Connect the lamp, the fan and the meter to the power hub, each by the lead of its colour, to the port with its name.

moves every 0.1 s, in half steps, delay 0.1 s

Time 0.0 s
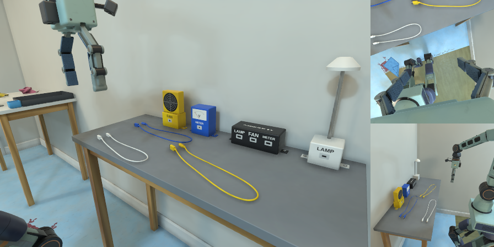C519 R445518366500600500574500432138e364416352

hold
B500499500
B501496500
B501492500
B502487500
B503483500
B504479500
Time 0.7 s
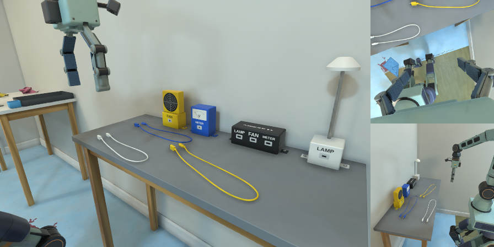C519 R448518364500600500574500432138e366416350

B504476500
B504473500
B505471500
B505468500
B506466500
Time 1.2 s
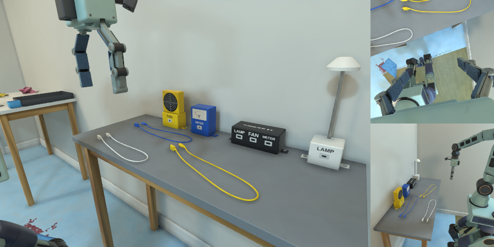C519 R459518356500600500574500432138e378416343

B506464500
B506463500
B506462499
B506462499
B506463500
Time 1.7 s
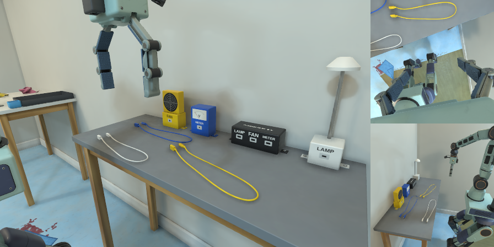C519 R476518345500600500573500432138e395416332

B506464500
B506464500
B506466500
B505469500
B505471500
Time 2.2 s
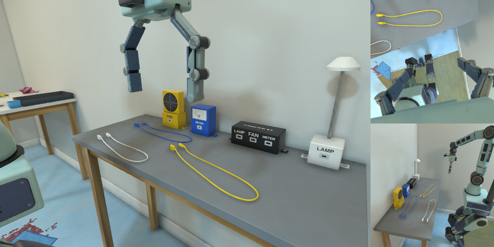C519 R493518334500600500573500432138e412416321

B504474500
B504477500
B503481500
B503485500
B502488500
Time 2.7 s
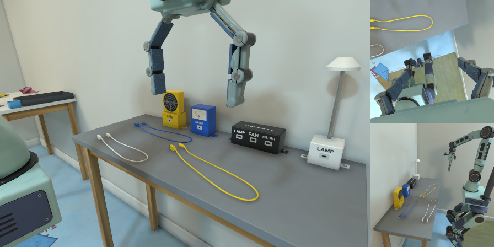C519 R505518326500600500573500432138e423416313

B501492500
hold
hold
hold
hold
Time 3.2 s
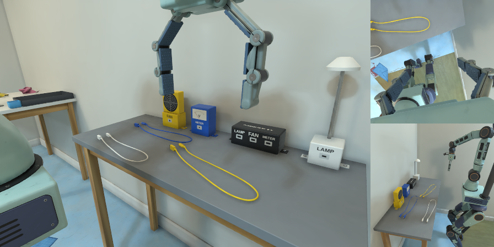C519 R508518325500600500573500432138e426416311

R499510520502492500460
R496520544502482498460
R493530568502472498460
R492536582504466496460
R492540590506464496460
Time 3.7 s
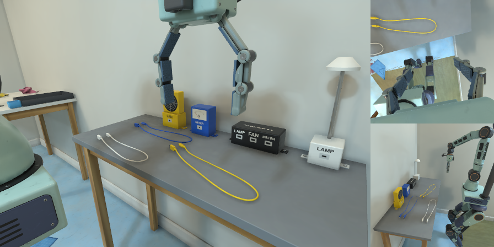C519 R507522333501600501581500442117e428416313

R492540592506464498460
R492538592506462498460
R492540594508462498460
R492540592508462500471
R492540592508462500500
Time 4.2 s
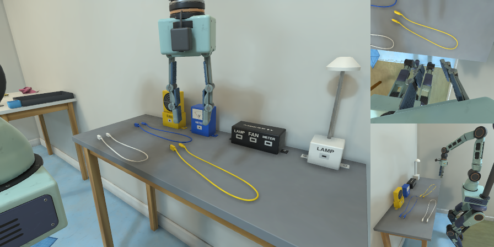C519 R504533359502600506596500474044e435416322

R492540592508464498500
R492540592508462500500
R492538594508462500500
R492540594508462500500
R492540592508462502500
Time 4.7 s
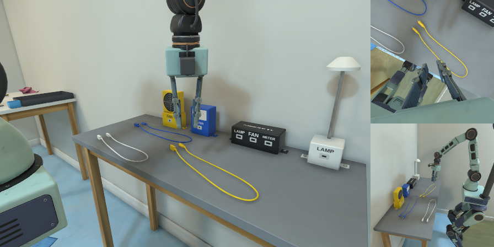C519 R501544384499599512600500510030e444420338

R494542590508464502500
R494546590508464502500
R492550588508464502500
R494554580506468502500
R495556570506472502500
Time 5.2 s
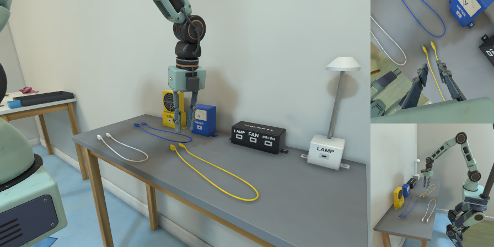C519 R498557409491598516590501544030e455429354

R497552554506478500500
R500540536504486500500
R501520516
R500506506
R500500500
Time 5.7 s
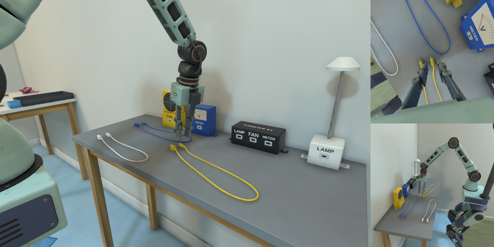C519 R497569422487598516581501559030e463439363

hold
R500502498500500500492
R500508500
R498518502
R498526502
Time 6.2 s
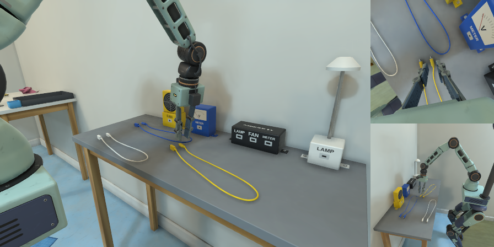C519 R497569422488598517581500559026e463439363

R498528500
R500528500
R500526500
R500518502
R500512502
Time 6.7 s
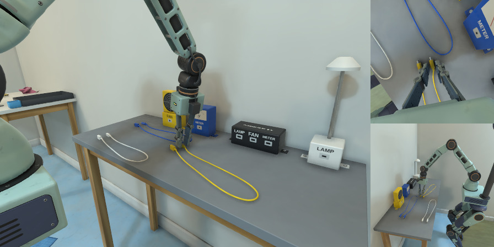C519 R497576422488598516581500559022e466443366

hold
hold
R500506500500498500490
R500506500500498500490
R500506500500500500490
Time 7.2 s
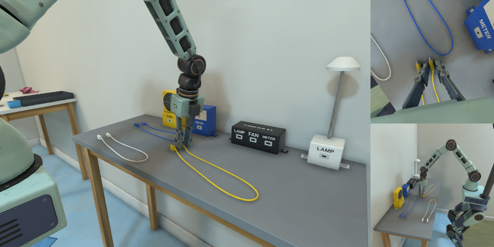C519 R497578423488598517580500559020e467443366

R500506500500500500492
R498504498500500500494
R498504498500500500494
R498504498500500500494
hold
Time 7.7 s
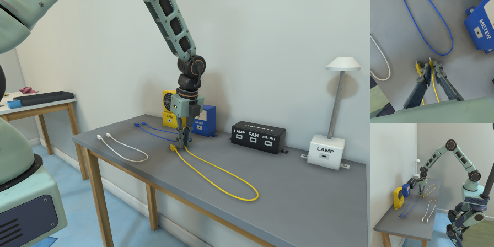C519 R497578423488598517581499559011e467443366

R498490500
R496468504500504502500
R493442512500512500500
R485424521500520500500e447462490
R475432529498526500500
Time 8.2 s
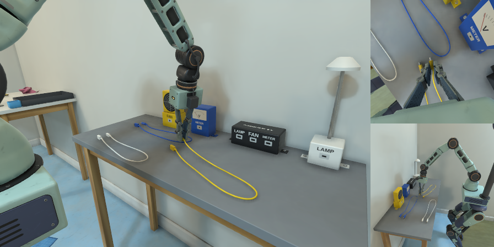C519 R496569424489598518584499554011e463440364

R470460535498532500500
R468486538500536500500
R466498538500538502500
R464500538500538502500
R466502540500538500500
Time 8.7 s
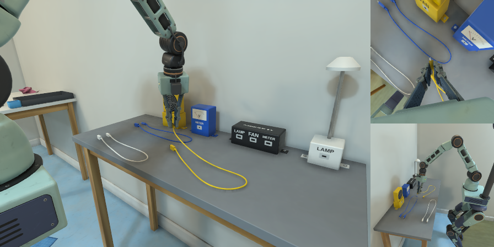C519 R487561434495598520597500524011e451435366

R466502538500538500500
R466500538500538500500
R466500538500538500500
R466500538500538500500
R468502540500538500500
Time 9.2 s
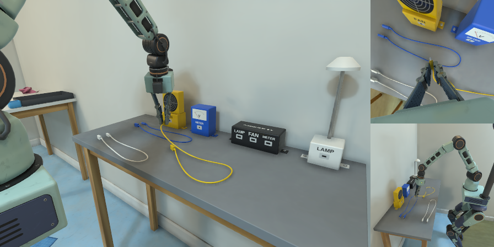C519 R477561444502598521599500488011e439436372

R468502540500538500500
R470504543500536500500
R474508547500536500500
R485516555500536500500e458544544
R493522562500534500500
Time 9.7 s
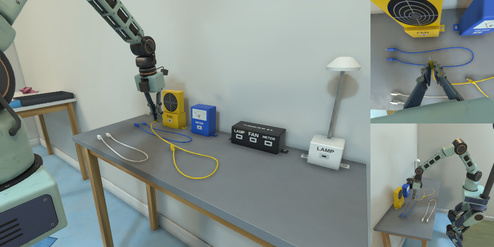C519 R469563457509598518589500455011e427442380

R501524564502528500500
R507524554502522500500
R508516534502514500500
R505506516
hold
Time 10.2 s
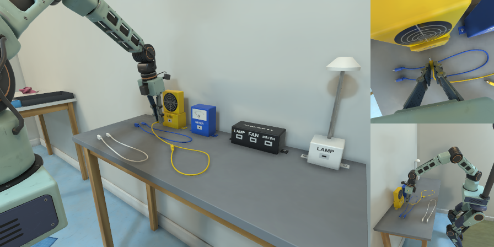C519 R469568470513598516578500437011e423456391

R500500500
hold
R508502502
R522502509500502500500
R527504513
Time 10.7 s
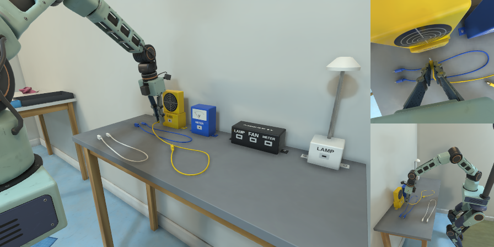C519 R471568470513598517578500437011e423456392

R521508511
R514508509
R510506510
R506504510
R506502510
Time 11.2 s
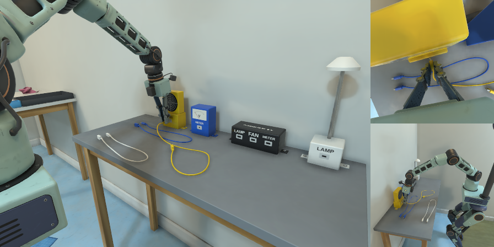C519 R475570473513598516578500437011e427460394

R513500513
R519498523
R523498525
hold
R515498515506500496500
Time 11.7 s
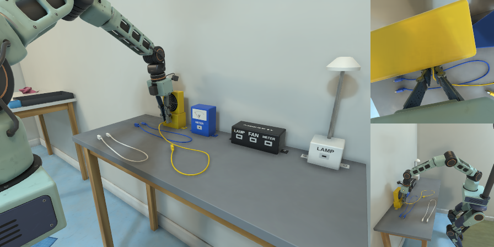C519 R477570476512598514578500437011e430464396

hold
hold
R506498506
R500498498
R500498496
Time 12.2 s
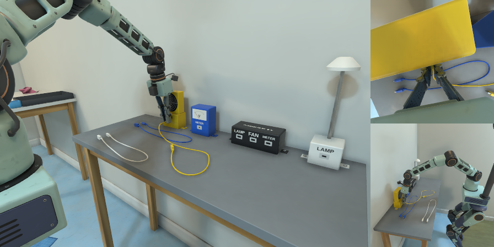C519 R477570476513598516578500437011e429463396

R500498496
hold
hold
R500498498500502500519
hold
hold
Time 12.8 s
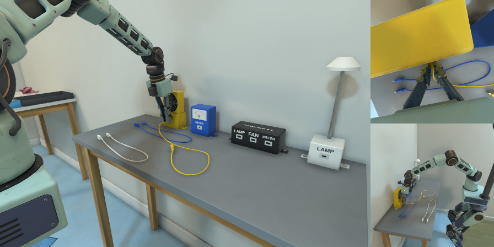C519 R477570475513598517577500437016e428462395

hold
hold
hold
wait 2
R494480492
R487458481500498500500
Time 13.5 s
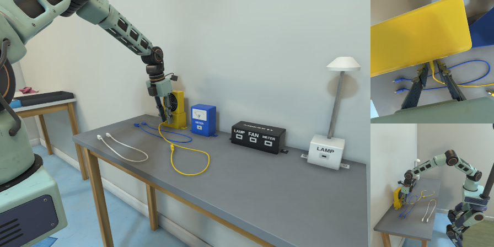C519 R477570475514598517577500437030e428462395

R484440465502492502500
R490440450502486504500
R503458442504478510500
R515482439507472512500e546450452
R523496439507470514500e554462457
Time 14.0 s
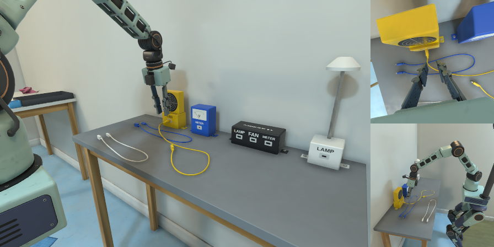C519 R475557463506597522585506447030e429446384

R521500439507468516500
R525500439505468516500
R527500439505468514500
R525500439505468514500
R523502437503468516500
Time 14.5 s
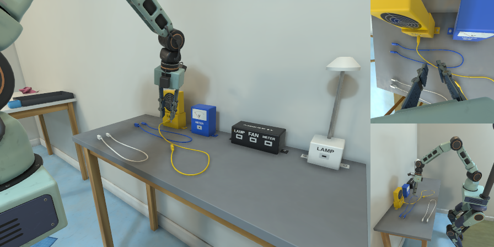C519 R482557446487596526595520475030e446438373

R525502437501466516500
R525506439501468516500
R523514441501470516500
R523522441499470514500
R521534445499470512500
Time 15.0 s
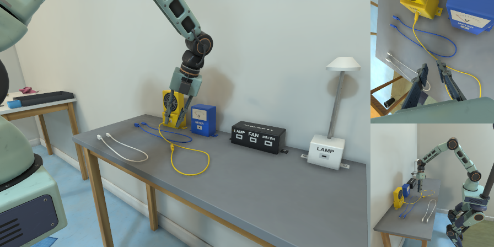C519 R489559429465592520594535504030e461440367

R520544449499474512500
R516544459498480510500
R511536471498486508500
R505520486
hold
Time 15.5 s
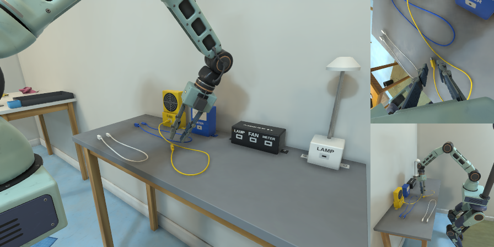C519 R493569418454588511588543521030e473450368

hold
hold
R498508502500500498487
R494516502
R492522502
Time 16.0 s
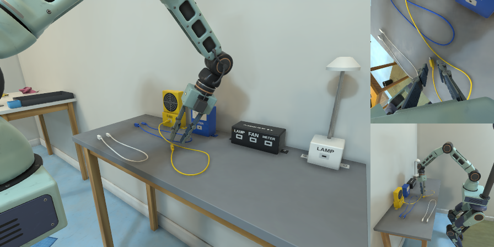C519 R493571418455588510588543521027e473450368

R494524502
R496522502e499512512
R498516500
R494506498
R488502497
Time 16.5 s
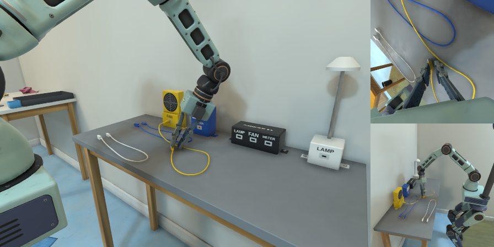C519 R492576418454588510588543521017e474453371

R484502497
R484504497
R488506497
R492508498500500496500
R494510498503500484500
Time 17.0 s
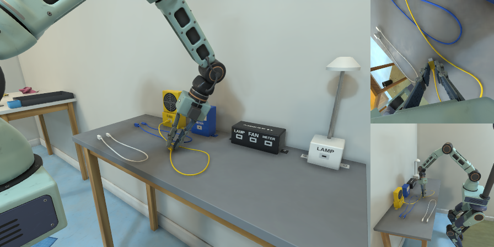C519 R488576417455588510588543521017e472451370

R494510498507500470500
R490506498508500462500
R490508498508500462497
R490510498508500464509
R490510498506500466500
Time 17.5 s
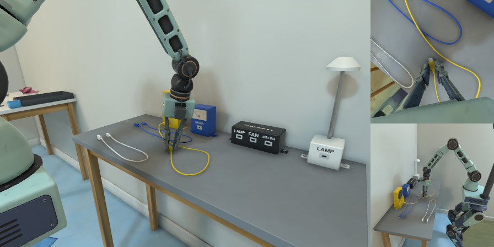C519 R486577417483597518597512523017e461441367

R494508498503500480500
hold
hold
hold
hold
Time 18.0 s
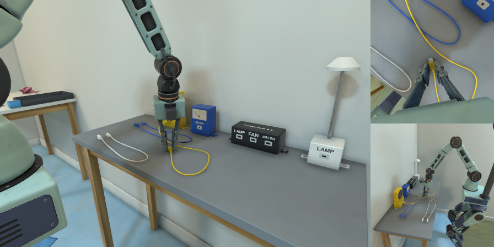C519 R485578417496598520597499523017e454436366

R498506500500500500490
hold
hold
hold
hold
R500506500
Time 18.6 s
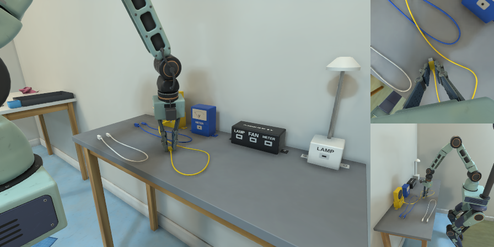C519 R485578417496598520597499523016e454436366

R502494500
R504470498
R514442495500506500500
R528422491500514502500
R547432486500522502500
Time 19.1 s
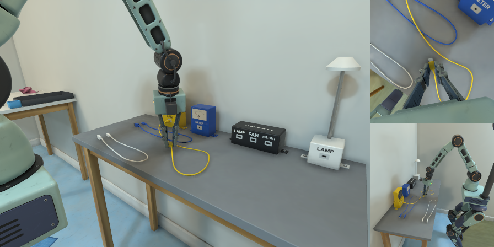C519 R487571416497598521598499521016e451433362

R567456479500530502500
R577482476502534500500e510502500
R581494474502536500500
R579500472502536500500
R581502472502538500500
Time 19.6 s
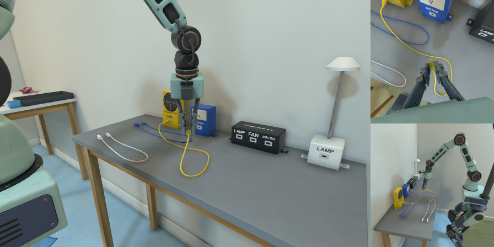C519 R502560412501597522600500497016e452431358

R581502474502538498500
R581502474502536498500
R583504478502536498500
R587510484502536498500
R584518496502534498500
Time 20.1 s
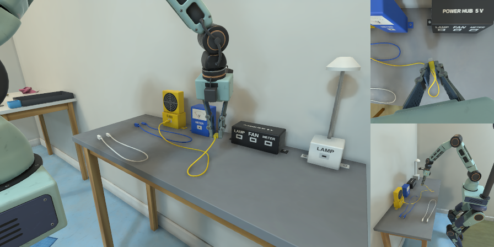C519 R527561404510597522591500460016e460435361

R584526508502530498500
R573528517502522498500
R557526517502516498500e527544529
R531516513502508498500
R510506510
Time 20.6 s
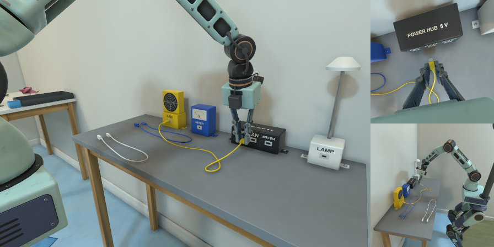C519 R548567406515597520579500438016e470447368

R502500502
R500500500500500500500
hold
hold
R512502505
R523504511
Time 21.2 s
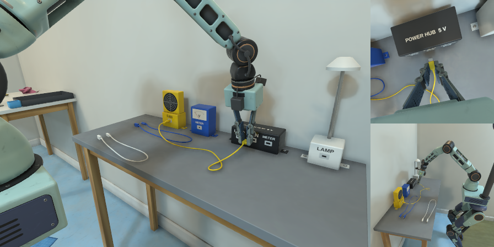C519 R549568407516597520578500437016e470449370

R523506513
R515506511
R510506510
R508506510
R508504510
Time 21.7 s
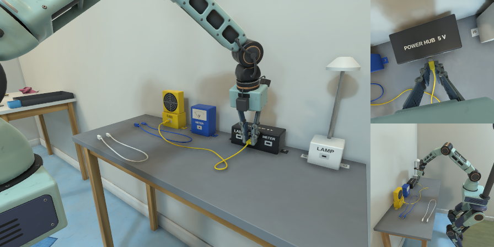C519 R553570410516597520578500438016e473453371

R508502510
R515500517
R521500525
R519500523
R515500515504502496500
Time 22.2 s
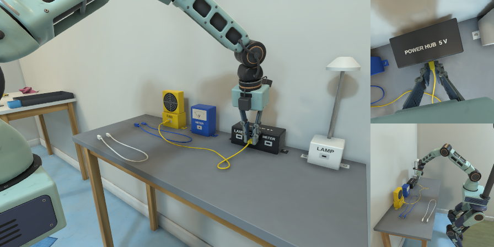C519 R555570413515597519578500438016e475457373

hold
hold
R506500506
R500500498
R498500498
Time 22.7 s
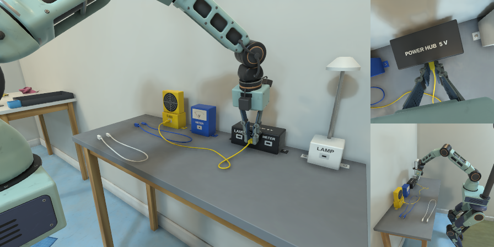C519 R555570413516597520578500437016e475456373

R500500498
R500500498500500500500
hold
R500500498500500500514
hold
hold
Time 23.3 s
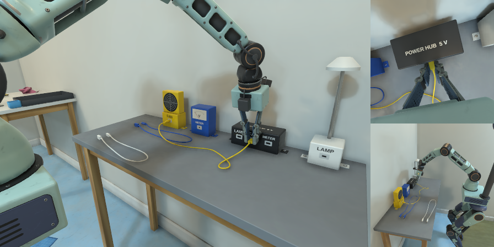C519 R555570413517596521578500437018e474455372

hold
hold
hold
R492480492
R481458485
R463440488500494500500
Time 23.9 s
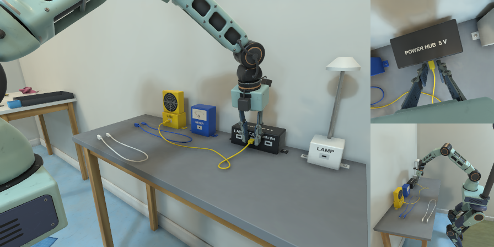C519 R555569412516596521578500437030e474453371

R448440500498486500500
R431458529498474500500e454464496
R423484556498466502500
R419498570498464502500
R417500570498464502500
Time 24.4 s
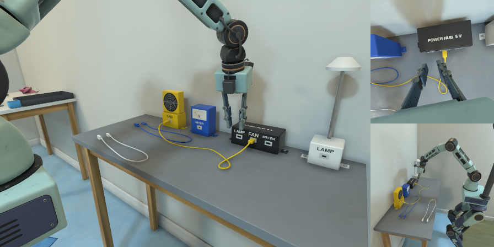C519 R539557416513596523588500452030e463443368

R417500568498464500500
R421500568498464500500
R419498570500464502500
R419500570500464502500
R419500570500464500500e475508523
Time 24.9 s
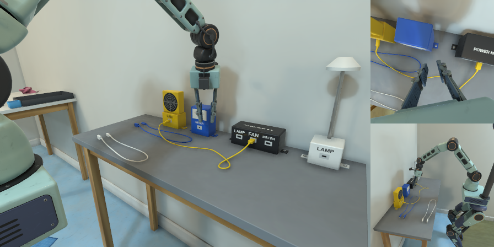C519 R519557433505597524598500481030e456441371

R421500570498464500500
R419498568498464500500
R421500568500464500500
R419498570500464500500
R421500570500464500500
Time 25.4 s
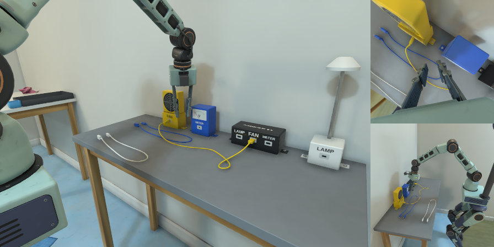C519 R494557454496597523598500519030e450444378

R419500570500464500500
R421500568500464500500e478532535
R419500570500464500500
R421504568500464500500
R425512566500466500500
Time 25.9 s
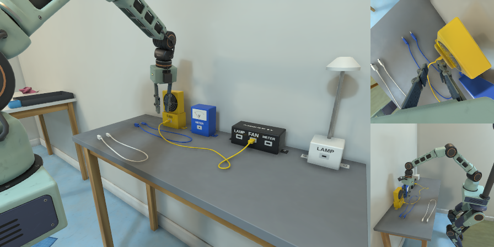C519 R471557472489598519586500551030e444453387

R427522564500468500500
R437534557500472500500
R444544551502474500500
R460544536502480500500
R473536523502488500500
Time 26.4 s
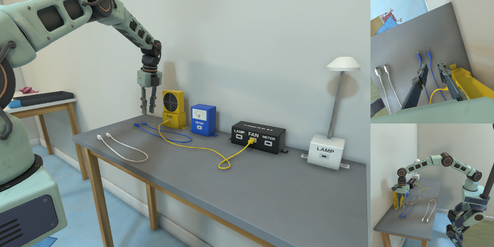C519 R452564488485598513567500574030e441470397

R488520511
hold
hold
hold
R498508502500500500492
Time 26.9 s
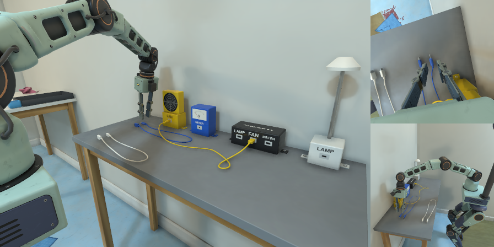C519 R448569491484598513563500578030e440475400

R496518502
R494524500
R496526500
R498526500
R498526500
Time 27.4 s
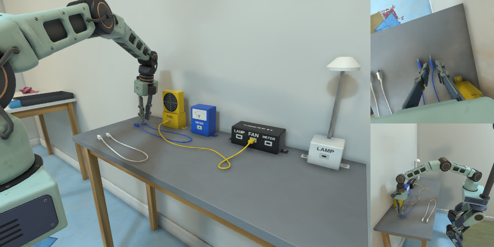C519 R448574491484598513563500578022e440477401

R500520500
R500514500
hold
hold
hold
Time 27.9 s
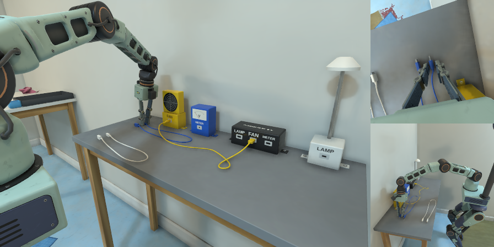C519 R447578491484598513563500578022e440480401

hold
R500502500498500500490
R500502500498500500490
R500502500500500502480
hold
R500502500500500500500
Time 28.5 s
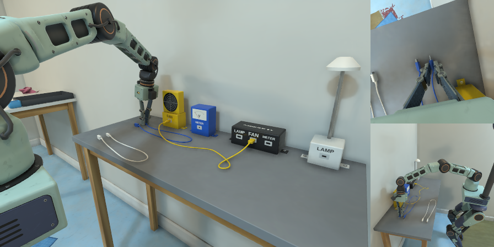C519 R448578491483598513563500578012e440480401

hold
hold
hold
R500488500
R502464496500502500500
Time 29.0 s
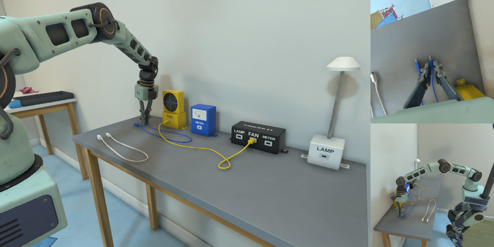C519 R447578491484598513563500578011e440480401

R510436490500508500500
R517418481500516500500e491436478
R525426471500522500500
R532452458498530500500
R538480452498536500500
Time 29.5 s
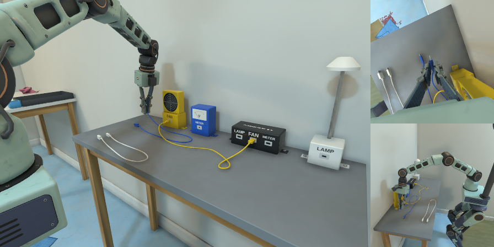C519 R452561486486598516573500568011e439466396

R540494450498538500500
R540498448498536500500
R540500448500538500500
R540502448500538500500
R540502448498538500500
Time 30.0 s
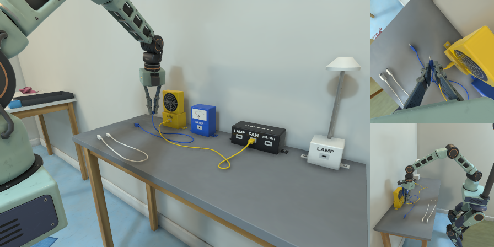C519 R463560473492598520593500538011e438452387

R540500450498538500500
R540500450498536498500
R538500450498536498500e487478483
R538500450498538500500e487482485
R540502450500538500500e491484484
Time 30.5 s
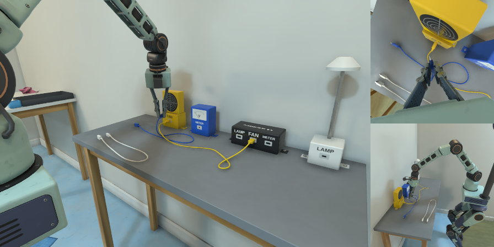C519 R475559459499598521600500502011e437444381

R542502448498536500500e493484484
R542502450498536500500
R542502454498536500500
R542508458498538500500
R544514466500536498500
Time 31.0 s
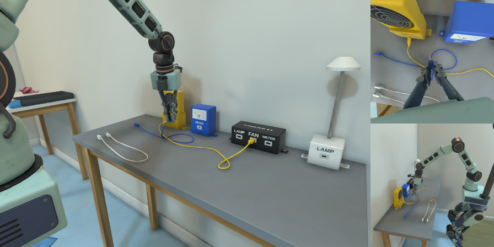C519 R486560446506598520595500468011e436440377

R549522478500534498500
R553528487498534500500
R552530498498530500500
R542528504500522500500
R528520505502514498500
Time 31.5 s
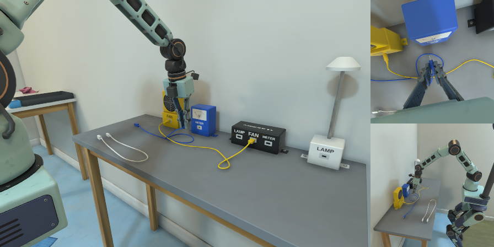C519 R499567442512598516581500441011e438445382

hold
R502500502
hold
R500500500
hold
R506500502
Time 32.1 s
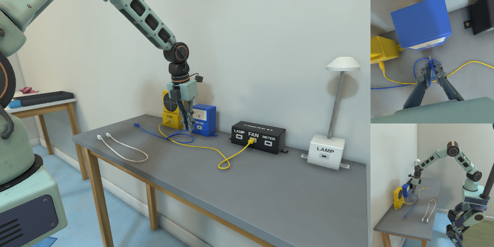C519 R502568442514598516578500437011e440448384

R520504509500502500500
R527506513
R523508513
R514508509502500500500
R510508508
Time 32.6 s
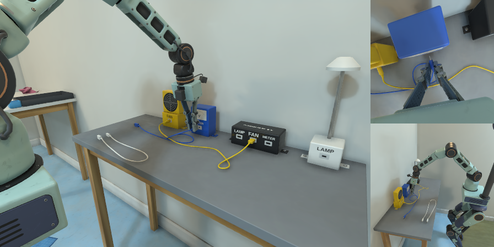C519 R507569445514598516577500437011e443451386

R508504510
R506500510
R511500512
R513502515
R517500519e503516512
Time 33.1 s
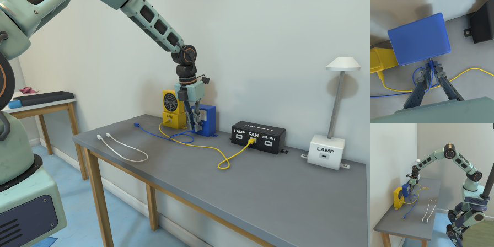C519 R508570447513598516578500437011e445453387

R521500521
R523500525
hold
hold
R517500519502500498500
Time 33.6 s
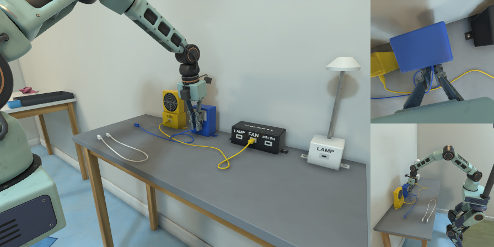C519 R510570449511598515578500437011e446456389

R519500519
R519502521508502494500
R519502519513502487500
R519502521510500490500
R519500521504500496500
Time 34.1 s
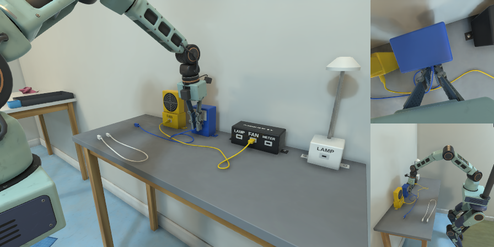C519 R510570449512598516578500437011e446456389

R521500521502502498500
hold
hold
R508502508
R500502498
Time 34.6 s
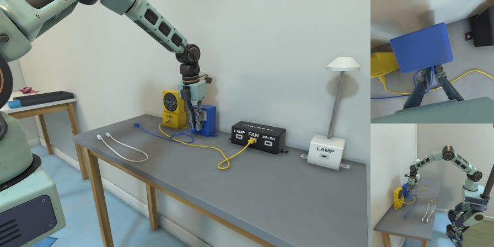C519 R510570449511598514578500437011e446457389

R498500496
hold
hold
R500500498500500500519
hold
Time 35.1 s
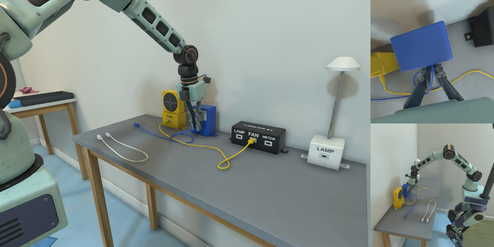C519 R510570449514598517577500437011e445454388

hold
hold
hold
hold
R494480490
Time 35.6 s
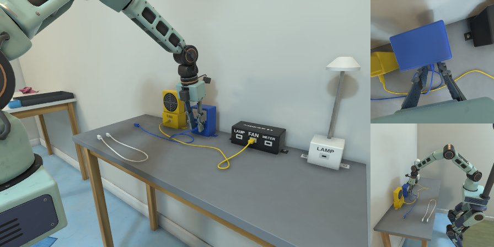C519 R510570449514598517577500437030e445454388

R483458483
R469438483498492498500
R457438490496484496500
R448460504494476494500
R447486519494468492500e464490498
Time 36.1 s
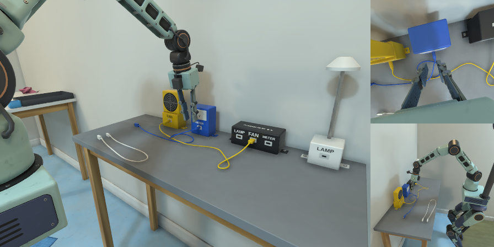C519 R503558445515597517582498443030e439445382

R447500531494464492500
R447502531494464492500
R447500529496466492500
R449500530498466490500
R449500530498466490500
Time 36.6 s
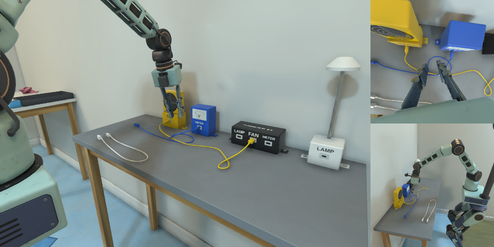C519 R488557453517597517596488473030e431443381

R447500529498464490500
R447500529500464490500
R447500531500466492500
R447502531500466492500
R447502531502464490500
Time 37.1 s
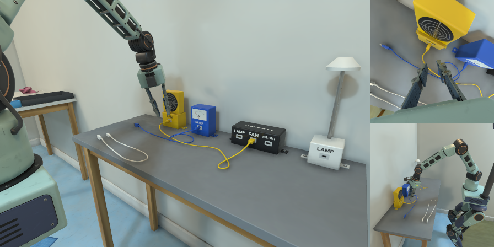C519 R474557461519596522598479506030e425442381

R447500529502464490500
R447498531504466490500e478498497
R449500530504466492500e480498497
R449500528504466492500
R449504528506466492500
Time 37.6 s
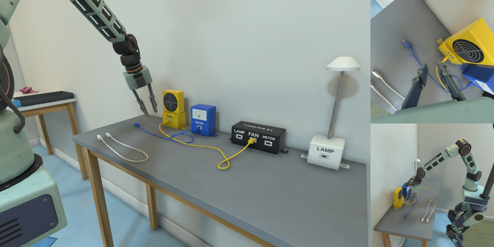C519 R459557469519593530588470537030e419442380

R447508529506466492500
R451516528506466492500
R451524528506466492500
R453534526506468494500
R455542526506472496500
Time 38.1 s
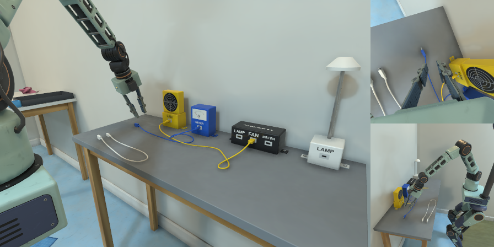C519 R445562476515590540569461561030e418443381

R465540522506478496500
R475532515506482498500
R486516507
hold
R498500500500500500500
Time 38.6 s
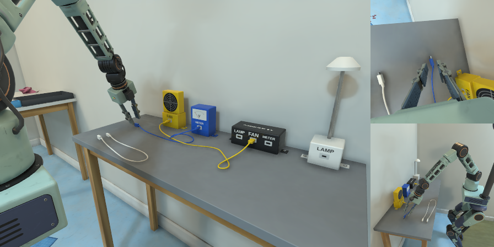C519 R438570480511588546558457569030e420447385

hold
R502502500500500500487
R500508502
R496516506
R496520508500498498500
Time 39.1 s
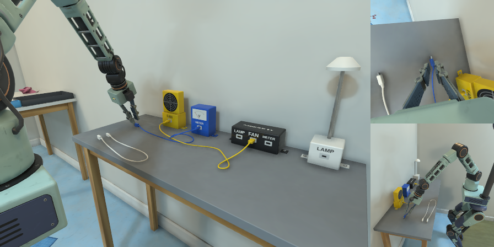C519 R438571481511588546558457570017e420448385

R496520506
R498520504
R500516502
R504506504
R508504508
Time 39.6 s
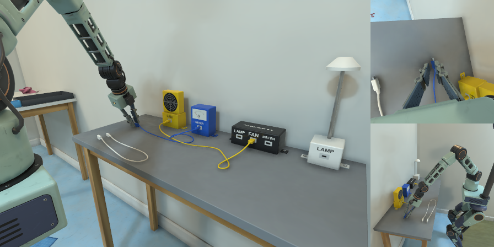C519 R437575482511588546557456570017e419451388

R510506510
R508506510
R506506508
R506508506496500502500
R506508506486500511500
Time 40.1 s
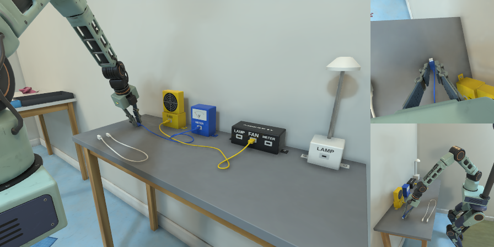C519 R439576485511588546557457570017e421453389

R506508508475500521497
R508506508471500525496
R508506508471500525509
R508508508471500525500
R508508510475500523500
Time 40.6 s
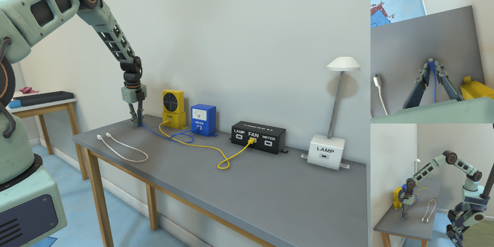C519 R441577486493597522562487577017e434462395

R506506506485500515500
hold
hold
hold
hold
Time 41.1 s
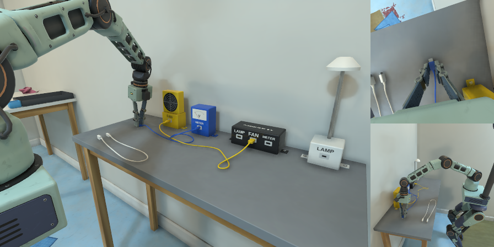C519 R442578487485598513563500578017e440473399

hold
R500502500500500500490
hold
hold
hold
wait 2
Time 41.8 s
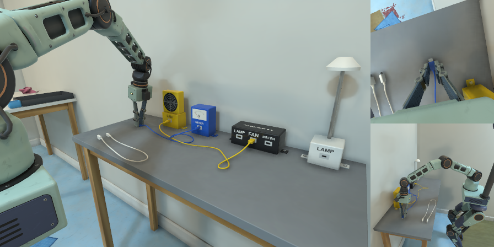C519 R442578487485598513563500578016e440473399

R500488498
R504466496500502500500
R512436491500506500500
R519420483498508500500e497448472
R536424466500514500500e502436466
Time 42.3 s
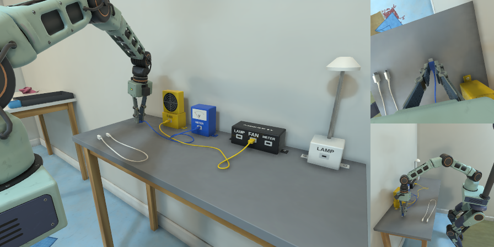C519 R443571486485598513565500576016e440467397

R558448447500522502500e512434457
R575472432498526502500
R583490428498528500500
R581500428498530500500
R581502426498532500500
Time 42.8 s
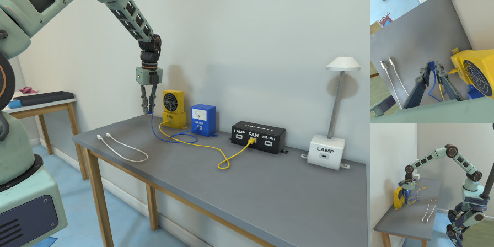C519 R460559472487598517579500561016e444450385

R584502424500532500500
R583500426500530500500
R585500426498530500500
R585500426498530498500
R583500426498532498500
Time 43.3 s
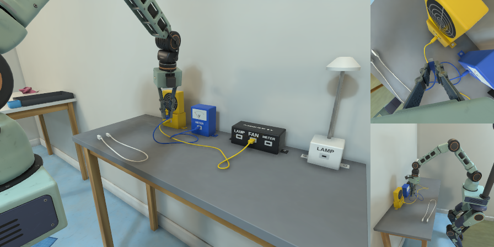C519 R483559452492598520593500535016e451442374

R583500426500532500500e517486475
R583500426500530500500
R582502424498530500500
R585500426498532500500
R583500428500530500500
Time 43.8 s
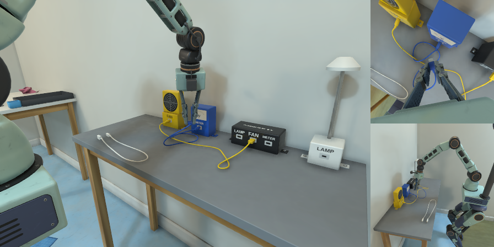C519 R506559431499598521600500506016e456438367

R584500424500530498500
R585500426500532498500
R583500428500532500500
R583502428498530500500
R585506432500532500500e532518494
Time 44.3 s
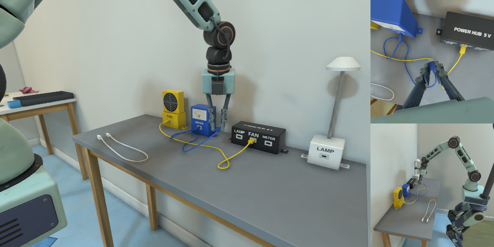C519 R529559412505598521597500477016e465438360

R587512442500534498500
R584522458500534498500
R579530476500534500500
R566532491500530500500
R550528502500522498500
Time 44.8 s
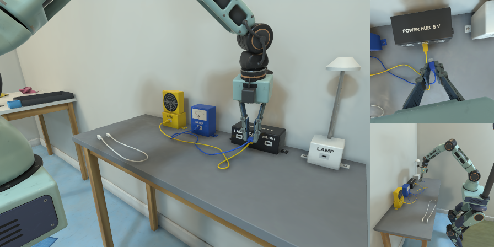C519 R552563398511598518585500448016e475446361

R530520505500514498500
R512508505
R502502502500502498500
hold
hold
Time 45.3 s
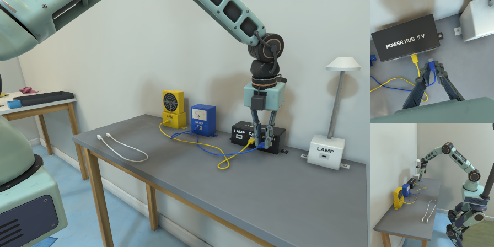C519 R560568399513598516579500438016e479452364

R510502510
R521506517502500500500
R521510517
R513510511
R509506512
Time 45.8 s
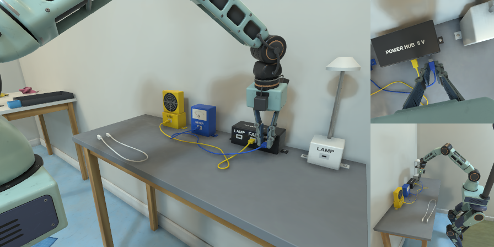C519 R563569402513598517578500438016e482456365

R508506510500502500500
R508504510
R511500512
R515498517
R521498525
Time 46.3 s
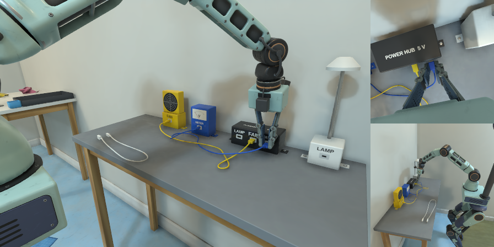C519 R565570404513598516578500437016e483459367

R521498523
R517500519
hold
hold
R506500508
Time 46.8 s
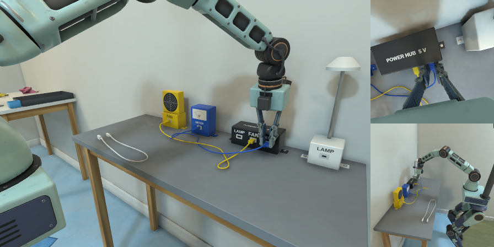C519 R566570405511598515578501437016e485462367

R500500500
R500500498
R500498498
hold
hold
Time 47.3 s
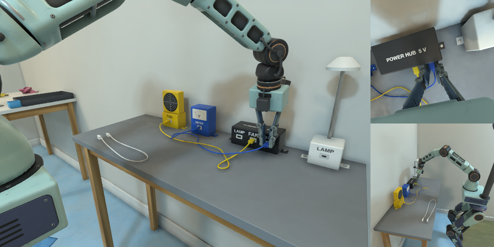C519 R566570405514598517578500437016e484459367

R500498500500500500514
hold
hold
hold
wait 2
R494480490
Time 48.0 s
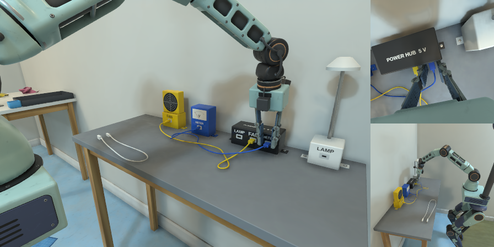C519 R566570405514598517578500437030e483459367

R483458483
R463442484502494502500
R444442493502488504500e457442484
R422460510502480504500
R405482529502474506500
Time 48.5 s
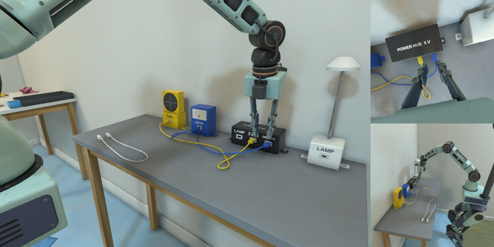C519 R560560402512597518580501440030e477449363

R400498537502470508500
R400500537502470510500
R398500539502470510500
R402502537502470510500
R400502537502470510500
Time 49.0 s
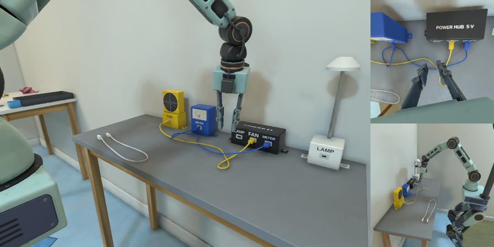C519 R532557411500597523593508464030e467439360

R400500537502470510500
R398500539500470510500e474492507
R400500537500470510500e475494511
R400500537500470510500
R402500537500470510500
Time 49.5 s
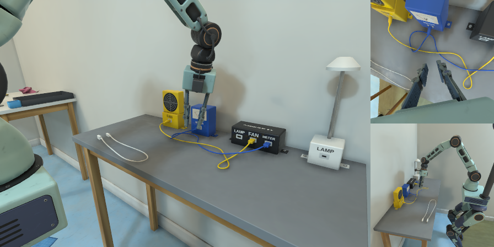C519 R503557420485596522598517492030e460435360

R400502537500470510500
R402500537498470510500
R400500537498470510500
R402500537498470510500
R402500535498470510500
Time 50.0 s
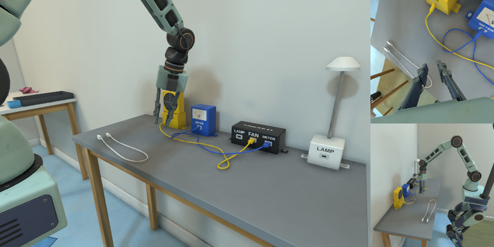C519 R476557430472595515595525519030e454435364

R402500537498472508500
R402500537496472508500e474516533
R400500537496470508500e474520537
R404504535496470508500e478524537
R404506535496472508500e480528539
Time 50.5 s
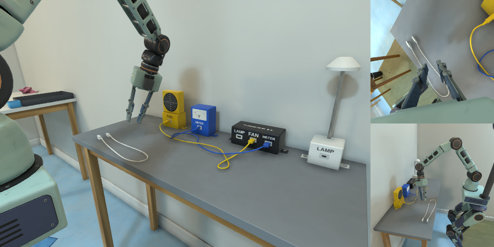C519 R448557440462592503583533544030e448439372

R404512535496472508500e478534545
R411520532496474508500
R419534530496476506500
R431544527496480506500
R451544518498486504500
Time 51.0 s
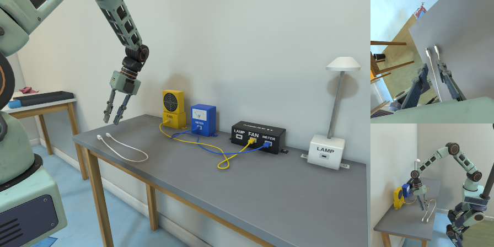C519 R423562448457589488567541562030e442449385

R469536512500492502500
R484518507500496502500
hold
hold
hold
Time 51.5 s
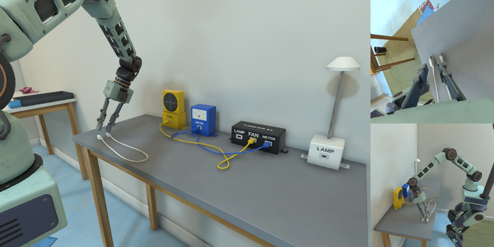C519 R415570451456588482561544566030e440457391

R496508498502500500486
R492518498
R490522498
R492522498
R496520498
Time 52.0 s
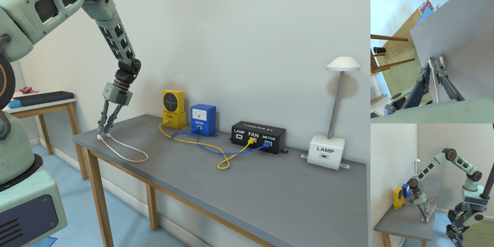C519 R413573451456588483561543567016e440458391

R500516498
R496508496
R492500490
R489502488
R492504490
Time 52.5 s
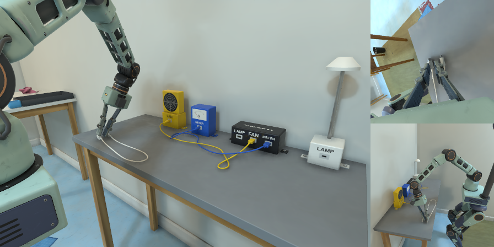C519 R413576450456588483561543567016e440459392

R492506492
R494508492502500498500
R494508494511500487500
R496510494523500477500
R496510494529500473500
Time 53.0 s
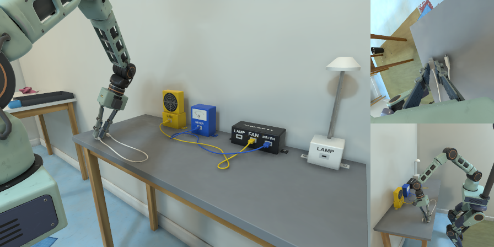C519 R410576447459590486562539568017e438455390

R496508494529500473500
R496508494527500473500
R494510492525500475500
R496510494515500485500
hold
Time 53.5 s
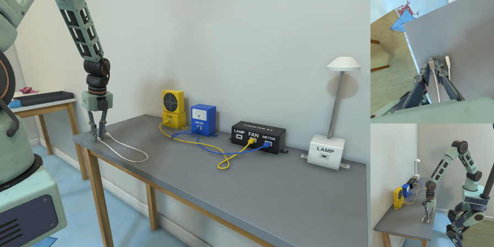C519 R409578446483598513568502574017e425442380

hold
R500506500498500500492
R500506500498500500492
R500506500498498500492
hold
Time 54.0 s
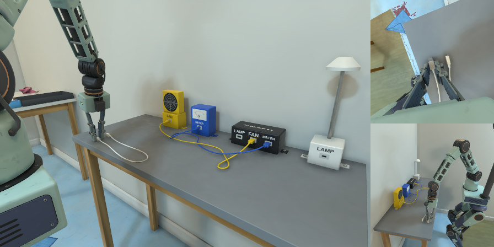C519 R408578445485598515568499574017e424441379

hold
hold
R500502498
R502482498500502500500
R506456498500504500500e489476473
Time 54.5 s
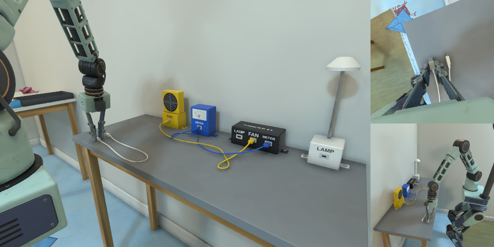C519 R408578445485598515567500574016e424441379

R518428495498506500500
R533420488498510500500
R561434479500518500500
R583458472500526500500
R597482469498532500500
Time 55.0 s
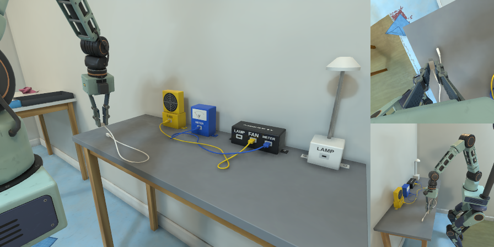C519 R419560442486598517575499566016e425432367

R603496467498534500500
R603500467500532500500
R604502465500532500500
R604500465500534500500
R603500467500534500500
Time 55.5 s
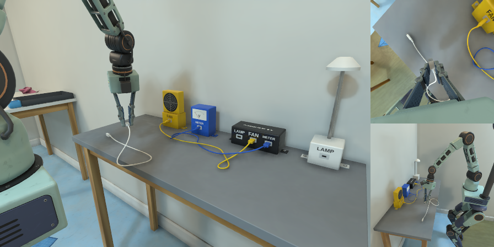C519 R447559433491598520592500539016e433428361

R605500467500534498500e520498495
R603502467500532498500e518502497
R601502467500532500500e524504499
R604500465500534500500e528506499
R604500465500534500500
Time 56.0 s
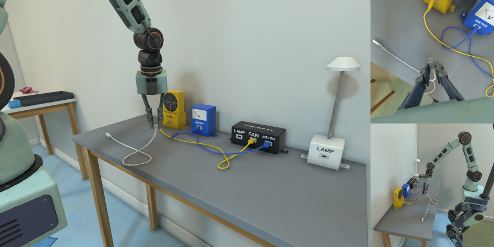C519 R476559424498597522600500508016e440428358

R602500465500532498500
R602500465500532498500
R603502467500534500500
R605502467500534500500
R603504471500534498500
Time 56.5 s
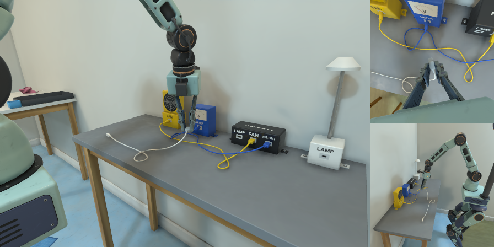C519 R504559415505597522597501477016e449430359

R603508477500534498500
R598516487500534500500
R592524500500534500500
R583530510500530498500
R565530513500524498500
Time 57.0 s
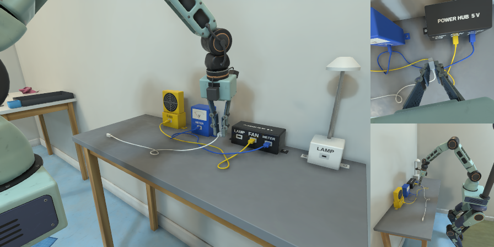C519 R531563412511598519585501447016e461439365

R543526514502518498500e517536529
R523514511502510498500
hold
hold
hold
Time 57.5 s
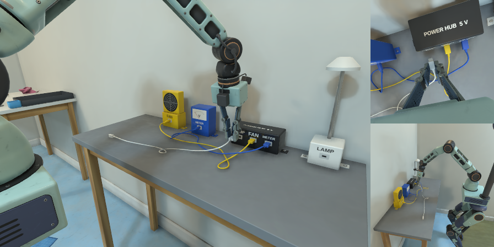C519 R539568415514597518579500438016e465447372

R510504508500500498500
R523508517502500498500
R523512517502500498500
R517510513
R509508512
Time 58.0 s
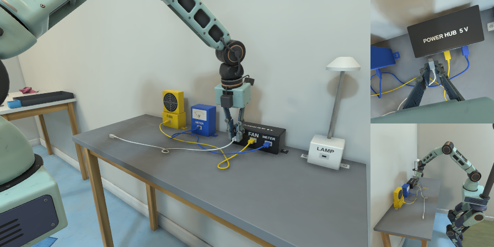C519 R543570418515597519579500438016e468450373

R506506510
R508504510
R509502512
R517502519
R523502527
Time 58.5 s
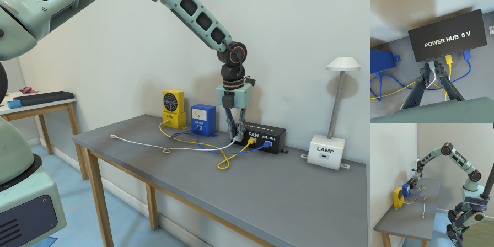C519 R544570420514597518579500439016e469453374

R521502525
R517502517504502496500
hold
hold
R508502508
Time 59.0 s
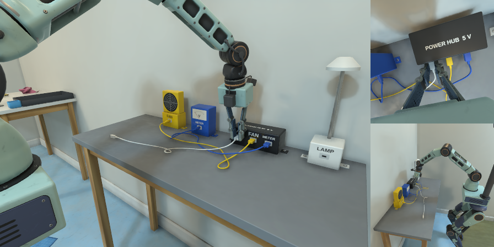C519 R545570421513598517578500438016e470455376

R500502498
R500502496
hold
hold
R500502498498500500514
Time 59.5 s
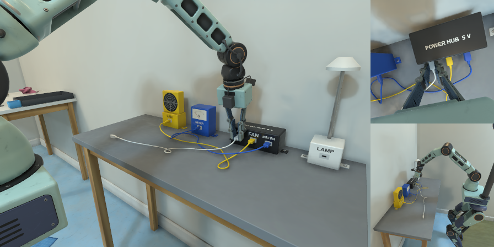C519 R545570421515597519578500438016e469453374

hold
hold
hold
hold
hold
R492478490
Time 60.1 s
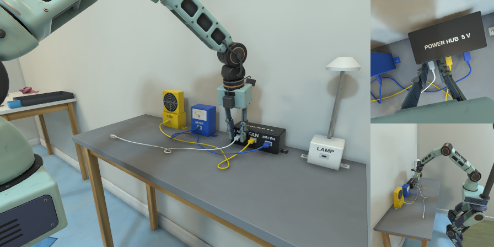C519 R545571421516597518578499438030e469453375

R481454483502498500500
R461438484502490502500
R441440491502482504500
R428462507502474506500
R421484522504466508500
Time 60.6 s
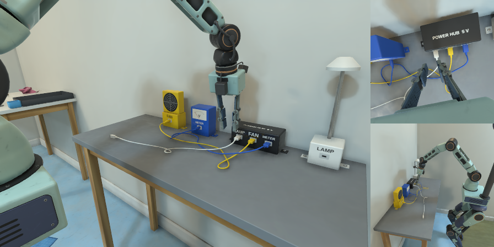C519 R535558418512597522584502445030e463443368

R419498530504464510500
R421500532502464510500e490490494
R418500534502462510500e488494501
R418500534502462510500
R419500530502464510500
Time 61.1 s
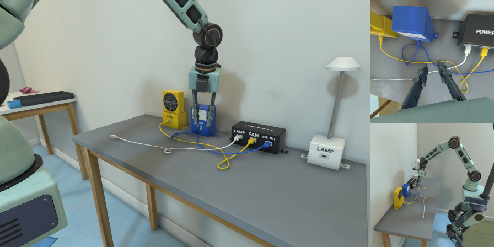C519 R513557426496596526597510477030e459437364

R421500530502464510500
R419500530500462510500
R419500530500462510500
R421500530500464510500
R419500530500464510500
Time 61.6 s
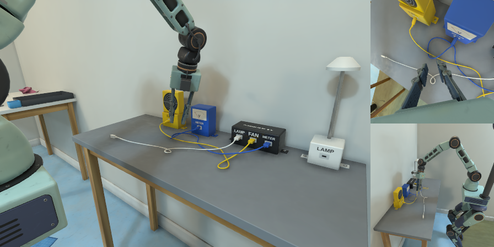C519 R490557433479595522597519512030e458437365

R419500530498464510500
R419500530498464510500
R421500530498464510500
R417498530496462510500e484522535
R421500530496464508500
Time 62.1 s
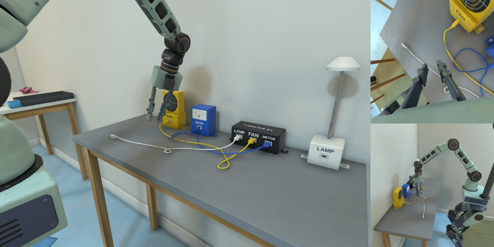C519 R468557441464593510585528544030e456441371

R421500530496464508500
R421502530494464508500
R421504530494464508500
R423510528494466506500
R423518528496466506500
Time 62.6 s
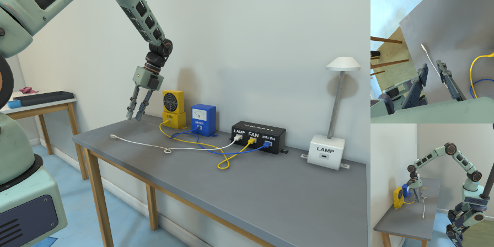C519 R446558449457590491563537568030e451449381

R429534527496468506500
R435546525494470506500
R451546520494478504500
R467538514498484504500
R482520507
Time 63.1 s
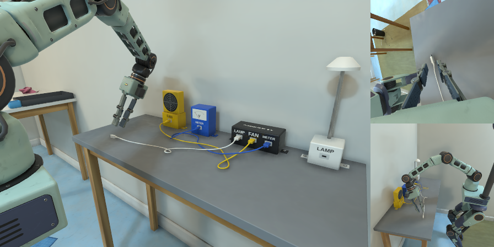C519 R429568455458587475541543580030e446465394

R496506500
hold
hold
R496510498500500500483
R490520496
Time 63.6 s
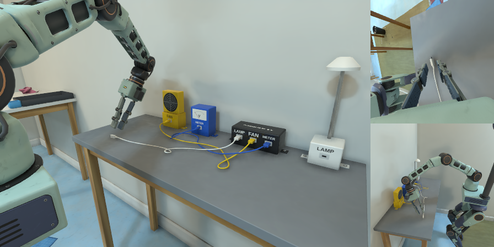C519 R428570455457587475539543581030e445468396

R490526494500500498500
R492526496
R496524498
R498518498
R498508494
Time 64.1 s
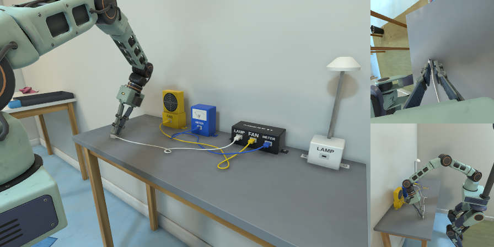C519 R426576454458587474540543581013e444470397

R496502490
R493502488
R493504488
R494506490
R496506494502498500500
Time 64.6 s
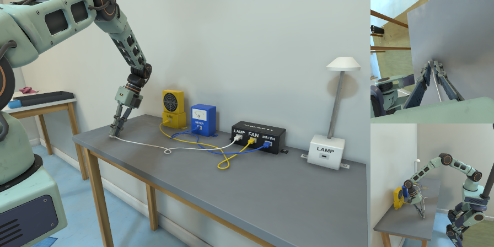C519 R424577452458587474540543581013e444468396

R496504496514498493500e483460483
R496504494527500485500
R494504492535500482500
R496504490535500482500
R496506492535500482500
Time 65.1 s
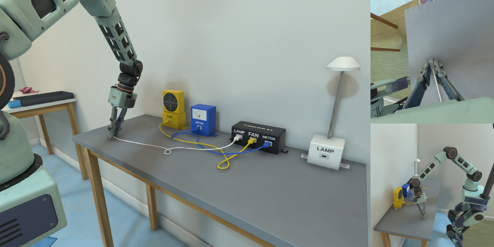C519 R423577450467594494542521588013e441455389

R496508492531500483500
R496506496518500489500
R498504498504500498500
hold
hold
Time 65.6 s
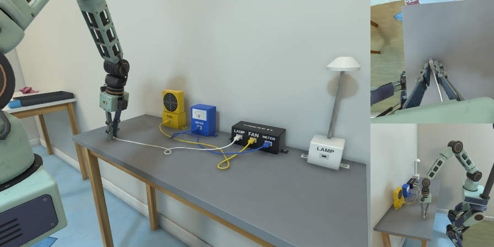C519 R423578448476596512544499590013e437444381

R500504502498500500493
R500504502500500500493
R500504502500500500493
hold
hold
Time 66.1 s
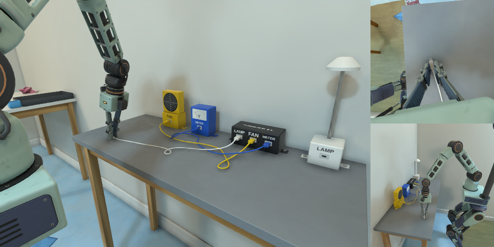C519 R423578448477597512543500590012e437444381

hold
R500500502
R504478500
R508452498500502500500
R522428491500506500500
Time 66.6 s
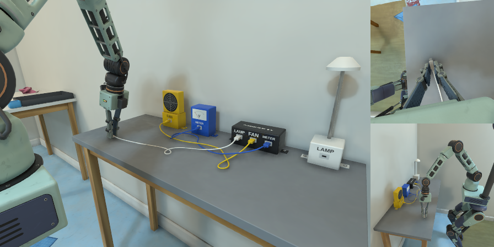C519 R423576448477597512543500590012e437443380

R535422482498510500500
R559440469498518502500
R582464456500524502500
R594484449500528502500e520476459
R596496449498528500500
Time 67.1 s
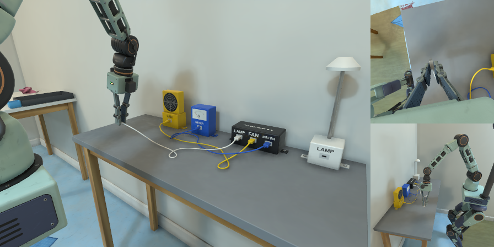C519 R439559440478596516558500582012e440432367

R596502451498528500500
R598502449500528500500
R598502447500528500500
R598500449500530498500
R598500449500530498500
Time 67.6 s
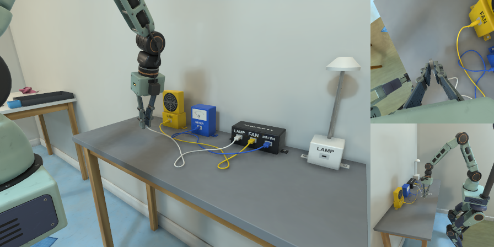C519 R463559428482596521576500565012e447429358

R598500449500528500500
R598500449500528500500
R596502449500528500500
R598502447500530500500
R598500447500530500500e526508491
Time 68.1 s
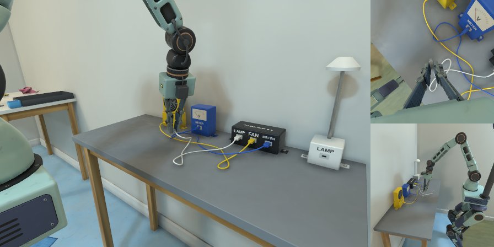C519 R493559413489596526592500540012e455429352

R596500449500528498500
R598500451500528498500
R600500449500530500500
R598500449500530500500
R596500449500528498500
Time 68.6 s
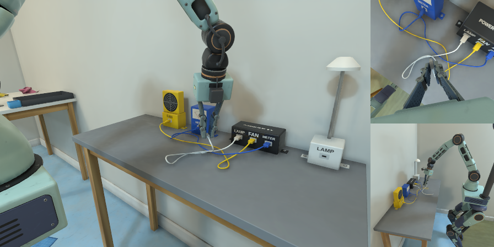C519 R520559399496596528599500513012e464432349

R598500447500530498500
R600500447500530500500
R598500449502528500500e540526498
R596500449502528498500
R596500449500530498500
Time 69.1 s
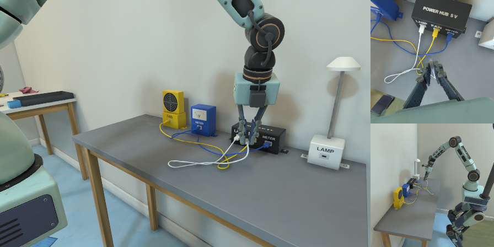C519 R547559385503596529599501486012e475438348

R600502449500530498500
R600506453500530498500
R596512463500532498500
R595518473500534498500
R586526490502534498500
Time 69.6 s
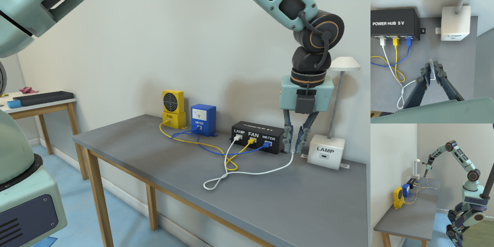C519 R574561374512596526591500458012e488449347

R572530501502532498500
R554528507500526498500
R539522512500520498500
R518512509
hold
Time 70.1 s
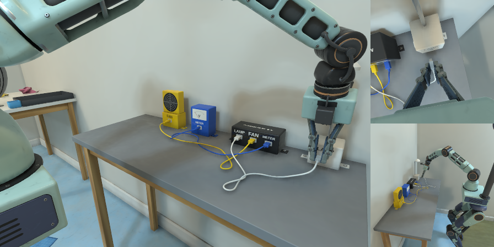C519 R589568375518596523578500438012e497463350

hold
hold
R514502505504502500500
R527506511506502498500
R525510511504502498500
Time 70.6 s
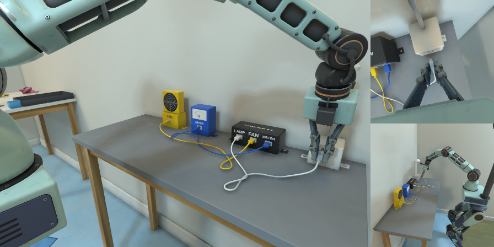C519 R591568376519595524578501437012e498464350

R517510511
R512506509
R508506508
R508504508
R509500512
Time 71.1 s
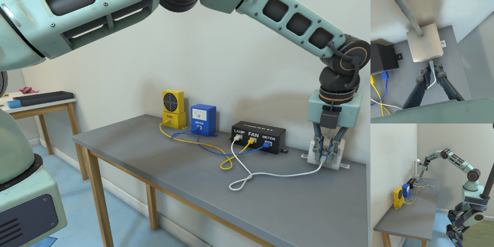C519 R595571378520595525577501437012e500469350

R515500517
R521500525
R523500525
hold
hold
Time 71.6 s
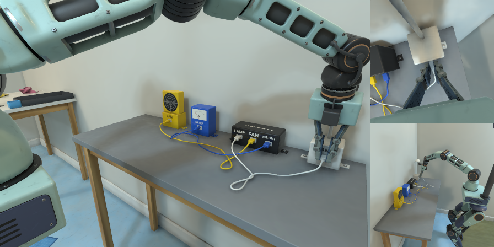C519 R596570380518595524578501437012e502474350

R508500508504502494500
R502500500e490482504
R500500498
hold
hold
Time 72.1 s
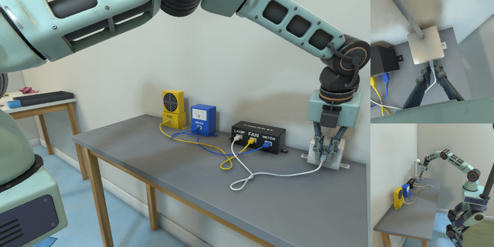C519 R596571380520594526577501437012e501471351

R502500500500500500518
hold
hold
R498500500
hold
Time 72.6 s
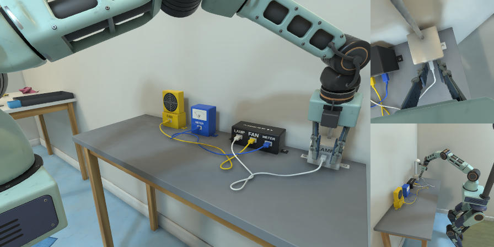C519 R596571380520595526577501437030e501471351

hold
hold
R494484492
R485464483
R475446471
R468442465
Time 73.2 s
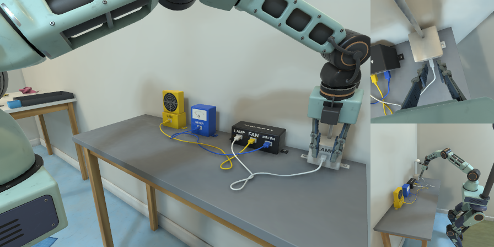C519 R594567378520594526577501437030e499467350

R462442456
R456446450
R453454446
R451458444
R451460442
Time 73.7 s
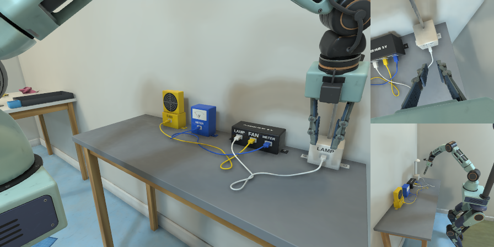C519 R584552365521594526577500436030e489449344

R455464448e463456482
R464472460e471468487
R475480473e480480491
R489490484
R496496496
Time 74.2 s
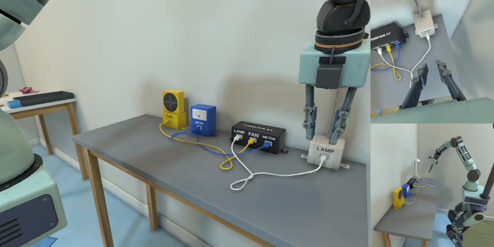C519 R573543353521594526577500436030e480438339

R500500500
hold
hold
hold
hold
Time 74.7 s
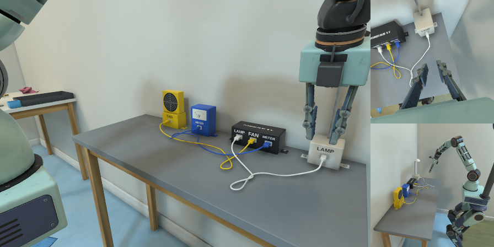C519 R573543352520594526577501436030e480438338

hold
hold
hold
hold
hold
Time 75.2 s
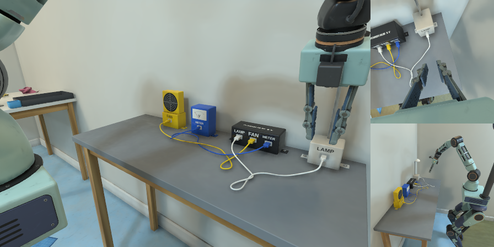C519 R573543352520594526577501436030e480438338

done
